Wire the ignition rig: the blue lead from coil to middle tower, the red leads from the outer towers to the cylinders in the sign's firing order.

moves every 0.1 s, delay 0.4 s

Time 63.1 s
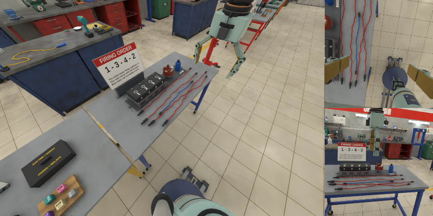C555 R569591373500600500575500434176e557451269 E541555

hold
B501500503
B504500512
B508500525
B512500537
B516499548
B520498557
B523498565
B524497571
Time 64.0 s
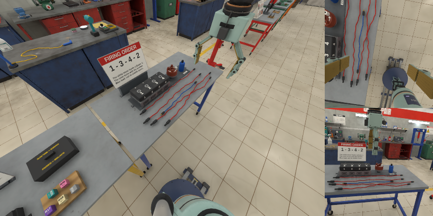C555 R569591373500600500575500434176e558451268 E541555

B525495575
B526493576
B525491576
B524491573
B522491568
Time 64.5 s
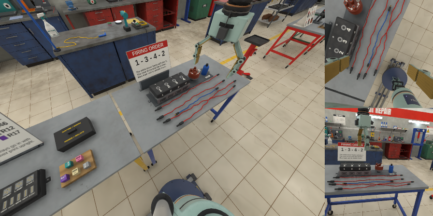C555 R569591373501600500575499434176e558451268 E541555

B518490562
B515490554
B512492545
B509494534
B506496521
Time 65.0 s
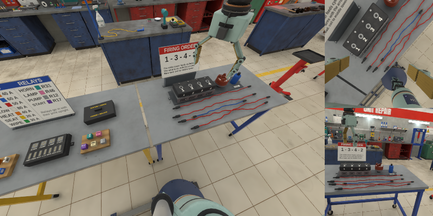C555 R569591373501600499575499434176e558451268 E541555

B503498509
hold
hold
hold
hold
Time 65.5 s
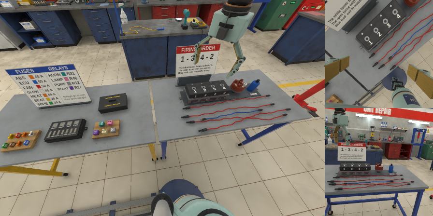C555 R569591373501600500575499434176e557451269 E541555

E500495
E500479
E500453
E500422
E500393
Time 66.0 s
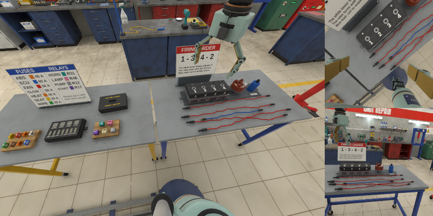C554 R569591373500600500575500434176e557451269 E541554

E480389
E427424
E380461
E352487
E349497
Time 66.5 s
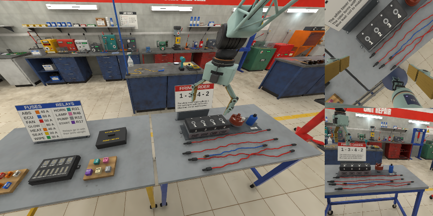C535 R568599369500600500575500434176e557459266 E541534

E397537
E445566
E481574
E495556
hold
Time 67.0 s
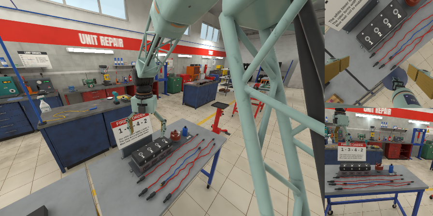C525 R460604378500600500600500497176e518464291 E501525

hold
hold
hold
hold
hold
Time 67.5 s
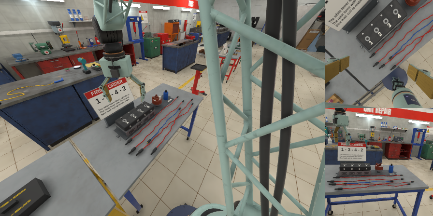C541 R450597376500600500600500504176e514457293 E498540

hold
R505501500499501500460
R511504501497502500460
R519512501492505500460
R525521500488507500460
R528530500486509501460
R530535499485510501460
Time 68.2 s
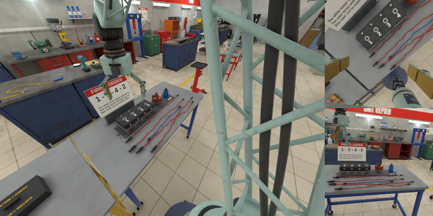C541 R452597376500600498600500502169e514457294 E498541

R528540500485510500460
R526542499484509500460
R524542498485509500460
R523544500485510500460
R520545500485509500461
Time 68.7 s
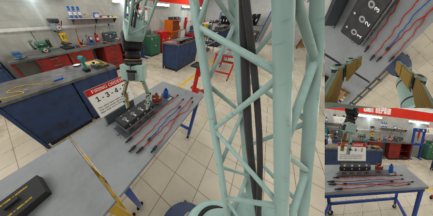C541 R467614375496596474599500485098e516464312 E498541

R518546501485509500500
R515547501486510500500
R513548502486510500500
R509548503486510500500
R505546504486509500500
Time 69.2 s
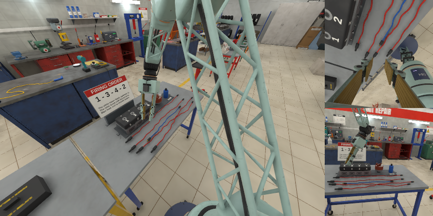C541 R478635375489586450595495470033e517478335 E498541

R501539504488508501500
R499531505490507501500
R499520503494505500500
R498513502
R498505500501501500500
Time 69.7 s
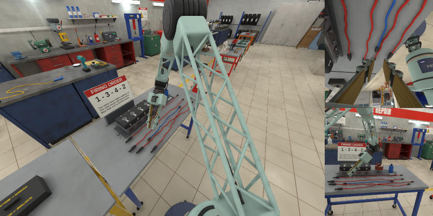C541 R483661376478569431589485457030e520505364 E498541

hold
hold
hold
R497506491501505500492
R494512482501510500500
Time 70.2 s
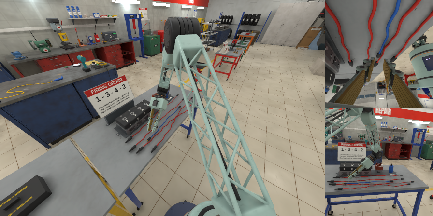C541 R482669378473563427586481453030e521519374 E498541

R493517480501510501500
R493519483501507500500
R496516488
R498510494501501500500
R500505498
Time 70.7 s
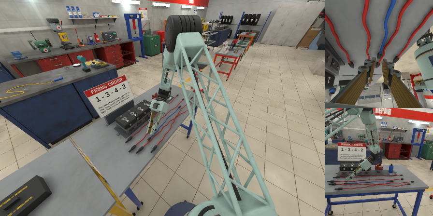C541 R480673373467564430582482445022e522518373 E498541

hold
R500500500
R500500500500500500478
hold
R500500500
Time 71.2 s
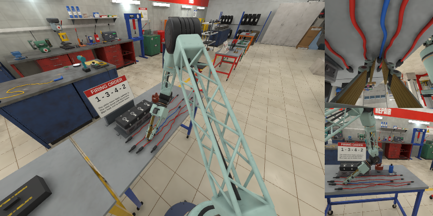C541 R479679368464564432579483441022e522519374 E498541

hold
hold
hold
R500499500
R500496500
R500491501
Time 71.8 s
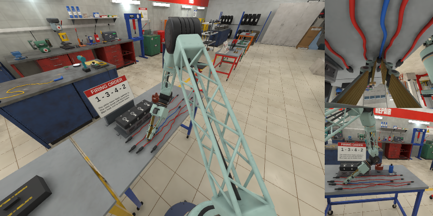C541 R479679368464564432579483441015e522519374 E498541

R500483502
R501476503501499500500
R502470506504496501500
R503466510507493502500
R504466514510491503500
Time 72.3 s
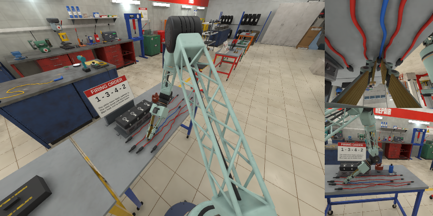C541 R479677368463564433579483441014e522518373 E498541

R505468517513489504500
R505471520514488504500
R505473523514487503500
R506475526514488503500
R507477527514488504500
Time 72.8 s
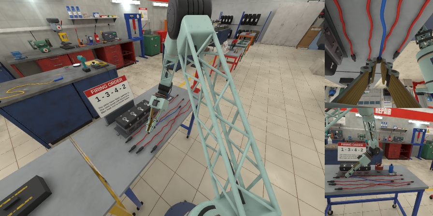C541 R480659374468572438585494448014e524499360 E498541

R507480527515488504500
R507482529515488504500
R507483530515489503500
R508484531516489503500
R508486531516488504500
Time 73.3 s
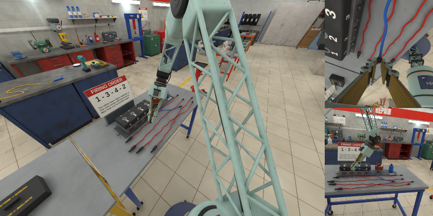C541 R484646386474583451594510468014e526489350 E498541

R508487531516488504500
R508490532515489504500
R508490533515489504500
R508492534516489504500
R507493533516489504500
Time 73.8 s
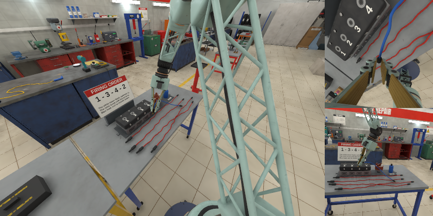C541 R488637402477592470597523495014e529481342 E498541

R507494533516489504500
R508495534516489504500
R507497534516489504500
R506498534517489504500
R506499535517489504500
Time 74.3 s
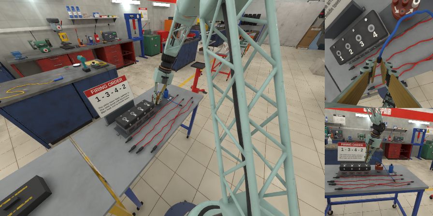C541 R492632420474596490593528523014e533477338 E498541

R507500535516489504500
R505502535516489505500
R504504534516489505500
R503505535516489505500
R501507535516489505500
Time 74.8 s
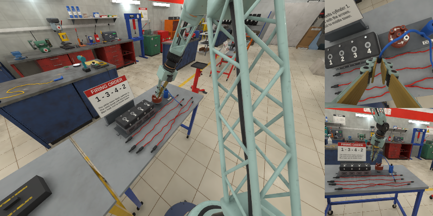C541 R496630441466593512581523554014e539478340 E498541

R499510533516489505500
R497512531516489505500
R494513525514491504500
R493513518511494504500
R493510510506497503500
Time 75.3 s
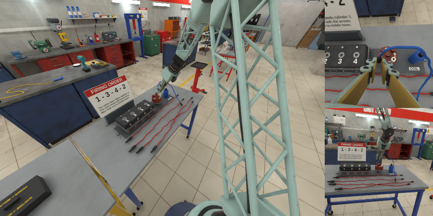C541 R498632460454585527565511575014e545485349 E498541

R495507505
R497503501
hold
hold
hold
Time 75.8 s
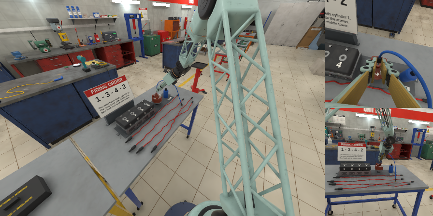C541 R495638470446577535554500584014e546491356 E498541

hold
R500507500
R499514500501500500500
R499517501
R500514500
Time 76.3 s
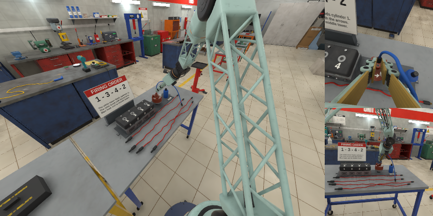C541 R494638470446576535554500584014e546492356 E498541

R501509500
R500507500500500500500
R500508500
R500510501
R500511500499500499500
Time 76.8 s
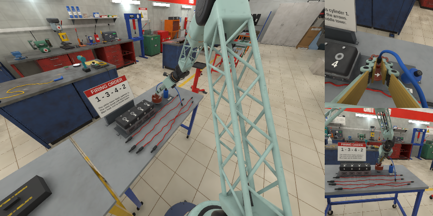C541 R494645470445576536554499584014e546495360 E498541

R499514500498500498500
R499515500498500497500
R499519501498500496500
R498522501
R498522501497500496500
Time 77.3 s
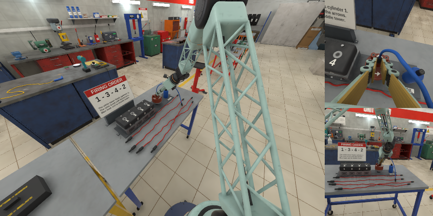C541 R494648471445575536554500584014e546497362 E498541

hold
R498521501497501496500
R499514500498501498500
R499506500499501499500
R499501500
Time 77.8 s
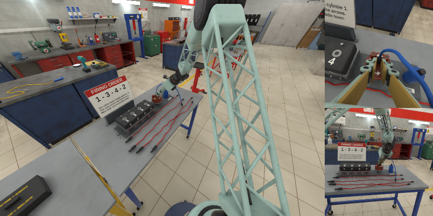C541 R494650471445576535553499585014e546498363 E498541

R499499500499501500500
R499500500
R500501500
hold
R500502500
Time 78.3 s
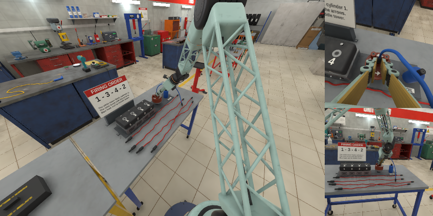C541 R494649471446576535554499584014e546497361 E498541

hold
hold
R500500500500500500500
hold
hold
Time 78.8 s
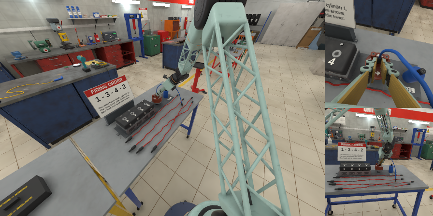C541 R494649471446576536554499584014e546498362 E498541

hold
R500500500500500500510
R500500500500500500509
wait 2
R501500499
R504496497
R509488494
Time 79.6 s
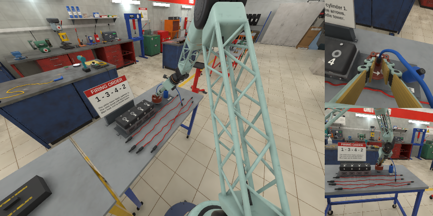C541 R494649471446576536554499584023e545497361 E498541

R516477489
R524473485500500500507
R534475481499499499500
R543483479497499498500
R549491482495499496500
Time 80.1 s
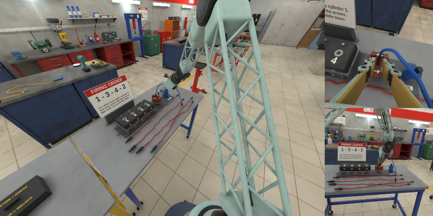C541 R498644468446576536554499584023e548493357 E498541

R552498486494498495500
R554505492493498494500
R555509496492498494500
R553513499492498493500
R552519502493498493500
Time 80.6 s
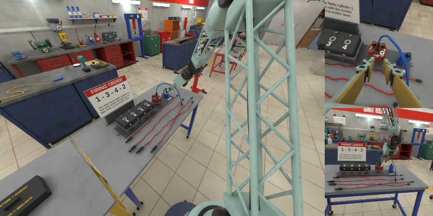C541 R521636458449580533554500584030e560484348 E498541

R550524505493498493500
R546529508493498492500
R538536511494499492500
R528539511494499493500
R516537510495499493500
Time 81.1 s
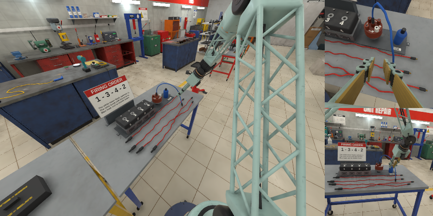C541 R549643458456588520550505586030e572491354 E498541

R506531509496499494500
R500521505
R499513503500501497500
hold
R499501501
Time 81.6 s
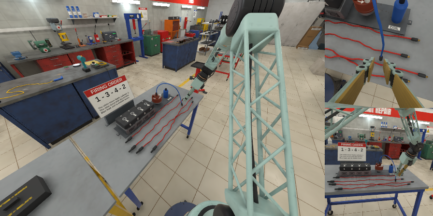C541 R562661463465593509548510587030e577506367 E498541

hold
hold
R497509501501499500500
R494518502502499500500
R493524502502499500500
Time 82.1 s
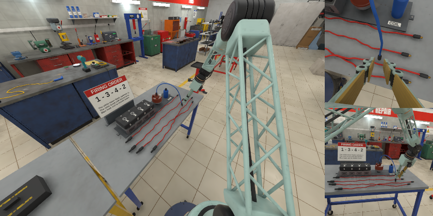C541 R562665464467594509549509587030e575508368 E498541

R493521502
R495516502
R497511501
R499504500
hold
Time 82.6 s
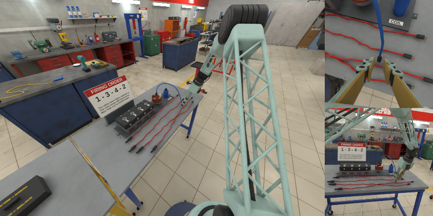C541 R559674464467594510548507588030e574512372 E498541

hold
R500500500500500499470
R500500500
hold
hold
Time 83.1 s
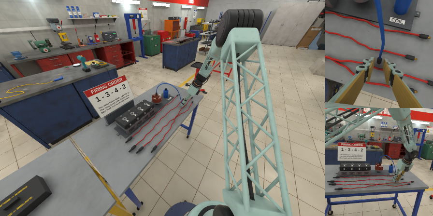C541 R558676465467594510548507587030e574514373 E498541

hold
hold
R501499500
R503495498
R505488496
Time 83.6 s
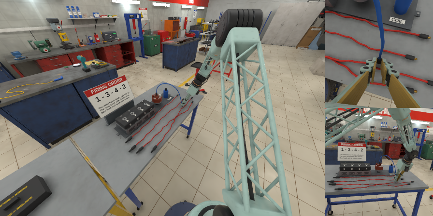C541 R558676465468594510548507588014e573514373 E498541

R507476495501500501500
R509465495
R507455498501499503500
R501450504502499504500
R492451513503499505500
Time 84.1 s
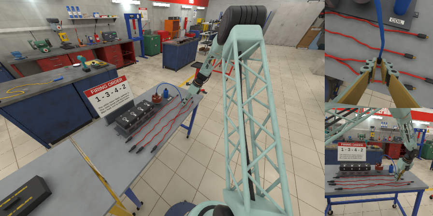C541 R560671463468594512548506587014e575509370 E498541

R483455521503500506500
R476464528504500507500
R470470532505499507500
R465478535505500507500
R462485536506500507500
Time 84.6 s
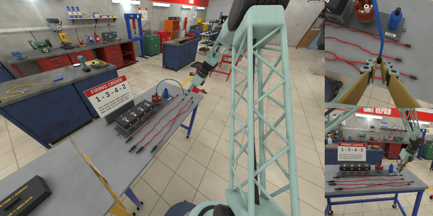C541 R559648466463591515547504588014e576499362 E498541

R460492537506500507500
R459497536506501507500
R458504534506501507500
R460509531507501507500
R466512526507501507500
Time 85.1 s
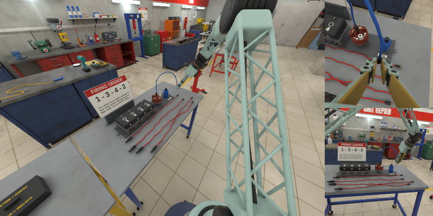C541 R540634486453585521546503589014e568503366 E498541

R473513520506501506500
R481511512
R488508507502500502500
hold
R499502501
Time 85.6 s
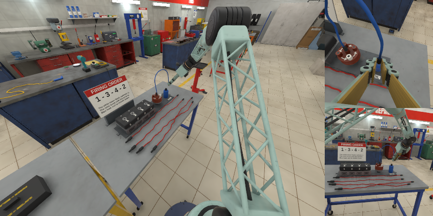C541 R522637500445579528546501589014e563512373 E498541

hold
hold
hold
R500506500500501502500
R500513500499503503500
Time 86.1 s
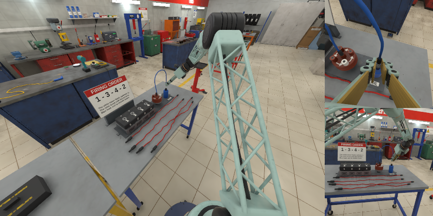C541 R518640503443577530546500589014e561516376 E498541

R501515500499503503500
R501512500
R500508500500501501500
R499508500
R500508500
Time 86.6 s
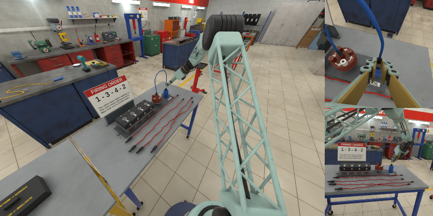C541 R518644503442575530549502587014e562518377 E498541

R500509500500500499500
R500510500
R499514499499500498500
R499517500498500497500
R499517499497500496500
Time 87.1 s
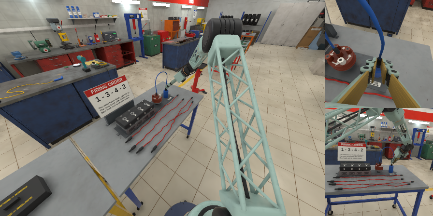C541 R518648503441575531549502587014e562520378 E498541

R499521500497500496500
R499524500497500496500
R500521499
R499520499497500496500
R500512499498500498500
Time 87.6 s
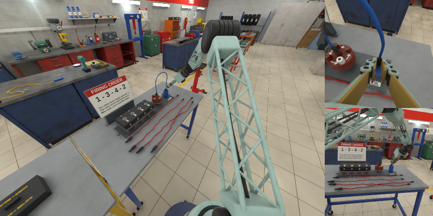C541 R518651504442576531549502587014e561522380 E498541

R500504499499500500500
R501500499
R501497499499500501500
R501498499
R501500499500500500500
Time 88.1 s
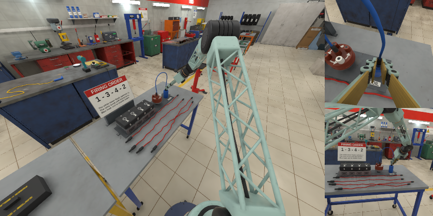C541 R518650503442575531549502587014e562521379 E498541

hold
hold
R501500499499500500510
R501500499499500500509
hold
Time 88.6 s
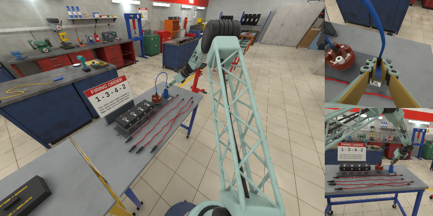C541 R518651503442575531549502587014e562521379 E498541

hold
hold
R500499499
R501497499501500500500
R504494498
R506492497
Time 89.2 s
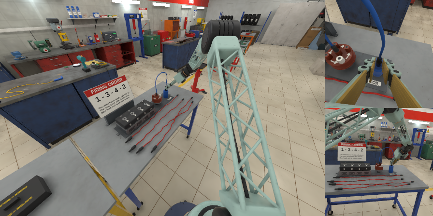C541 R518651503442575530549503587023e562521379 E498541

R508490496
R508489496
R509488495
R509488495
R510488495
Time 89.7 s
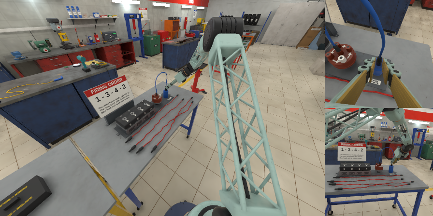C541 R520647501442575531549502587023e563518377 E498541

R510489496500500500507
R510491495500499499500
R511493493500498497500
R511496492501495493500
R511497492502492488500
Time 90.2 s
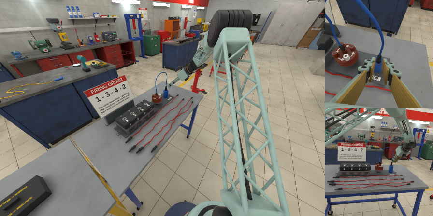C541 R525641499442575531549502587023e565514374 E498541

R511499493502491485500
R512499493503490484500
R512501493503489484500
R512503493503490483500
R512504494503490483500
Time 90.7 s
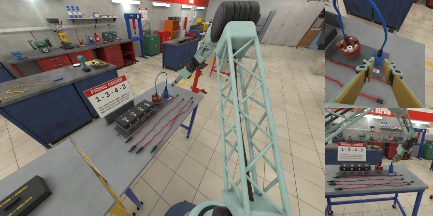C541 R531638495449581529541494591030e566509370 E498541

R511504493503490483500
R511506494503490482500
R511506493503490482500
R510506494503490483500
R511507494503490483500
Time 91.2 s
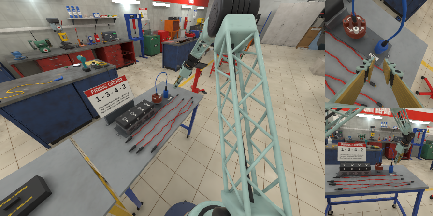C541 R538639491468591527519478596030e561504367 E498541

R510509495503490483500
R509510494503490483500
R510510494503491482500
R510510495503491482500
R508511496503490483500
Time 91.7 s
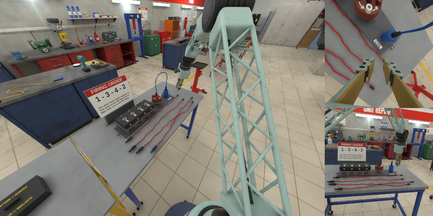C541 R544643488493595529489470595030e552500364 E498541

R508512496504490483500
R507512495504490483500
R506511496503491484500
R506512497503492485500
R505513497503492485500
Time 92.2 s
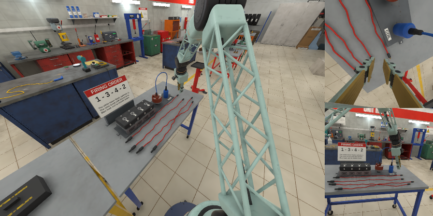C541 R550649485515592536463472588030e544498362 E498541

R505513497503491485500
R504514498503491485500
R504515498504491485500
R503515499504491485500
R502515499504491485500
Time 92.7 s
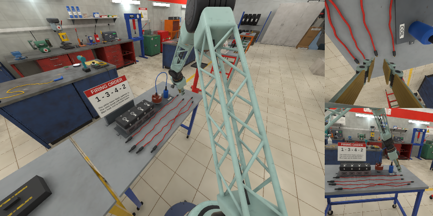C541 R553655483530585544444479580030e539500363 E498541

R500517500503491485500
R499516500503492486500
R499513500503494490500
R498510501502497495500
R499506501
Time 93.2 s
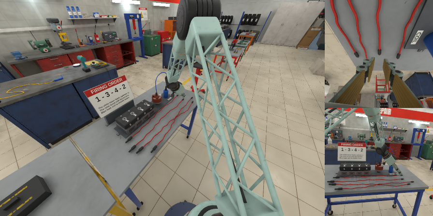C541 R555664482543570556425494566030e531508368 E498541

R499505500500500499500
hold
hold
hold
hold
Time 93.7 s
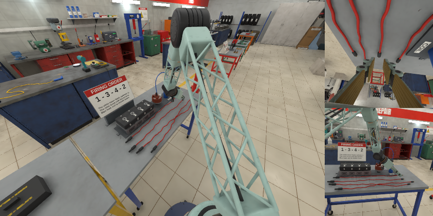C541 R554669483546565561421499561030e527513371 E498541

R501501501
R506507506
R510514512
R511520514
R508521511
R505516508
R503511504
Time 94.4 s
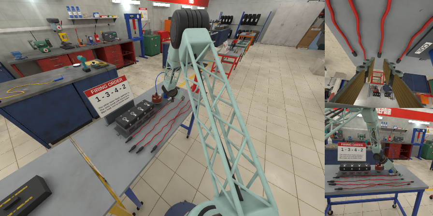C541 R555670484547564561421500561030e528515373 E498541

R502504502
hold
R500500500
R499500500500500500470
hold
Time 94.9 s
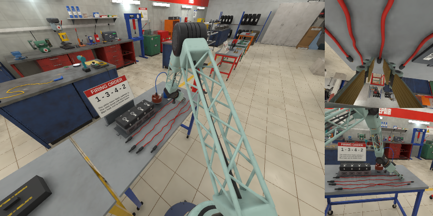C541 R559679489547564560421500561030e530524378 E498541

R500500500
hold
hold
hold
R500500500
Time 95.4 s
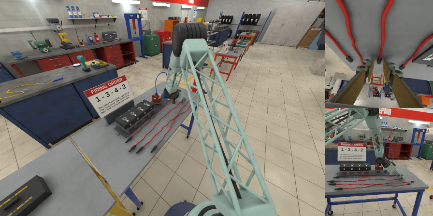C541 R559679489547564561421500561018e530524378 E498541

R500498500
R500494500
R499488499
R499483499
R498478499500501502500
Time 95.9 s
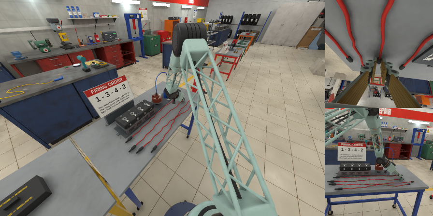C541 R559679489547564561421500561014e530523378 E498541

R496477498502503504500
R494476497504506508500
R493476496506508512500
R492477495507509514500
R490478495507509514500
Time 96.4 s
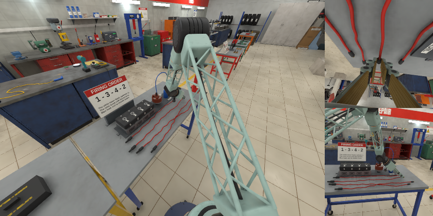C541 R559672489546565561421499561014e531518375 E498541

R489479495507509514500
R488480493507509514500
R486480493507509514500
R485482493506510515500
R484483493505510515500
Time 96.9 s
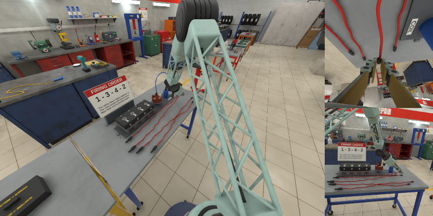C541 R554659487541567562434475570014e532507367 E498541

R483484492505509515500
R482484492505509515500
R482486491505509515500
R482487491504510515500
R481487492504510515500
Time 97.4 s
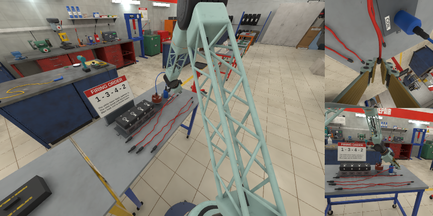C541 R547649483534569564458450576014e531497359 E498541

R480488492504510515500
R480489491504510515500
R479491491503509515500
R479491491503510515500
R480491491503510515500
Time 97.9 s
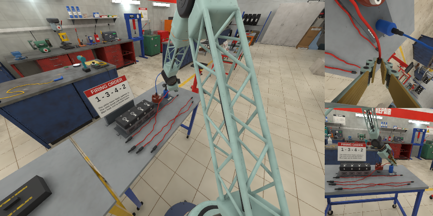C541 R535640478526571566492434575014e529488350 E498541

R479492492503510515500
R478493492502510515500
R478494491502510515500
R478495491502510516500
R478495492501510516500
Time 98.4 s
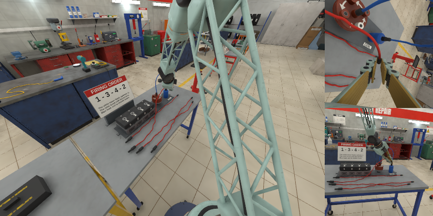C541 R525636473520572566522431569014e527483344 E498541

R477496493501510515500
R477496493501510515500
R477497493501510516500
R477498493500510516500
R476500493500510516500
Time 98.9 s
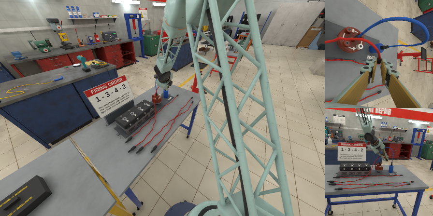C541 R513632469512574566554439558014e524480339 E498541

R476501494499510515500
R476501495499510515500
R476502497499511515500
R476504499499511515500
R477506500499510515500
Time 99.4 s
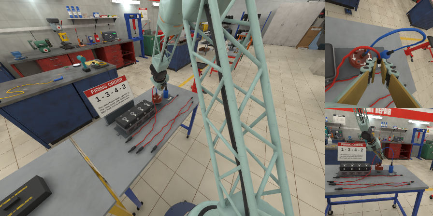C541 R500631465504575566580458543014e521478336 E498541

R479509503498510515500
R482510506498509515500
R487511509499507511500
R492508509500504507500
R496505507500502504500
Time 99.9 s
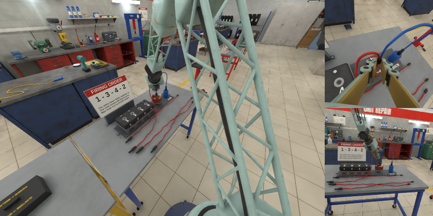C541 R486634463497576564596485522014e516480337 E498541

R499503505
hold
hold
hold
hold
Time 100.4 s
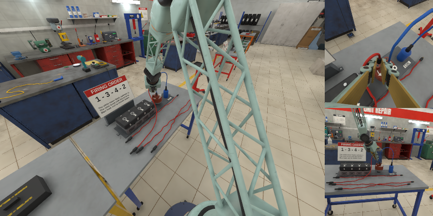C541 R481638467492577564599500512014e515484342 E498541

hold
R501502500498500499500
R501504500497500499500
R500504500496500500500
R499502501497500500500
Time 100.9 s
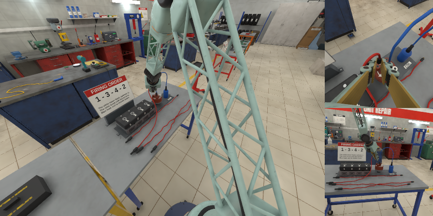C541 R481639468492577564599500513014e515484342 E498541

R500503500496500499500
R500504501497500499500
R500504499496500500500
R499504500496500500500
R500506500495500499500
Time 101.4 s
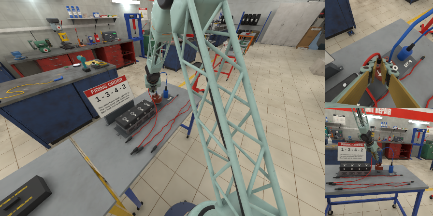C541 R481640468493580560599500513014e515486343 E498541

R499508500495500499500
R499509499497499500500
R499507499
R500505500
R500504500
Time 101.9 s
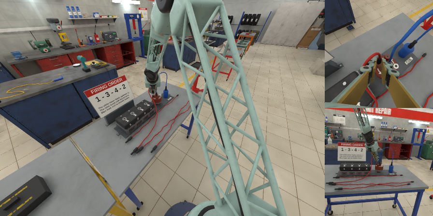C541 R481642468494584554599499512014e515487345 E498541

R500505500
R500506499
R500507499
hold
hold
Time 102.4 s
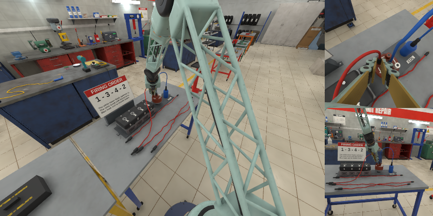C541 R480645468493585552599500513014e515489347 E498541

R500511500498500500500
R500516500497500500500
R500521500497501499500
R500525499496500499500
R500529497494500499500
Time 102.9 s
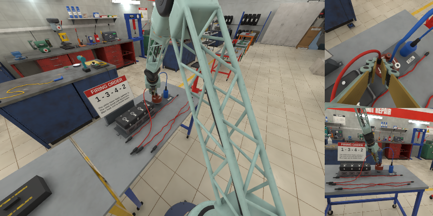C541 R480645468493585553599500513014e515489347 E498541

R501532496494500499500
R501532494
R502529492
R502521490495500499500
R502512489497500499500
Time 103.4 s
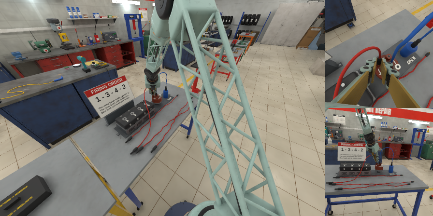C541 R480646470492585552599501513014e514491349 E498541

R502508488497500499500
R502506490497501498500
R501508492
R500510493
hold
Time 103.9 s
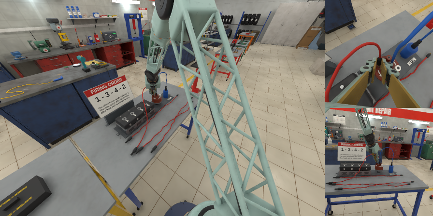C541 R480646470492584554599501514014e515490348 E498541

hold
R500504497
R499499500498501499500
R500495500501502500500
R500493500504502500500
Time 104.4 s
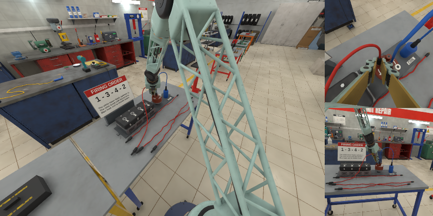C541 R480646470493584554599500513014e514490348 E498541

R500494499504502500500
R499499499503502500500
R500500499504503500500
R500500499504503500500
R500500498504503500500
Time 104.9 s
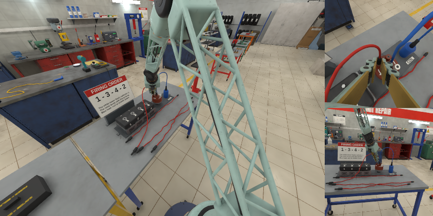C541 R480644470495583555599499511014e514489346 E498541

R500501497505503500500
R499501498506503500500
R499501499506503500500
R499501498506504500500
R499501497509506500500
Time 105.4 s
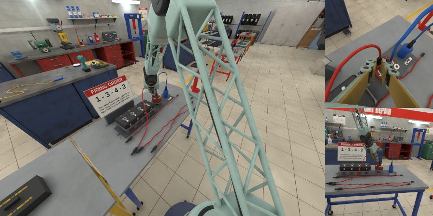C541 R480644469497580560600499506014e512488345 E498541

R498502496511507500500
R498502497511506500500
R499501498509505500500
hold
hold
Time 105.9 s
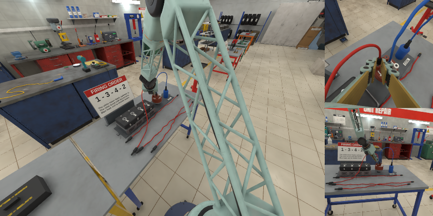C541 R480645467501572569600499499014e508489344 E498541

hold
hold
R500502500500501500500
R501504500501501500500
R500505500
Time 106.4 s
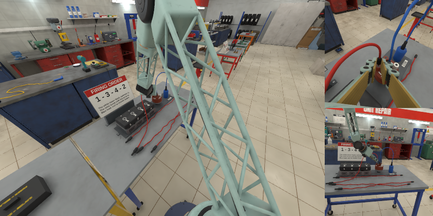C541 R479645467506563578600500492014e502492345 E498541

R500505500
R500505500
R500504500
R500504500
R500504500
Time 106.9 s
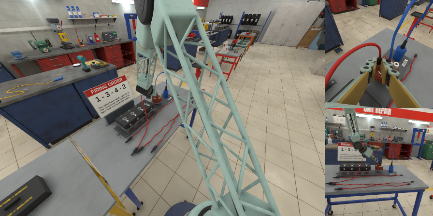C541 R479647467507562578600500491014e501493345 E498541

hold
R500504499
hold
hold
R500508499498500500500
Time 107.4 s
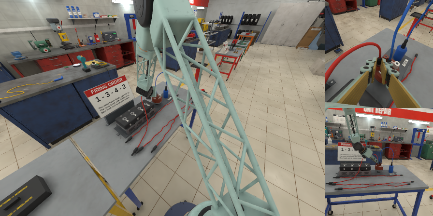C541 R479648467507561579600500491014e501495347 E498541

R501513500497500500500
R501516500496500500500
R501518500
R500522500495500500500
R500522500494500500500
R501522500
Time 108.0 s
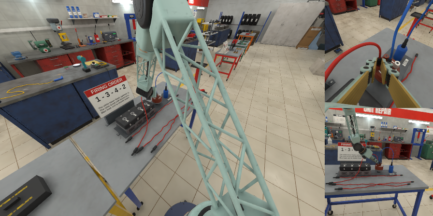C541 R479649467507561579600500491014e500496347 E498541

R501521500
R500514500497499501500
R500505499497500500500
R501501499498500500500
R500498499
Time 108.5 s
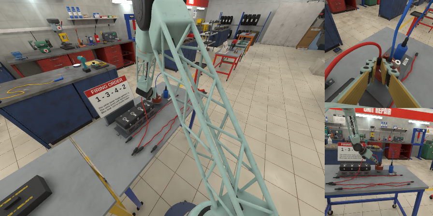C541 R479651468508562578600500491014e500497349 E498541

R500499499
R500501499
hold
hold
hold
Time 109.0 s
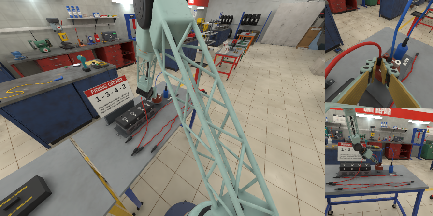C541 R479650467507562578600500491014e500496347 E498541

R500502499499500500510
R500502499500499500509
hold
hold
hold
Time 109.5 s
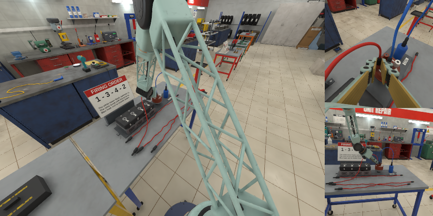C541 R480650467507563578600500491014e500496348 E498541

hold
R500498498
R500494495501500501500
R499489489
R499485481501500500500
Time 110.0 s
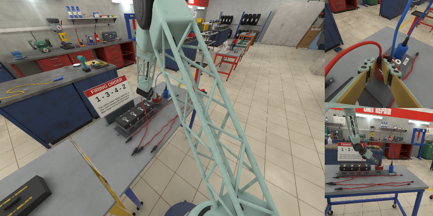C541 R479651467507562578600500492023e500496348 E498541

R500481473500500500511
R504480467499501500500
R508483464496502501500
R511489462490502502500
R511493464487502503500
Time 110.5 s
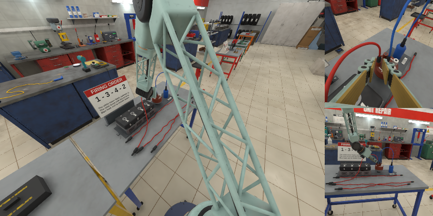C541 R479644458506561579600501492023e501489341 E498541

R507495468486503503500
R504497471485503503500
R502499474487502503500
R501499479489502503500
R499501483490502503500
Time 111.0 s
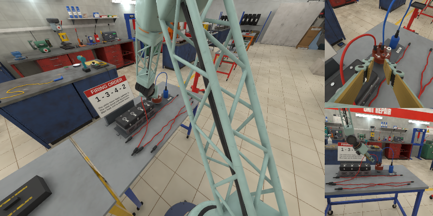C541 R483638441505571571599503489034e506478329 E498541

R499501484491501503500
R500500483492501502500
R500500483492501502500
R499501484492501502500
R498502484492501503500
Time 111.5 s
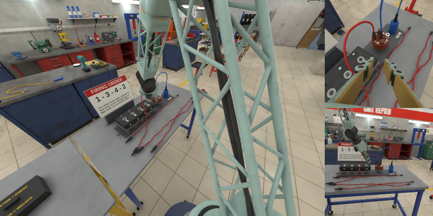C541 R484637429504583555599506484034e512471321 E498541

R498502483492501503500
R499501484492502502500
R498501482491502502500
R497503479490501503500
R498502478489501503500
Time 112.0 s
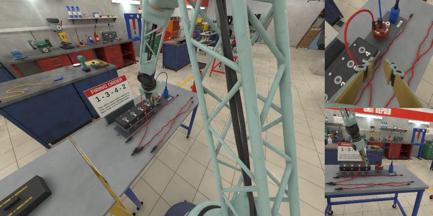C541 R483637420501590544598508481034e515468318 E498541

R497503477488502503500
R495504470485503505500
R493505463482503506500
R492506461481503506500
R490508461480503506500
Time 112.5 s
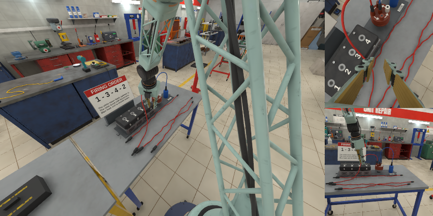C541 R482637409498596529597509477034e517466316 E498541

R491509460479503506500
R490511461479503506500
R489512462480503506500
R489514462480503507500
R489516463480503507500
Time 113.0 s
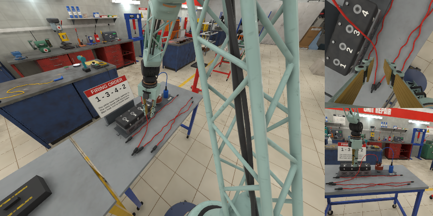C541 R478640389489599499594510468034e519467318 E498541

R488518465479503507500
R487521466479503506500
R487525469480503506500
R486530472480503506500
R487532478480503506500
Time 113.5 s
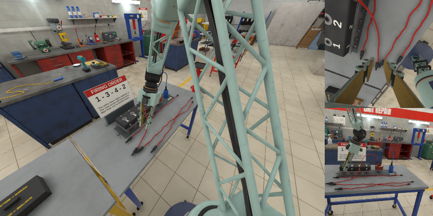C541 R471647368477592467591508460034e517474329 E498541

R489531487483503506500
R493527494486503505500
R496520499491502503500
R498513501
R499505500
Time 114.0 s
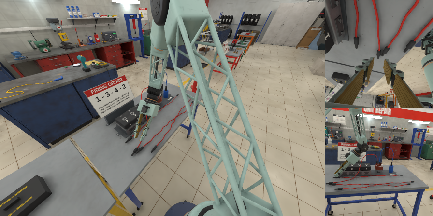C541 R463662354467573440588502453034e512494350 E498541

R500502499
hold
hold
R502512506500498500485
R504523511500495500500
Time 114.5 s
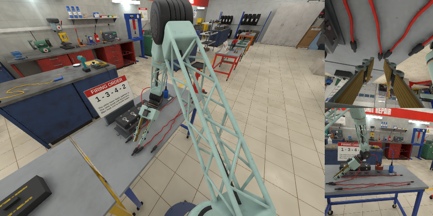C541 R461670354463564433587500451034e510508363 E498541

R503525510499496500500
R501518503500498500500
R500510501
R500503500501500500500
hold
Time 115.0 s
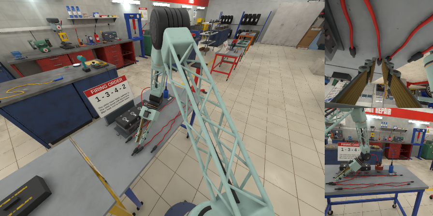C541 R462677357466564431590499456019e508516368 E498541

R500500500501500500489
hold
hold
hold
R499499500500500500497
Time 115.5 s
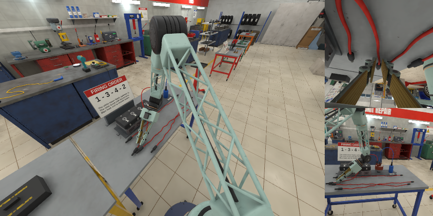C541 R462679357466564431590500456019e508518369 E498541

R498499501
R496500502
R493500504
R490500504
R489500505
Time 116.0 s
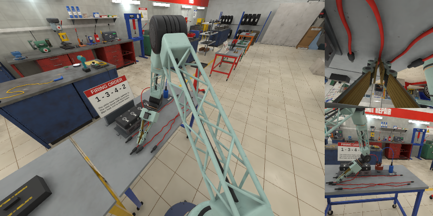C541 R462679357466564431590500456006e508518369 E498541

R490500505
R493500505
R495500503500501500512
R497500501
hold
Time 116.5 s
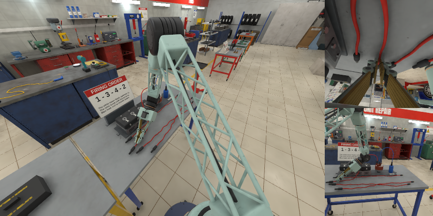C541 R457679359467564431590500457005e505519368 E498541

hold
hold
hold
R500498500500500500516
R500488498
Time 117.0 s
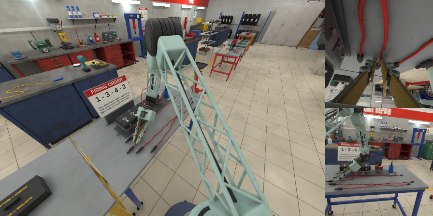C541 R455679360467564431590500456018e504520368 E498541

R501478496
R502476493
R503482491
R502491494
R501497498
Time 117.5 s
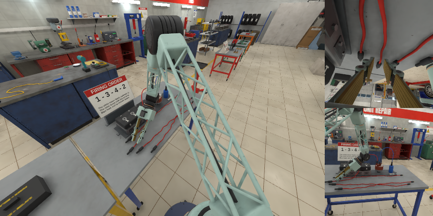C541 R456676360466564431590500456034e504518367 E498541

hold
hold
R494506491499503501500
R488513481499506501500
R487518477499506501500
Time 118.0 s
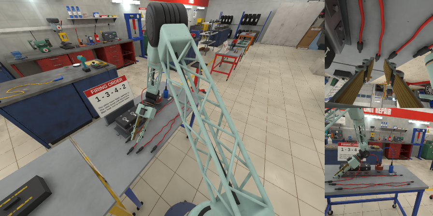C541 R457669357466565432590500456034e506511363 E498541

R488520480499504500500
R492517487500502500500
R496511494
R499504498
hold
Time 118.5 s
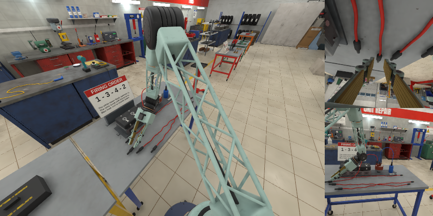C541 R452675349461563433587500450034e503513363 E498541

R500500499
R501500500500500500466
hold
R500500500
hold
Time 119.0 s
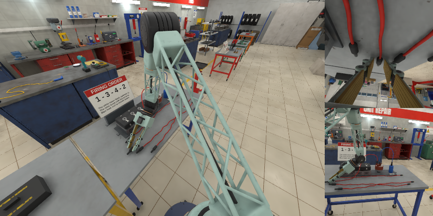C541 R450679347460563433586500449034e500516364 E498541

hold
hold
R500499500
R501495499
R502490499
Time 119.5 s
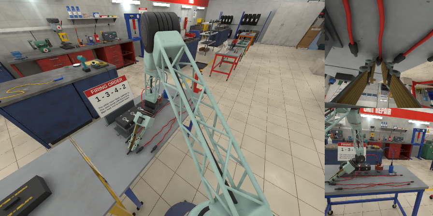C541 R450679347460563433586500449017e500516364 E498541

R505480499501500500500
R507469501502500499500
R509461504506499498500
R509458508511497496500
R509458514514496494500
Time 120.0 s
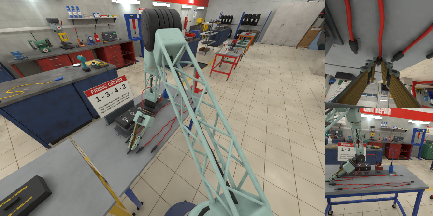C541 R451675346460563434586500449016e502511362 E498541

R509460520516495493500
R509464525516495493500
R509468529517496493500
R508472534517496494500
R507476536518496494500
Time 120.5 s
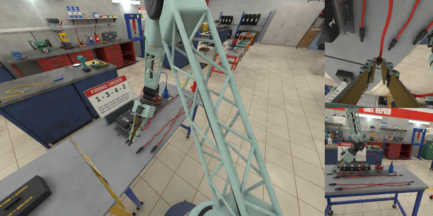C541 R456653352468579448588505453016e509485340 E498541

R507480538518496493500
R507483539518496493500
R506486542519496493500
R505488543519496493500
R504491543519497493500
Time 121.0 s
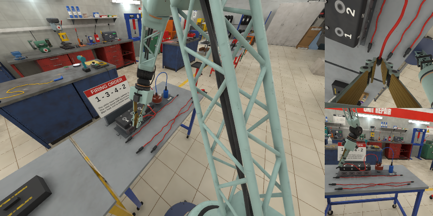C541 R461639368478593470591508460016e513473325 E498541

R503494543519497493500
R503496544520496493500
R502499544520496494500
R501501542519497494500
R501503540519497494500
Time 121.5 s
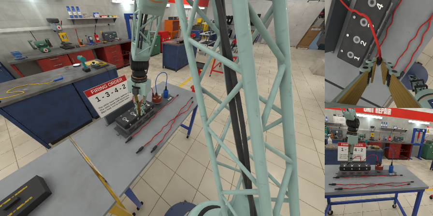C541 R464632390491600499595508469016e513467316 E498541

R500504536517497495500
R499504530515498496500
R499505528513498496500
R499507526512498496500
R498508524512498496500
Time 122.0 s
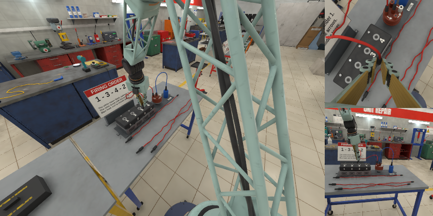C541 R466632412500596529597506478016e509468315 E498541

R497508522512498496500
R497508522511498497500
R497510522511498497500
R496511520511498497500
R495510517509498497500
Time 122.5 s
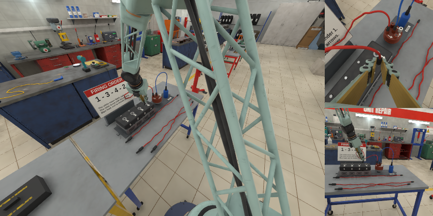C541 R465635426505587549599503483016e504472319 E498541

R496507512505499498500
R498504506
hold
R500500501
hold
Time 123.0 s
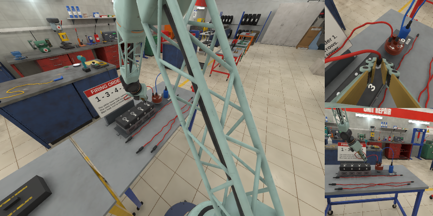C541 R464640436508578562599500487016e497479325 E498541

hold
hold
hold
R500503499
R501505499
R501505499
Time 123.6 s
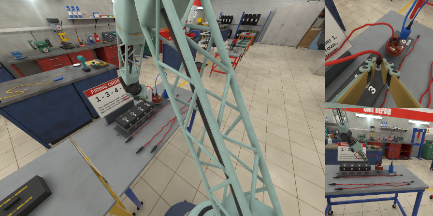C541 R463641437508577563599500487018e496480326 E498541

R501505499
R500506500
R500507500
R500508500
R500509500
R500511500500499500500
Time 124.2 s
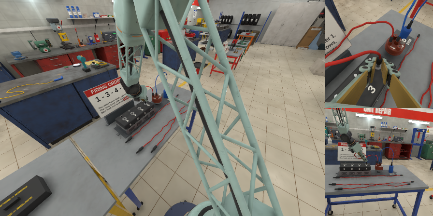C541 R464643437508577563599500487018e495481327 E498541

R500510500
R500513500498500500500
R499516501
R500515501497501500500
R500518501496500501500
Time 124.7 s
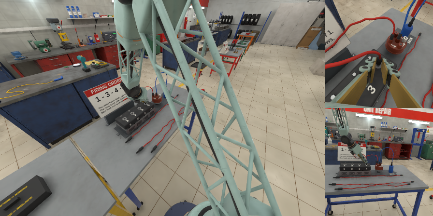C541 R464647437508577564599500488018e493484330 E498541

R500522502495499501500
R500525502494499501500
R500521502496500501500
R500518501
R500512501498499501500
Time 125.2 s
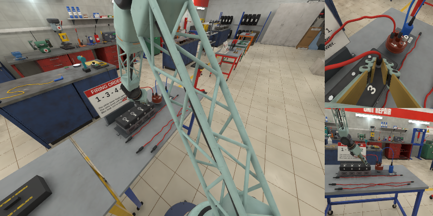C541 R464650438508577563599500487018e492486332 E498541

R500505500499499501500
R500501500499500500500
R500498500
R500500500
R500501500
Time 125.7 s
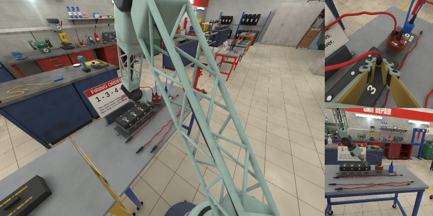C541 R464652438508577564599500487018e492487332 E498541

hold
hold
hold
hold
hold
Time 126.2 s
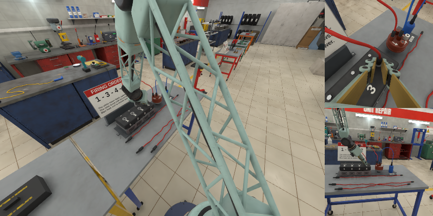C541 R464651437508577563599500487018e492486332 E498541

hold
hold
R500502500500500500510
R500502500500500500509
hold
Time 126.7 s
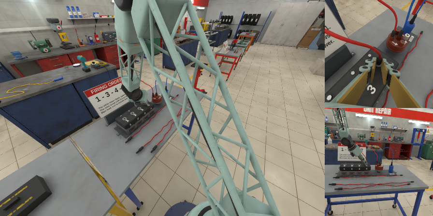C541 R464652437508577563599500487018e492486332 E498541

hold
R499496498
R499492495
R500485488
R502478480
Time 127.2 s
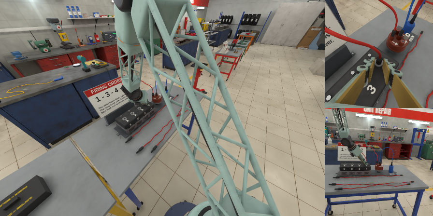C541 R464652437508577563599500487027e492487332 E498541

R515477478500501500503
R535483484500502500500
R549491496501504499500
R554495505501505499500
R554497513501505499500
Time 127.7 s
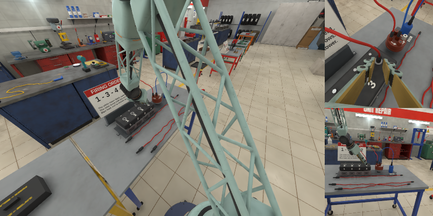C541 R465644431508577564599500488027e496479324 E498541

R554499519501506499500
R552500521501506498500
R550501522502506498500
R550502524503507498500
R549503526503506498500
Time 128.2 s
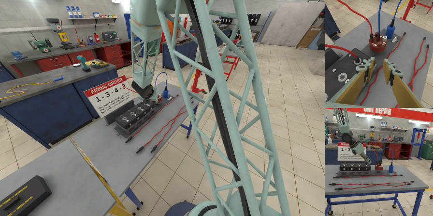C541 R488640431511575565598501482030e507474324 E498541

R548503527502506498500
R548504528502506498500
R547505529503506498500
R546506529503506499500
R545507530503506499500
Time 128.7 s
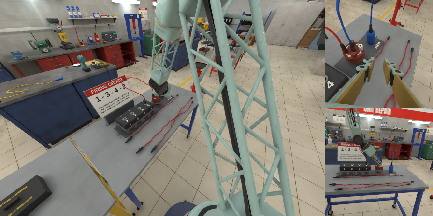C541 R518640444520573565596500471030e522477335 E498541

R545507531503506498500
R545509531503505498500
R544510532503505498500
R543512533503506498500
R542513534503506499500
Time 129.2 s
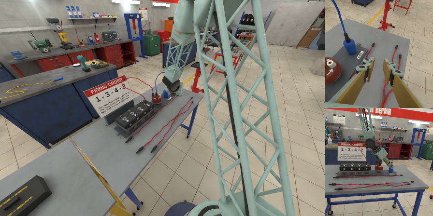C541 R541643459526571565593500462030e532482344 E498541

R541515533504505499500
R540518533504505498500
R536523534503505498500
R532526533503505499500
R525528529503505499500
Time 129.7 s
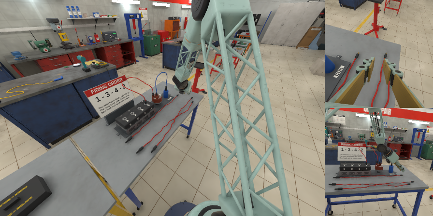C541 R565649476534569564588499453030e543492357 E498541

R514529522503504498500
R505524515503503498500
R500517508
R498510503
R498504501
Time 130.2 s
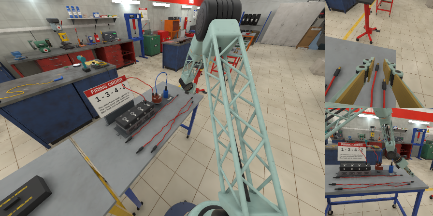C541 R585663494542566562583500444030e551513374 E498541

R499501501501500500500
hold
R499500500
R500506499500502500500
R500518499500505500500
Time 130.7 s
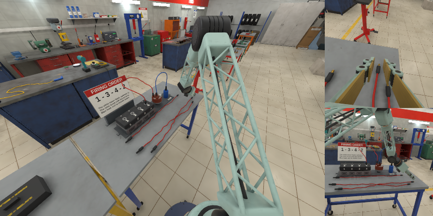C541 R585670497544564563582500442030e550518377 E498541

R500526499500506500500
R500522499
R501512499
hold
hold
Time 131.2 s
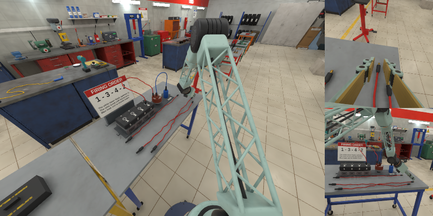C541 R585675497547564561579501439030e548524380 E498541

R500499500
R500500500500500500470
hold
hold
hold
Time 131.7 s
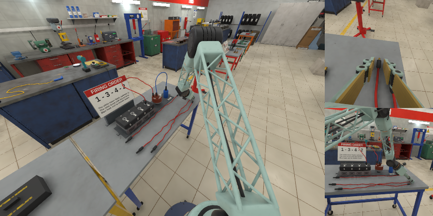C541 R585679497548564560578501437030e548526382 E498541

hold
hold
R500497500
R500493500
R499485500
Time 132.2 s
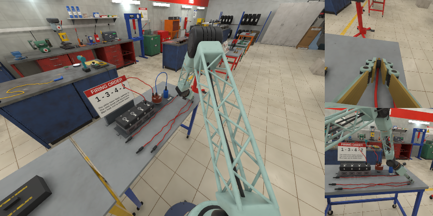C541 R585679497548564560578501437014e548526382 E498541

R497475500499500501500
R494468499497502503500
R492467498495503506500
R490469498494504508500
R489472499495504509500
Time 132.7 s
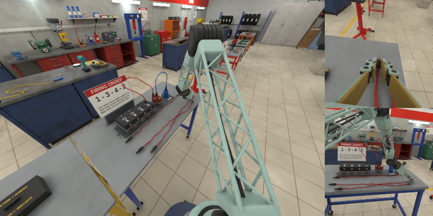C541 R585676497548564560578501437014e548524380 E498541

R487476499495504510500
R487479499495504510500
R486479498495503509500
R485481498494503509500
R483482498494504510500
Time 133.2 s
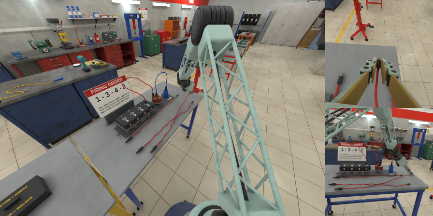C541 R580658496543574552574505432014e548509371 E498541

R482482497494504510500
R478482496494504511500
R474481496493505513500
R470480496492506515500
R465481495491506516500
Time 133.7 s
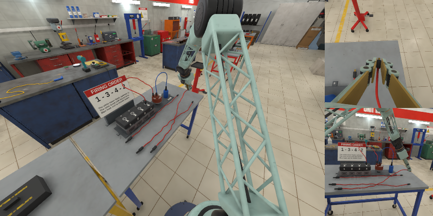C541 R572648495534584543568510427014e548504367 E498541

R462483494491506517500
R461486494490506518500
R460488494490507518500
R459491494490507518500
R459493493490506518500
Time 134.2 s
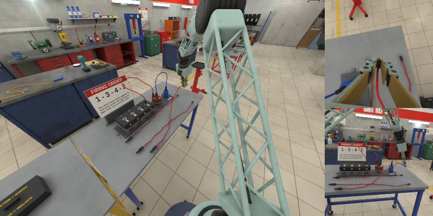C541 R555636493515595527556515418014e548502365 E498541

R460495493490506518500
R459498493490507518500
R459501492490507518500
R459504493491507519500
R460506493490507519500
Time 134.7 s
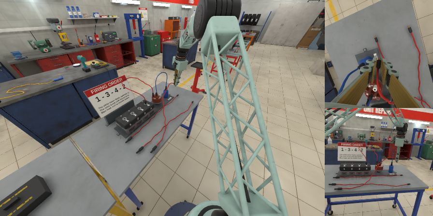C541 R532630490488599511540515410014e548508370 E498541

R461509493490507519500
R461513493490507518500
R465514493491506517500
R471515495492506515500
R480515496493505512500
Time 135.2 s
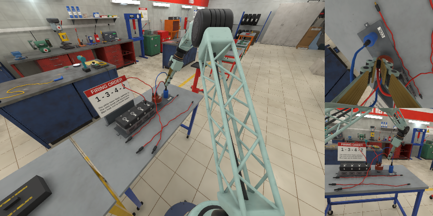C541 R512630487462592500526510404014e549515375 E498541

R487512497496503508500
R493509497
hold
hold
hold
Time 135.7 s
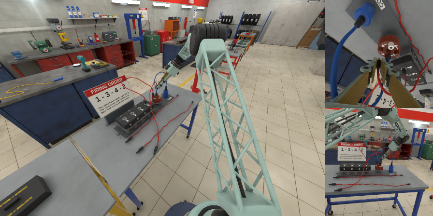C541 R495636484439579493514501401014e550525381 E498541

hold
R501507500
R502514500499499500500
R502516500
R501514499
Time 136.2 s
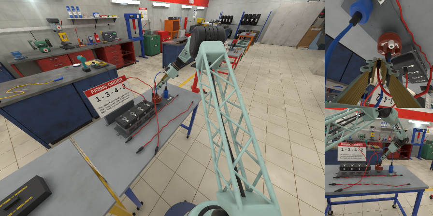C541 R493638483436576492513501401014e550526382 E498541

R501510499
R500508500
R500507500
R500509500
R500512500500500498500
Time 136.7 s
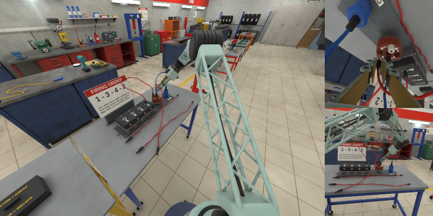C541 R493644483436576491514500401014e550530384 E498541

R500515500500500497500
R499516499500500496500
R499520499500500495500
R499523500500500495500
R499523500500500495500
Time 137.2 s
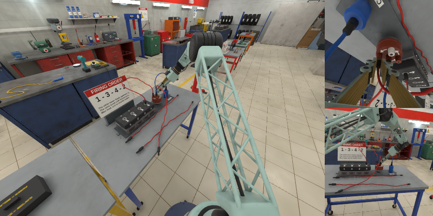C541 R493648484435576491513500401014e551532385 E498541

hold
R499522499500500495500
R500515499500500497500
R500507500499500498500
R500502500499500499500
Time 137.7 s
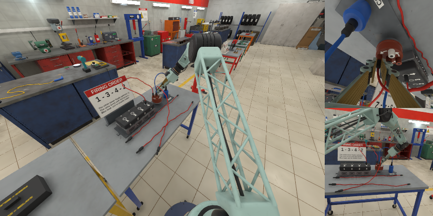C541 R493649484436576492513501401014e550533386 E498541

R500500500
hold
R501502500
hold
hold
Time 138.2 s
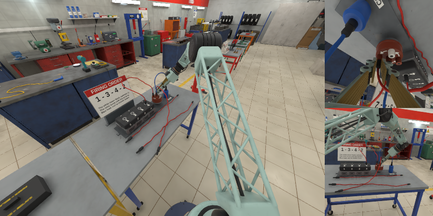C541 R493649483436576491513500401014e550532385 E498541

R500500500500500500500
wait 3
R500500500500500500510
R500500500500500500509
hold
hold
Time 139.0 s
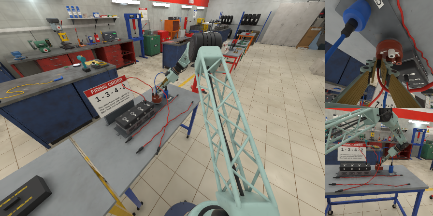C541 R493649483436576492513500401014e551532385 E498541

R501499500
R505495501500500499500
R511488501
R518478502499500500500
R525470500499500500511
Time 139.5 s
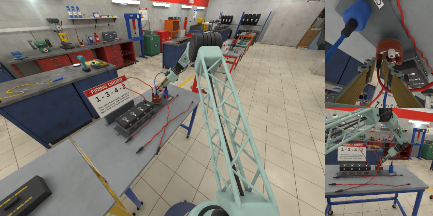C541 R493649483436576492513500401023e551532385 E498541

R530465491
R530463479500498500500
R526467466499495501500
R519474458498491501500
R514480453498487501500
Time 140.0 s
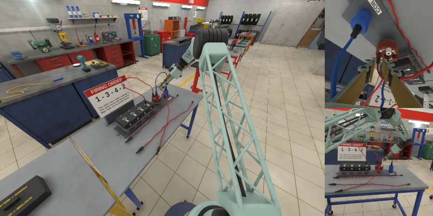C541 R502638483436576491513500401023e555528383 E498541

R510483450497485501500
R506486449496485501500
R503490449496484501500
R502496448496484501500
R500503448496484501500
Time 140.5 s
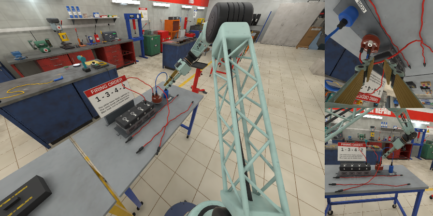C541 R514622460436575482528501404034e562507369 E498541

R498505448496484501500
R497507448496484501500
R496508448497484500500
R495510448497484500500
R494513448497484501500
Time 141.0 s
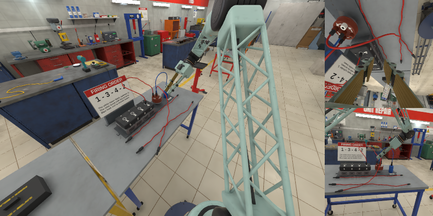C541 R515620435441573466549499413034e561499363 E498541

R494516450496484501500
R493518450496485500500
R491521450497485500500
R491522450498484501500
R491524452498485501500
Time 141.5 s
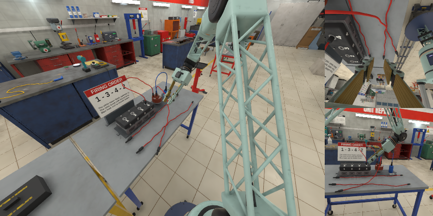C541 R513626404451570447572499431034e554492357 E498541

R489527453497485500500
R488531455498485500500
R487535458498485501500
R487538462498486501500
R487540469499486501500
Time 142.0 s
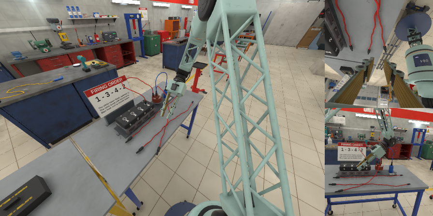C541 R509637380464567435586499450034e547492356 E498541

R488540476499488501500
R490536487500492500500
R493529495500496500500
R496519499
R498510500
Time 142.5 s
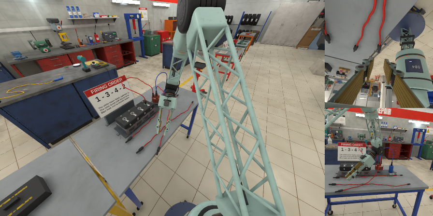C541 R502657360480564426597500474034e532500362 E498541

R499503500
hold
R500500501
hold
hold
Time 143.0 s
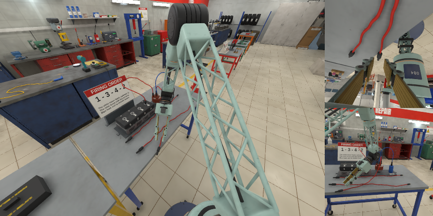C541 R499669357484563424598500480034e524511369 E498541

R500507491499501500500
R499515481497503501500
R497521478496503501500
R497522482497502501500
R497517488
R499511493500501500500
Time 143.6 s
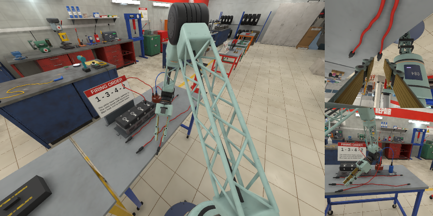C541 R499670356484563424598500479034e524511369 E498541

hold
hold
R500500500
R500500500501500500466
hold
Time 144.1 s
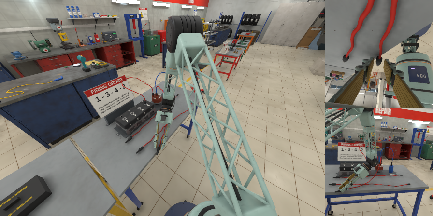C541 R497679348480559422597500476034e523518374 E498541

hold
hold
hold
hold
R500498500
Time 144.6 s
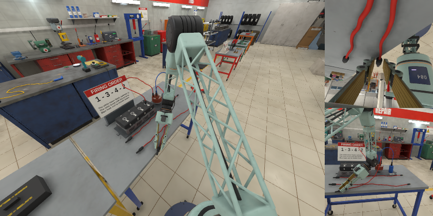C541 R497680348480560423597500475019e523518374 E498541

R500493500
R499485501
R498476502
R496468504503499499500
R494462507509498499500
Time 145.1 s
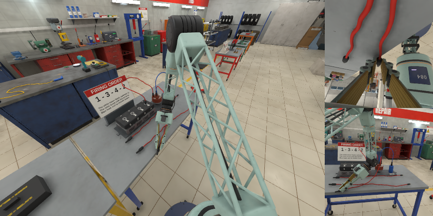C541 R497679347480560423597500475016e523518373 E498541

R491460510513498499500
R489462514516498498500
R487465517517498498500
R484467520517497498500
R482469523518498498500
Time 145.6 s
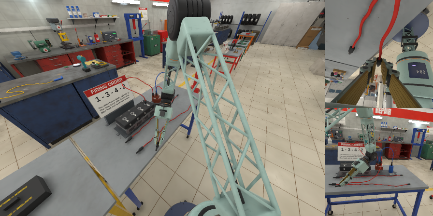C541 R496665349482565427597501476016e524503362 E498541

R481473525518498498500
R480476527519498498500
R479480529519498498500
R479482529519498498500
R478485531520498498500
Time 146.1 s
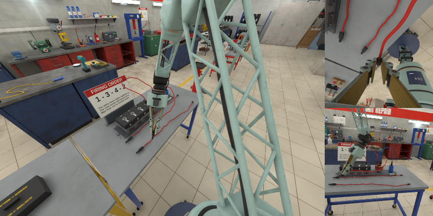C541 R488646359487586451598504481016e522478335 E498541

R478488532520497498500
R478490532520497498500
R478493533520498499500
R479495533520498498500
R480498532520498498500
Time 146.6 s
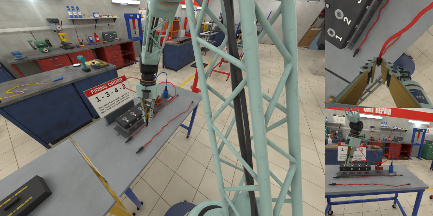C541 R477635375493598482599505487016e518466317 E498541

R481500530519498499500
R484502528517498499500
R487503524515498499500
R489504520512499499500
R491504517511499499500
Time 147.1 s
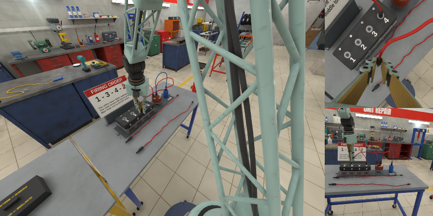C541 R464631395498598519600504493016e510464308 E498541

R492506518511499498500
R493507517510499498500
R494507516510499499500
R495507516510499499500
R495507515509499499500
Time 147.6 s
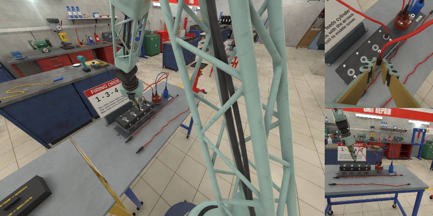C541 R458632405498592539600503497016e505466309 E498541

R496509515509499499500
R497510515510499498500
R496510515510498499500
R497509512507499499500
R500507508
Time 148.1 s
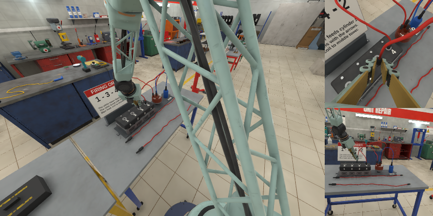C541 R454636415500584555600501499016e497472313 E498541

R501504504501500500500
hold
hold
hold
hold
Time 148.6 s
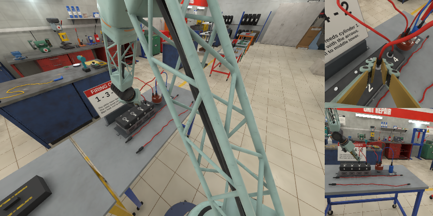C541 R452640421500577564600500501016e492476317 E498541

R501503500501500500500
R501506500502500500500
R500507501502500500500
R500505501
R500505500
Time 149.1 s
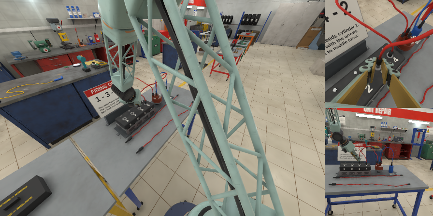C541 R452640421500576564600500501018e492476318 E498541

R500507500
R500509500
R500510500
R500510500
R500511500
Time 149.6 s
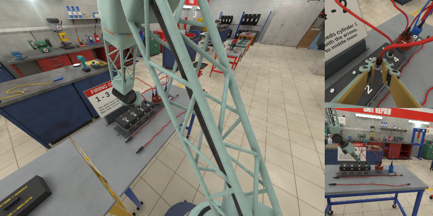C541 R452643421500575566600500501018e490478319 E498541

R500512500499500500500
R500516501497500500500
R500516502496500500500
R500519501496500500500
R500523502495500499500
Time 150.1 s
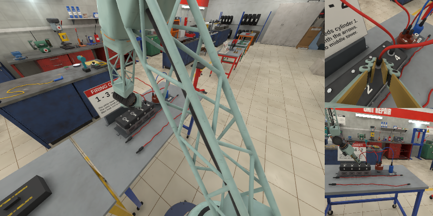C541 R452648421499574567600500501018e487481322 E498541

R500525502495500500500
hold
hold
R500511500497500499500
R500505500499500499500
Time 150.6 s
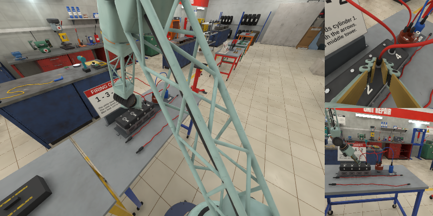C541 R452651422500575566600500500018e486483324 E498541

R501501499
R501498500499500500500
R501499500
R501501500
hold
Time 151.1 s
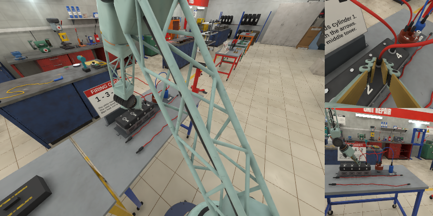C541 R452651421500575567600500500018e486483323 E498541

hold
R500500500
hold
hold
hold
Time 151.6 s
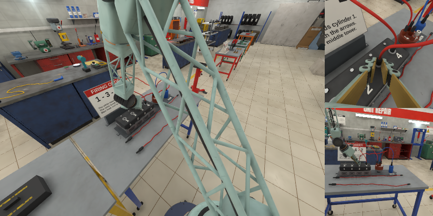C541 R452651421500575566600500500018e486483323 E498541

R500500500500500500510
R500500500500500500509
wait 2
R500499499
R500495496
R501488489
R504481481
R512478477500500499503
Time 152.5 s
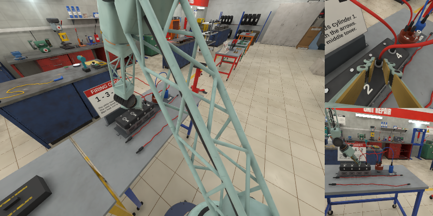C541 R452651421500575566600500500027e487483323 E498541

R529482481500502499500
R544489489500503500500
R551494500500504500500
R553495508500505499500
R552498513500506499500
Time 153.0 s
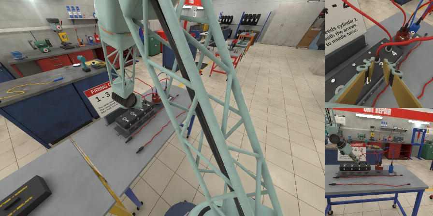C541 R456643413500575566600500500030e490476316 E498541

R551499516500507499500
R551500518500506499500
R550500520501506499500
R549501521501506499500
R547503522501506498500
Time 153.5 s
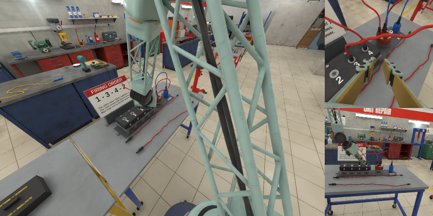C541 R483640415505574567600501492030e505470316 E498541

R547503523501506498500
R547503524501506499500
R547504524502506499500
R546505525502506499500
R545506526502506499500
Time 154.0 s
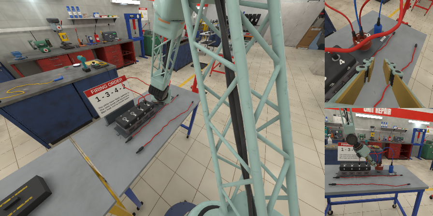C541 R513640428512574566598500482030e521471325 E498541

R545506526501506499500
R544506527501505499500
R544508527502505499500
R544510528502506499500
R543511529502506499500
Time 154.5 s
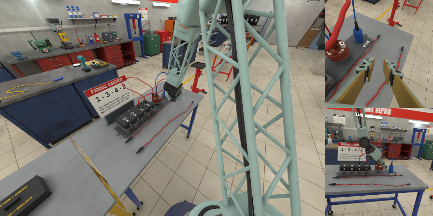C541 R536643440518573565596500473030e531474333 E498541

R542512530502505499500
R541514530502505499500
R539517530502505499500
R537520530502505499500
R534524530502506499500
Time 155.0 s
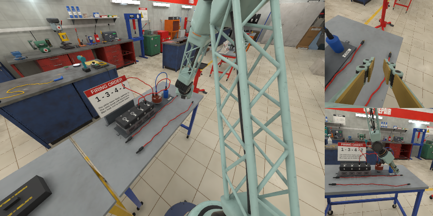C541 R560648455525572564593500464030e543481345 E498541

R526527527501505499500
R515528521501504499500
R507524514502504499500
R501518508
R498511504
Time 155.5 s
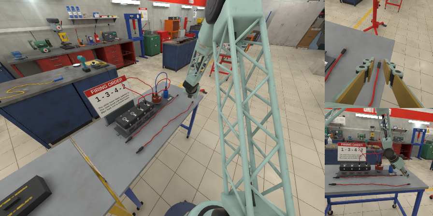C541 R581660472531572562589500455030e555497361 E498541

hold
hold
hold
hold
hold
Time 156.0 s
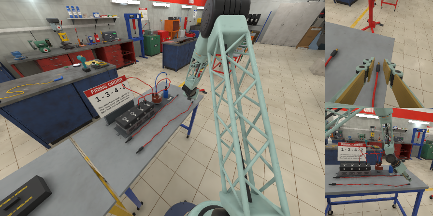C541 R583668477534571562587500451030e554505368 E498541

R502514501500502500500
R503527501499503500500
R502529502
R501518500500501500500
R500508500
R500504500
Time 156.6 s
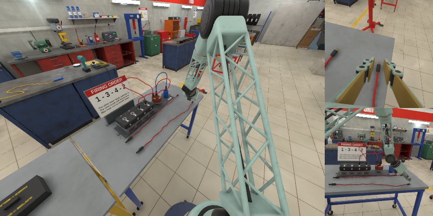C541 R583670477535571562587500451030e554507370 E498541

hold
R500500500500500500470
hold
hold
hold
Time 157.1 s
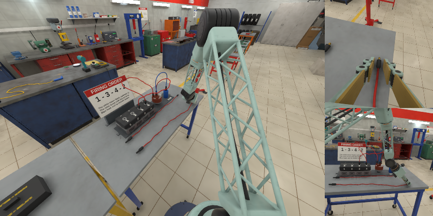C541 R584679477536571560586500449030e554513374 E498541

hold
hold
R500499500
R500495500
R500490500
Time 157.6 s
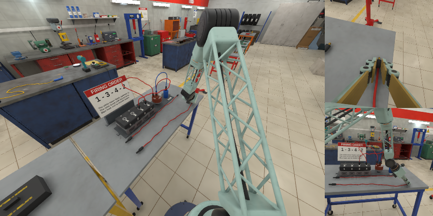C541 R584679477536571560586500449014e554513374 E498541

R498482500
R496476499499501501500
R493472498497502503500
R491472499495504506500
R491475499495504507500
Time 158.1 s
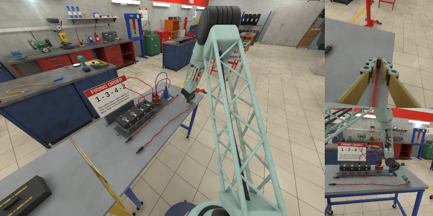C541 R584676477536571560586500449014e554512373 E498541

R491482499495503507500
R492486500496503506500
R492489499496503506500
R492488499497503506500
R492488499497502506500
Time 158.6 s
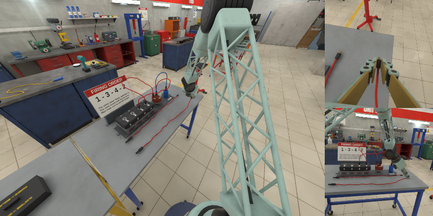C541 R580662477533577554583504444014e553501364 E498541

R491490499496502506500
R490490499496503506500
R489490498496503506500
R489490498496503506500
R489490498496503506500
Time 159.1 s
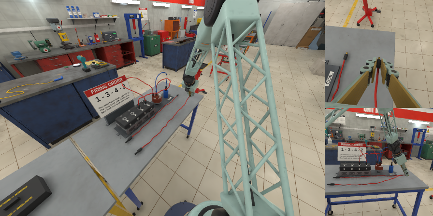C541 R575655476526584547579509439014e553495359 E498541

R486489498495503508500
R483489498494504509500
R480488498494505510500
R475488497492506511500
R470485495491506514500
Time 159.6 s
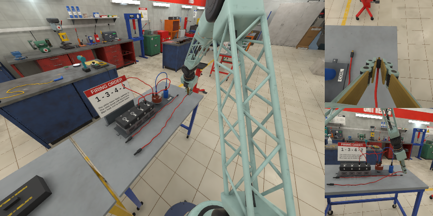C541 R569650476521589540574512434014e553492357 E498541

R467486496490507516500
R466488496490507516500
R465491496490507516500
R465492495490507516500
R466492495490508517500
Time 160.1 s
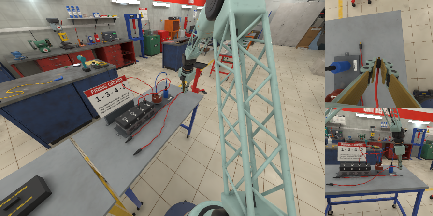C541 R554641474503597524562517423014e553492357 E498541

R466494495490508517500
R466496494490507517500
R465499494490507516500
R465499494490508516500
R465500495490508517500
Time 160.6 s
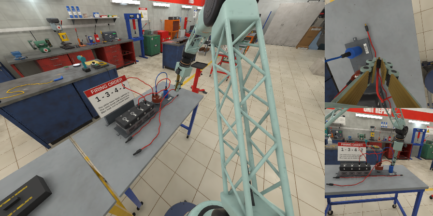C541 R534636471479597508545517412014e553497361 E498541

R466503494490508517500
R465504494490508517500
R465505494490508516500
R467506494490508516500
R471507494491507515500
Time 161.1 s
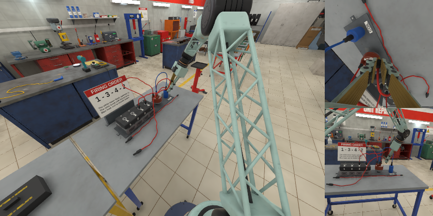C541 R515636469454589497528511405014e554504367 E498541

R477508496493505512500
R485507497495503508500
R491505497
R496503498
R498501499
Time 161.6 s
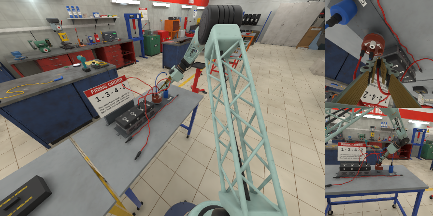C541 R498638466433573491514502401014e555513374 E498541

hold
R500500499
hold
hold
R501506500499500501500
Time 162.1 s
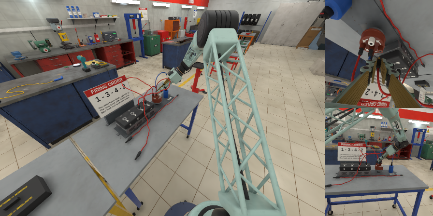C541 R495640466430571491513500401014e554515375 E498541

R501512500499501502500
R501514500
R501512499
R501509500500500501500
R500508500500500500500
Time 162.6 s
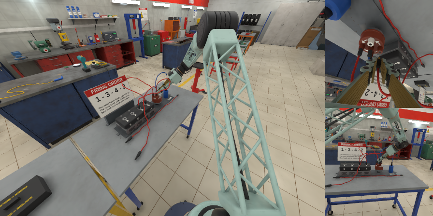C541 R495641466430571491513499401014e555515375 E498541

R500508500
R500509500
R500511500500500499500
R500514500500500497500
R500514500
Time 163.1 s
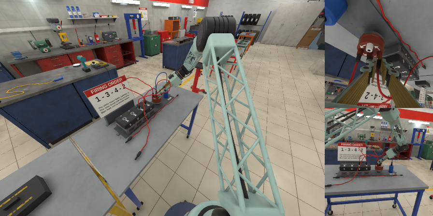C541 R496647465428569491512499401014e555519378 E498541

R499518500500501496500
R499522500500501495500
R499521500500500495500
R499522500
R499520500
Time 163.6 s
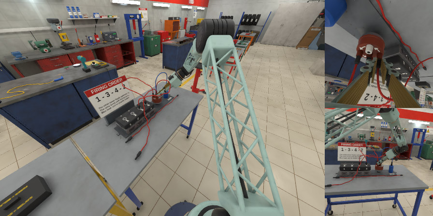C541 R495649466428569491512500401014e555521379 E498541

R500513500500500496500
R500505500500500498500
R501501500499500499500
R501498500
R501499500
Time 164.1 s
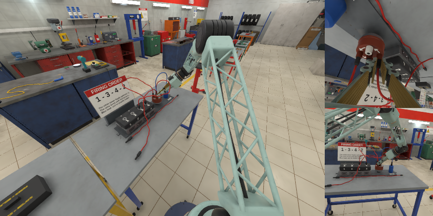C541 R495650466428569491512500401014e555521380 E498541

R501500500
R501501500
hold
hold
R501501500500500500510
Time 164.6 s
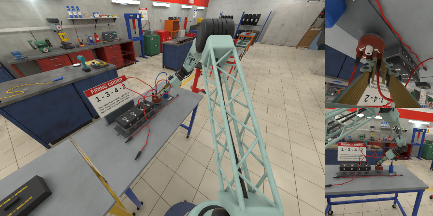C541 R495650466429569491512499401014e555520379 E498541

R501501500500500500509
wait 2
R502498500
R506493501
R513486502
R522478503
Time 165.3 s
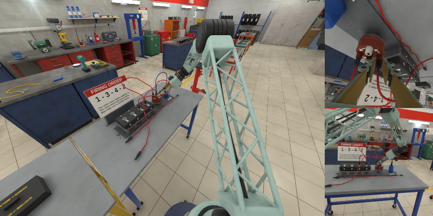C541 R496650466428569491512499401023e555521379 E498541

R531472505500500500511
R538469508
R543476502
R545488488
R542495473499499501500
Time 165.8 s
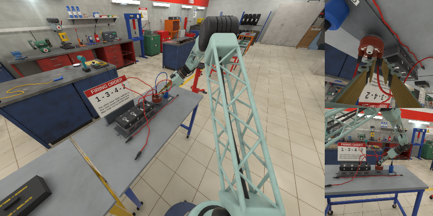C541 R503642466428569491512499401023e561517376 E498541

R536496463499497501500
R528496456499494500500
R522495452499491500500
R515496448498488499500
R508497446498487499500
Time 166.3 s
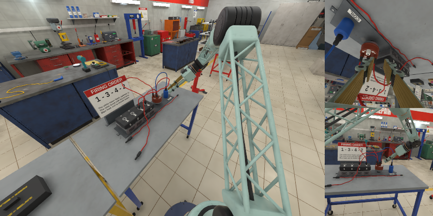C541 R526633460428569491512500401034e574509369 E498541

R501497444498488500500
R496497443498488500500
R492498443497487500500
R487500444497487500500
R484501445497487500500
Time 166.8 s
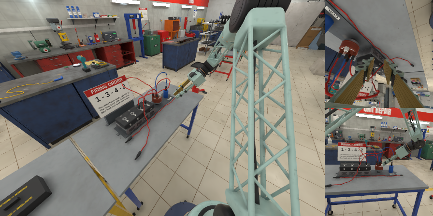C541 R535631436429568482525501403034e578499361 E498541

R481501445498488500500
R479504447498488500500
R477507449498487500500
R475509452498488500500
R474510453498488500500
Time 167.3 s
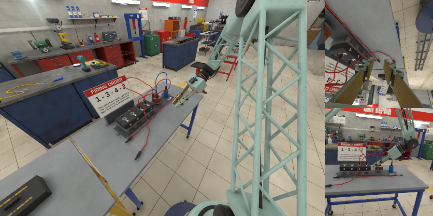C541 R529631403434567467545500411034e572487350 E498541

R472511455498488500500
R469513456498488500500
R467515458499489500500
R466517460499489501500
R464519463499489501500
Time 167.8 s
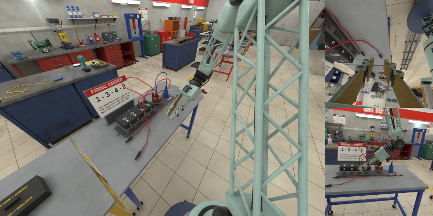C541 R518634379440567455560500420034e563483347 E498541

R462522466499489501500
R460524470499490501500
R459528475499490500500
R459531483500491501500
R460534490500492501500
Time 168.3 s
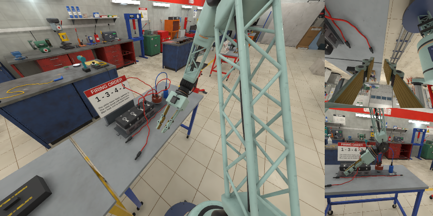C541 R500643356450565443575500434034e546484348 E498541

R466534497500494501500
R472530503
R481522506501500501500
R488515506
R494508503
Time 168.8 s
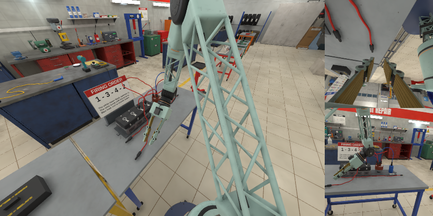C541 R477660345463564433587499451034e519499358 E498541

R498503502
hold
hold
hold
R495506492500499500500
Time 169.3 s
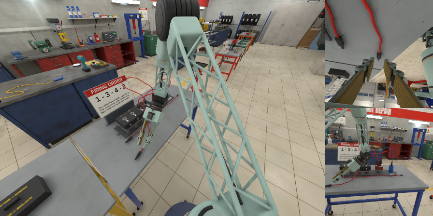C541 R469669347464564432588499452034e514506362 E498541

R490514484500498500500
R489519481500498500500
R492520483501498500500
R495517489
R497510495
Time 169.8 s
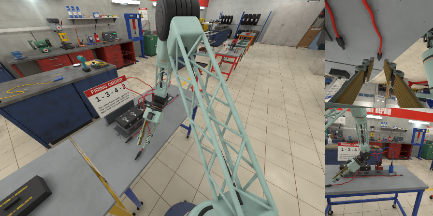C541 R468670346463564433588500452034e513506362 E498541

R500504499500500500500
hold
R500501500
R500500499500500500466
hold
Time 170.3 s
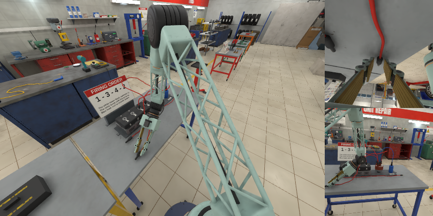C541 R464679339465564432589500455034e506512364 E498541

R500500500
hold
hold
hold
R500499500
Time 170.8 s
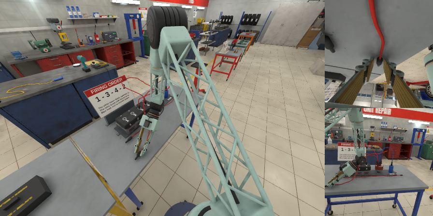C541 R464679338465564432589500455030e506512364 E498541

R500496500
R500491500
R500483501501500500500
R499474502
R498467504505499499500
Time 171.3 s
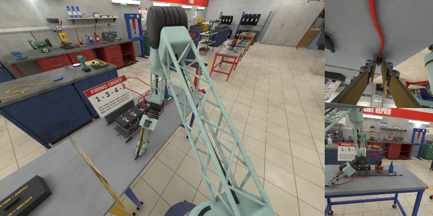C541 R464679338465564432589500455016e506512364 E498541

R496464507510497497500
R495462509514496496500
R493463512516495496500
R493465514517495496500
R491468517518496495500
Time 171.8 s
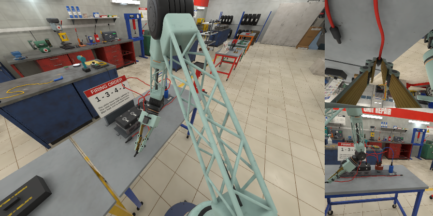C541 R464669339465567434589502455016e508501356 E498541

R490471520518496495500
R489473523518495496500
R489476525518495496500
R489479526519496496500
R487482529519496496500
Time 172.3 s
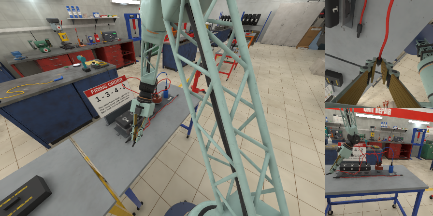C541 R460649347476586455593507463016e509476328 E498541

R487484530519496495500
R487488531519496495500
R488491531520496496500
R488493533520496496500
R488495533520496496500
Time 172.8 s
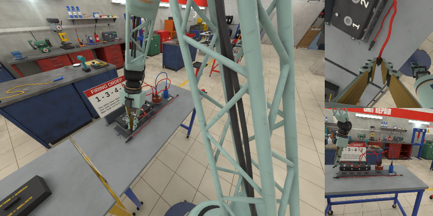C541 R454636360486598484596510474016e509465309 E498541

R489499530518496496500
R491501526516497497500
R492502524515497497500
R494504521513497497500
R494506519512498497500
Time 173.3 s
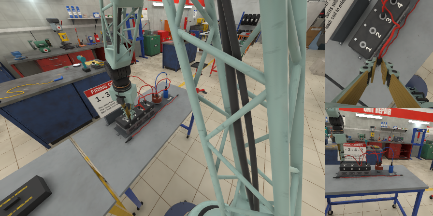C541 R447631379495598520599508486016e503463300 E498541

R496506519512498497500
R496507519512497498500
R496508518511498498500
R497509517511498497500
R498509517511498497500
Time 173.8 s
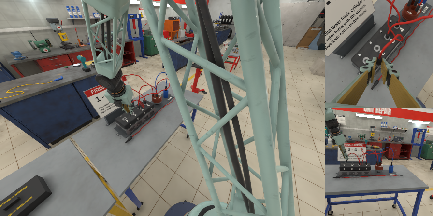C541 R443632390498592539600506492016e498465300 E498541

R498511517511498497500
R499513517511498497500
R499511513508498498500
R500507508
hold
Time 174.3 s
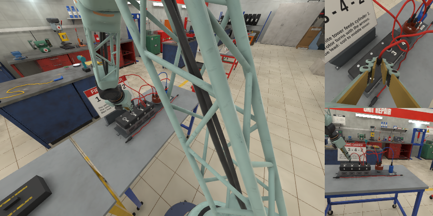C541 R441636401499582558600502498016e488471305 E498541

hold
hold
R501501500
hold
hold
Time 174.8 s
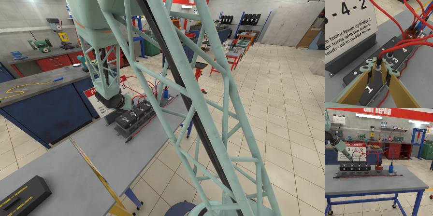C541 R440640405500576565600500500016e484475308 E498541

R500503500501500501500
R499507500502501501500
R499509500
R500508499
R501506500
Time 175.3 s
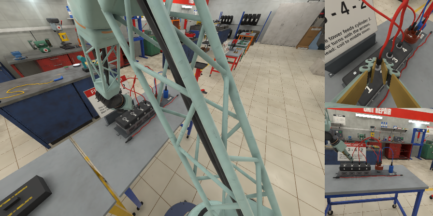C541 R440640406500576565600500500018e484475308 E498541

R500506500
R500508500
R500509500
R500511501
R500511500
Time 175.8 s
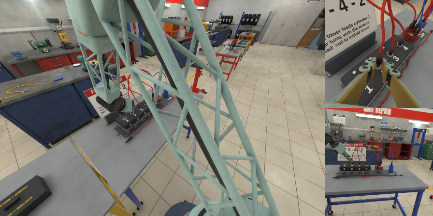C541 R440644405500575566600501499018e482477310 E498541

R500513501
R500515502497500500500
R501514501
R501519501496500500500
R500522502495500500500
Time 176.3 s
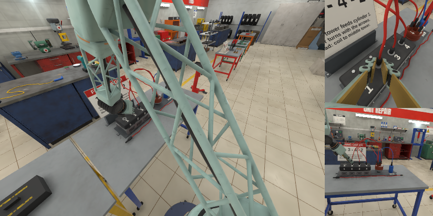C541 R440648405500575567600501499018e479480312 E498541

R500521502
R501518501
hold
R500512501497500499500
R500506500498500500500
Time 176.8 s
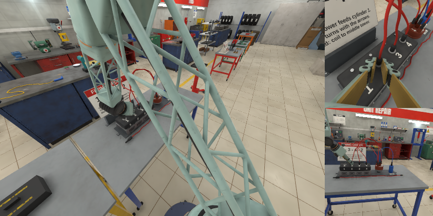C541 R440652406500576565600501499018e477482315 E498541

R501502500499500500500
R501499500
R501500500
R501501500
R500502500
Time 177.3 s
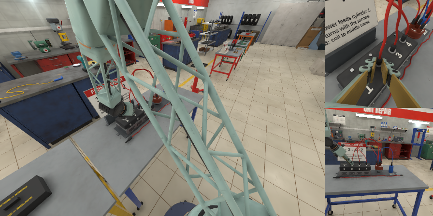C541 R440652405500575566600501499018e477482314 E498541

hold
hold
R500500500
hold
hold
hold
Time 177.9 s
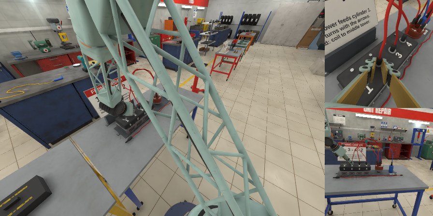C541 R440652406500575566600501499018e478482314 E498541

R500500500500500500510
R500500500500500500509
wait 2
R500499499
R500496496
R501490490
R503482482
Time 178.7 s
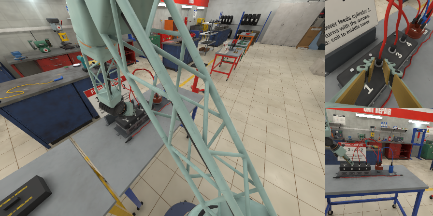C541 R440652405500575566600501499028e478482314 E498541

R511477479500501500503
R528480487500502500500
R542488500500503499500
R548493514501504499500
R546496524501506499500
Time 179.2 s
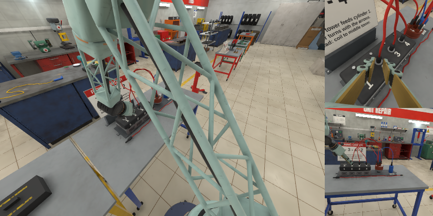C541 R441646400499575566600501499027e482476307 E498541

R545498531501506499500
R542499533501506499500
R541499535502506499500
R539500536502506498500
R538502537502506498500
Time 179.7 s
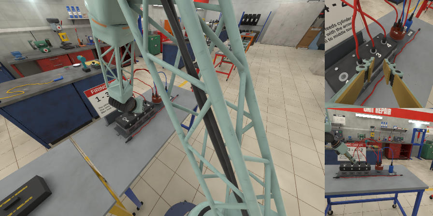C541 R463640405504574567600501493030e495471311 E498541

R537502538502506499500
R536503539503506499500
R536503539503506499500
R535504539503506499500
R535504540503506499500
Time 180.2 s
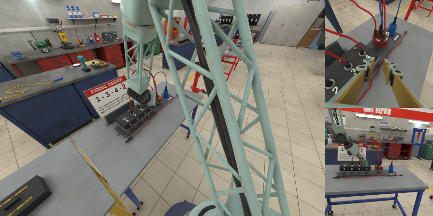C541 R485641424511573567599500483030e505474323 E498541

R534505540502506499500
R533506541502506498500
R533506542503506499500
R532507541503505499500
R532507542503505499500
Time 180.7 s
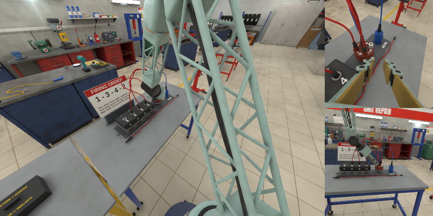C541 R505642445519571567596500473030e513480336 E498541

R531508542503505499500
R531510543503505499500
R530511543503506499500
R529513543503505499500
R528513543503505499500
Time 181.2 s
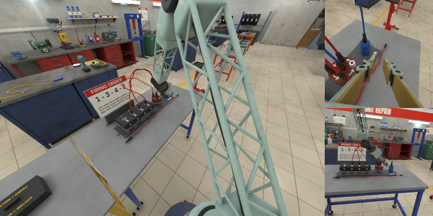C541 R521646465526570567593499464030e519488347 E498541

R527516543504505499500
R525519543503505499500
R522523541503505499500
R518525537503505499500
R510526529504504499500
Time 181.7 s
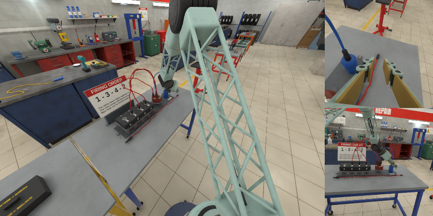C541 R537652488534568565589499455030e525502362 E498541

R504524520504503499500
R499518511
R498511505502500499500
R498504502
hold
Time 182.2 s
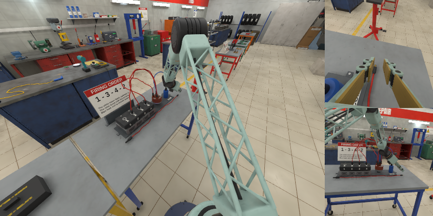C541 R548664508541566563584500446030e528521377 E498541

hold
hold
hold
R497512498499502500500
R494524495499504500500
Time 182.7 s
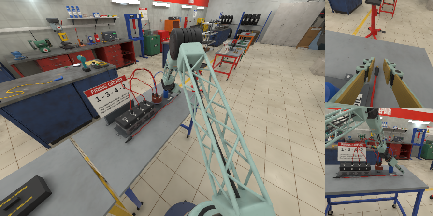C541 R548670511543564564583500444030e527528380 E498541

R494526496
R497517496
R500507498
hold
R500501500
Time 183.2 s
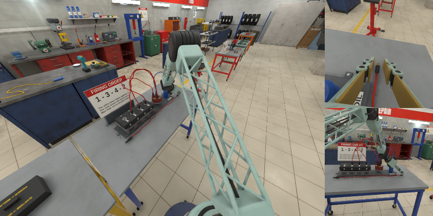C541 R546676510544565562581500442030e525533382 E498541

R500501500500500500470
hold
hold
hold
hold
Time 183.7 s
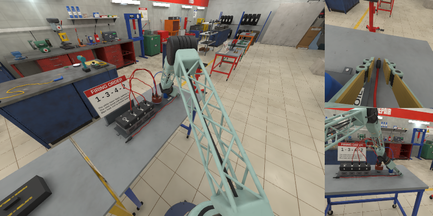C541 R546679510545565562581500442030e524534383 E498541

hold
R500499500
R500497500
R500493500
R499487499
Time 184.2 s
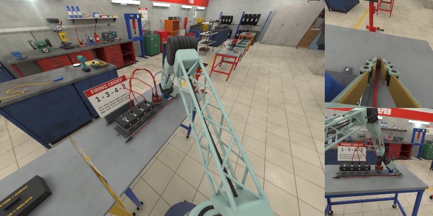C541 R546680510545565562581500442014e524535383 E498541

R499481499499501501500
R499476498499502503500
R498473498498504505500
R498472496497507509500
R497472495495509513500
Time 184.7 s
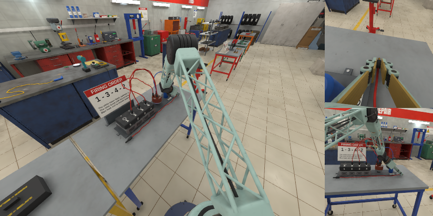C541 R546677510545564562581500442014e524532382 E498541

R497473494495509515500
R495474494495509516500
R494475493495510516500
R493475491495510516500
R492476490495509516500
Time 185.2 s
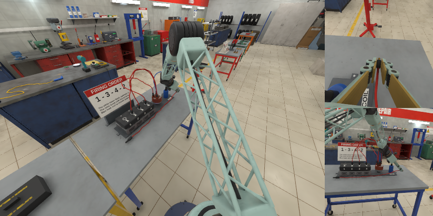C541 R545662508542572555575508434014e527521376 E498541

R492477488495509517500
R490479487495510517500
R489480486494510517500
R488482485494510516500
R487483484494509517500
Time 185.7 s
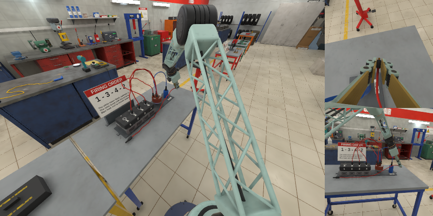C541 R541648503528586543557521421014e533510370 E498541

R486484483495509517500
R487486483495510517500
R486488482494510517500
R484491482494509517500
R483493481494509517500
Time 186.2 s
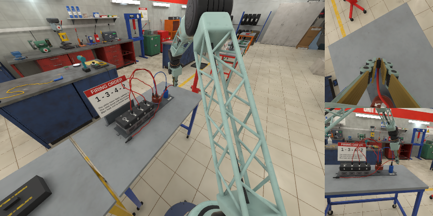C541 R534637495506595531531528409014e541501364 E498541

R483494481495510517500
R482496482495510517500
R481498482494509517500
R481500483494509517500
R480503484495509517500
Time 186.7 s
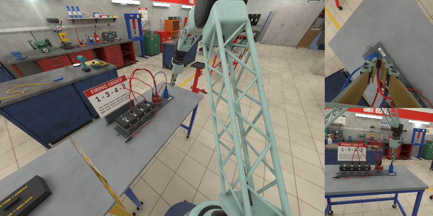C541 R526631485484595525505526404014e547495359 E498541

R479506485495509517500
R478509486495509517500
R478512490495509517500
R480514493495509517500
R483514497496507514500
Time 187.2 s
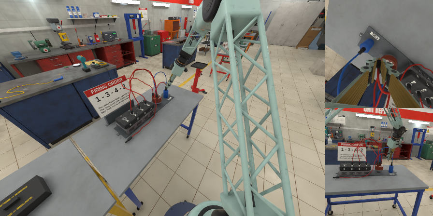C541 R515631476461589523481517403014e551492357 E498541

R487512500497505510500
R490509500
R494507501
hold
hold
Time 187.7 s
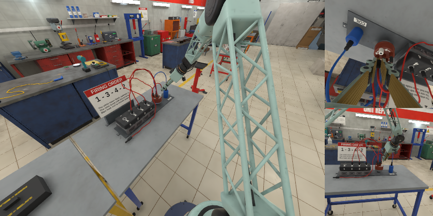C541 R506636472443579524464503407014e554495360 E498541

hold
hold
R500507500500501501500
R500513499
R500515500
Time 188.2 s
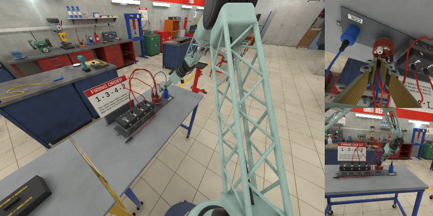C541 R503639473441577524462500408014e554498362 E498541

R500512499500500501500
R500510499
R499508500
R500508500
R500509500
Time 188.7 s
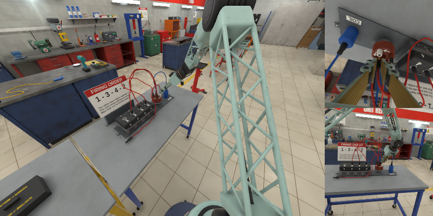C541 R503644473440576525461500408014e554500364 E498541

R500510499499500499500
R499513500499500497500
R499515499499500497500
R499519500498500496500
R499522500497500496500
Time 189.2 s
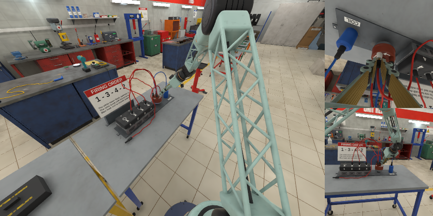C541 R503647473439575526461500408014e554503366 E498541

R498521499497500496500
R498522499
R499521499
R499513499497500497500
R499505499498500499500
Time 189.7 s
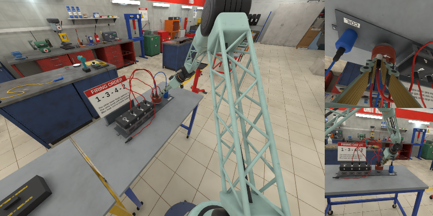C541 R503649474440576526461500408014e554504368 E498541

R499501499
R500498499499500500500
R500499499
R500501499
hold
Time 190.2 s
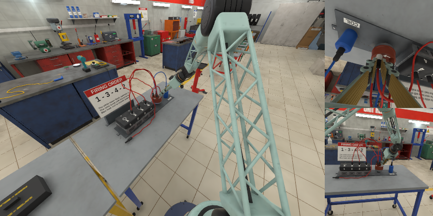C541 R503649473440576526461500408014e554503366 E498541

hold
R500500500500500500500
hold
hold
hold
R500500500500500500510
R500500500500500500509
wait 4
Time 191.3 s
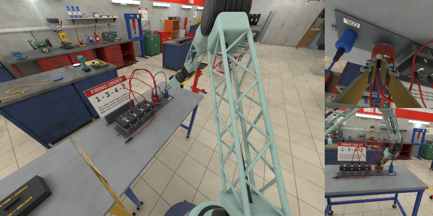C541 R503649473440576526461500408014e554503366 E498541

R501499499
R504495498
R509487495
R517477492
R524472487500499500511
R528475477500498501500
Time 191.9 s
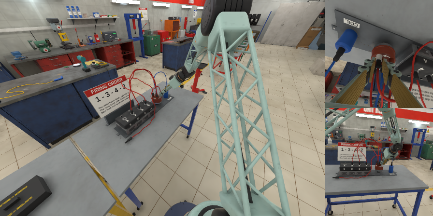C541 R503648472440576526461500408023e554502366 E498541

R524482465499495501500
R512488455499490501500
R498495450500486502500
R487500450500484502500
R482502450499483502500
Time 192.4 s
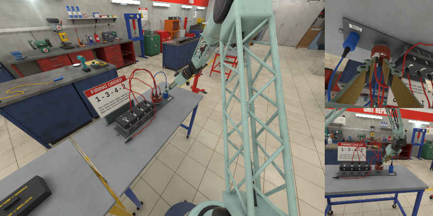C541 R514637464439575526462501408032e560493358 E498541

R477503452498482503500
R474505453498482503500
R472507455499482503500
R470507455499482503500
R469509457499482503500
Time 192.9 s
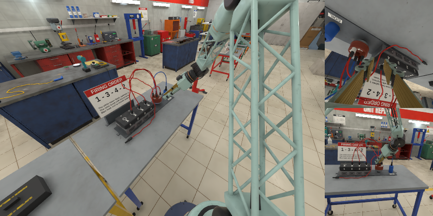C541 R509635435432572510489503401034e562485350 E498541

R467511457499482502500
R466512458499482502500
R466512459500483503500
R466514461500483503500
R464514461500483503500
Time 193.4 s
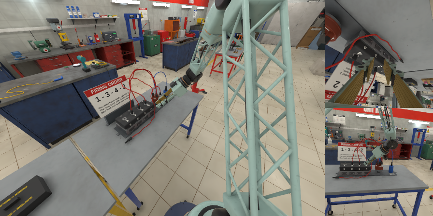C541 R495639414429570491516504401034e556485350 E498541

R463517463499483503500
R463520464499483503500
R463522467500483503500
R463524469500484503500
R465528473501484503500
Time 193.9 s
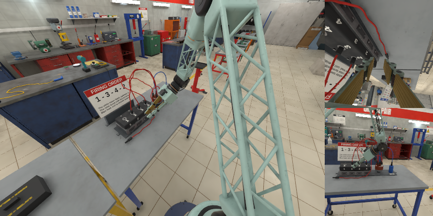C541 R474646390433567468548507412034e539490354 E498541

R469531480501485503500
R476530488500487502500
R484526495500490502500
R491518499501494502500
R496510501
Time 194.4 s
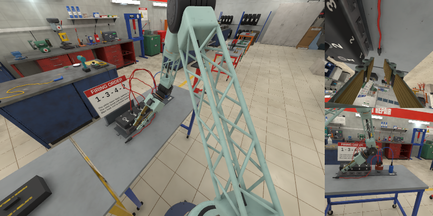C541 R457659376441565451570510429034e523500360 E498541

hold
R500501500
hold
hold
R494507493498503498492
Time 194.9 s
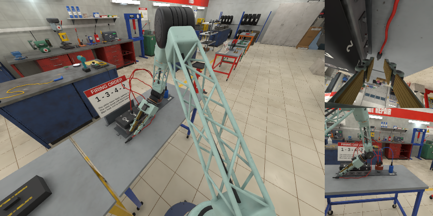C541 R450669374447564444579512440034e513512367 E498541

R488514487497505496500
R485520486497504496500
R488520488498503498500
R492516492
R496510495500501500500
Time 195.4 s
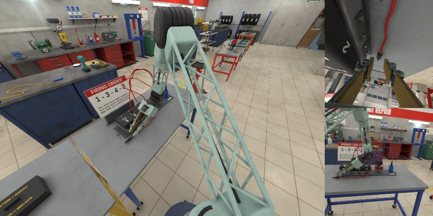C541 R448672371446564445576509436030e510513367 E498541

R499504499
hold
R500500500
R500500500500500500474
hold
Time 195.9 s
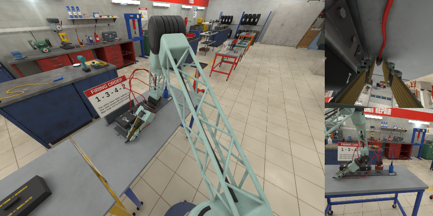C541 R444680367446563445575506434026e506518368 E498541

hold
hold
hold
hold
R500499500
R500496500
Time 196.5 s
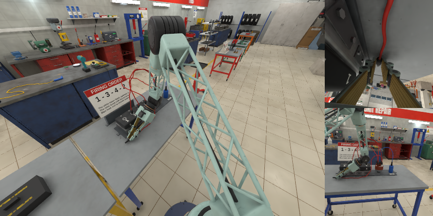C541 R444680367446564445575506434018e506518368 E498541

R500492500
R500487500
R500483500501500499500
R499480500502499499500
R499478500505497498500
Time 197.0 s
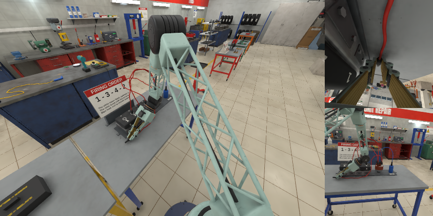C541 R444678367446564445575506434016e506518368 E498541

R499477500510495497500
R498476500514494495500
R497476499516494494500
R497477500516493493500
R497477500516493494500
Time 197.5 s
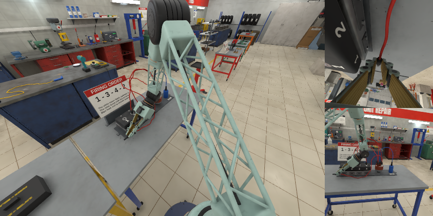C541 R443667367449569449577510437016e507504358 E498541

R496477501516493494500
R496477500517493494500
R496477501517493493500
R496477502516493493500
R495478503516494494500
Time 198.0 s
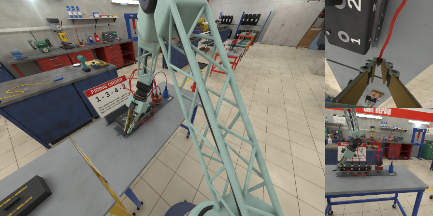C541 R442654367463587467585518451016e504484336 E498541

R495479503517494494500
R494480504517493494500
R493480506517493494500
R492482508516494494500
R493484509516494494500
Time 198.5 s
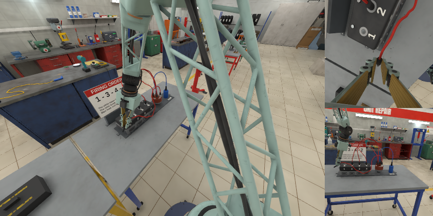C541 R440643368474596489592521466016e503472318 E498541

R492488511516494494500
R492493511514495495500
R492496512513496495500
R494499512512496496500
R495501511511496496500
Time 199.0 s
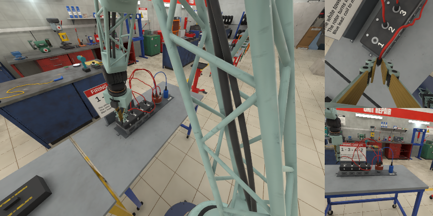C541 R436633372484597516597519485016e502464301 E498541

R496503510511496496500
R496504510510496497500
R497505510510497497500
R498506510509497497500
R497506509509497497500
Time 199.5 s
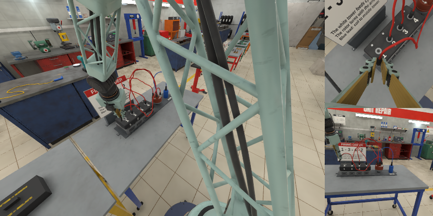C541 R432632378489593535599513497016e497463296 E498541

R498506509510497496500
R497507509511496496500
R497508510511496496500
R498508511510496497500
R498509510508497498500
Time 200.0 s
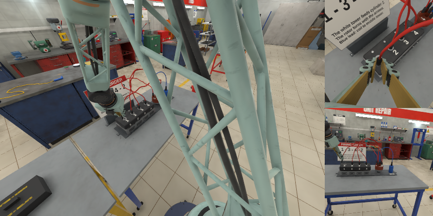C541 R430635383491587549600507505016e491466296 E498541

R498508508506498499500
R498505505
R500503503
hold
hold
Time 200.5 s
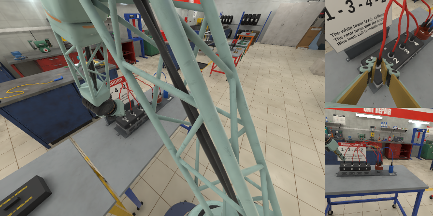C541 R429640389492578562599500512016e482471298 E498541

R500499500
hold
hold
R500503500501500500500
R500505500502499499500
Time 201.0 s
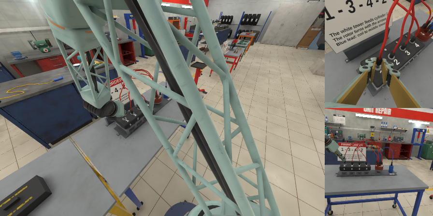C541 R428641390492577564599500513018e480473300 E498541

R499505500
R500504500
R500505500
R500507500
R500508500
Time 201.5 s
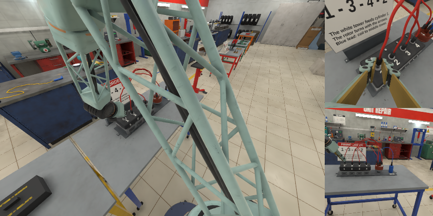C541 R428642390492576565599499514018e479474300 E498541

R501510500
R500511500
R500511501
R500512501499500500500
R500516502496500499500
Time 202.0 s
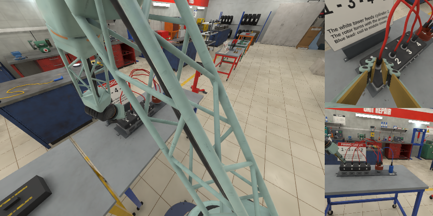C541 R428645390492576565599499513018e477476301 E498541

R499515502
R500518501496500500500
R500522501495500499500
R500525502494500499500
R500522502
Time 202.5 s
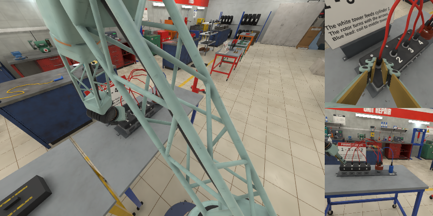C541 R428649390492576565599499513018e474479304 E498541

R500518501
R500510501497500499500
R500504500499500499500
R500500500
R500498499500500500500
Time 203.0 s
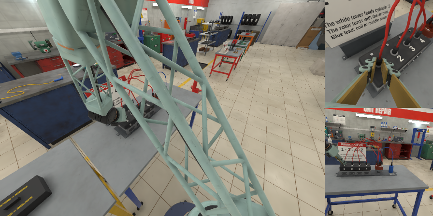C541 R428652390492576565599499513018e473480305 E498541

R500499500
R500500500500500500500
hold
hold
hold
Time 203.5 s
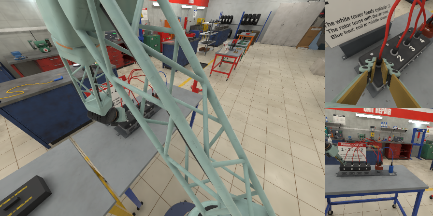C541 R428651390492575565599499513018e473480305 E498541

R500501500499500500510
R500501500499500499509
hold
hold
R500497498
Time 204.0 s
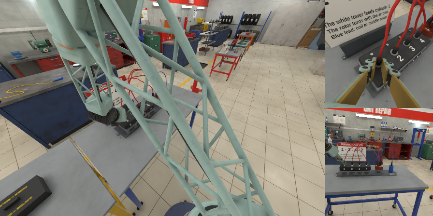C541 R428651390492576565599499513018e473480305 E498541

R500492494500501500500
R501484487
R502475480
R503471476500500499523
R503472475
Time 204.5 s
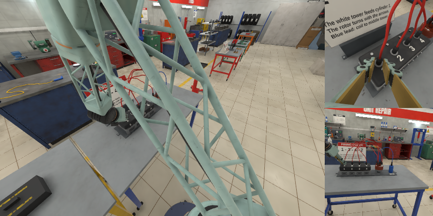C541 R428651389492576564599499513027e473479304 E498541

R502478481
R501485488
R501493494
hold
hold
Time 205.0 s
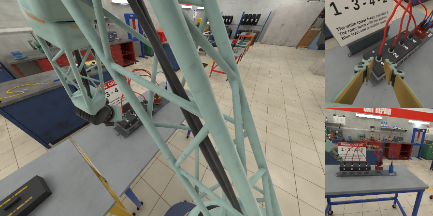C541 R429637378493576565599498513043e480470292 E498541

R500501500
hold
hold
hold
hold
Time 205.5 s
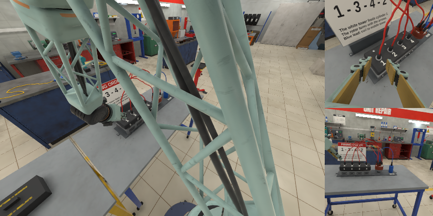C541 R430634376493576564599498513050e483467288 E498541

hold
hold
hold
hold
hold
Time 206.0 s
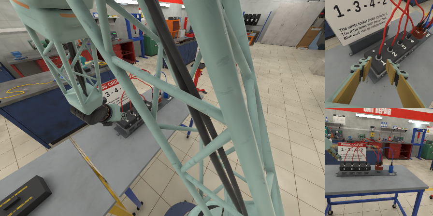C541 R430634375493576564599498513050e483467288 E498541

hold
hold
hold
hold
hold
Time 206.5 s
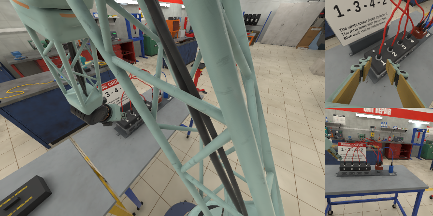C541 R430634375493576564599498513050e483467288 E498541

done
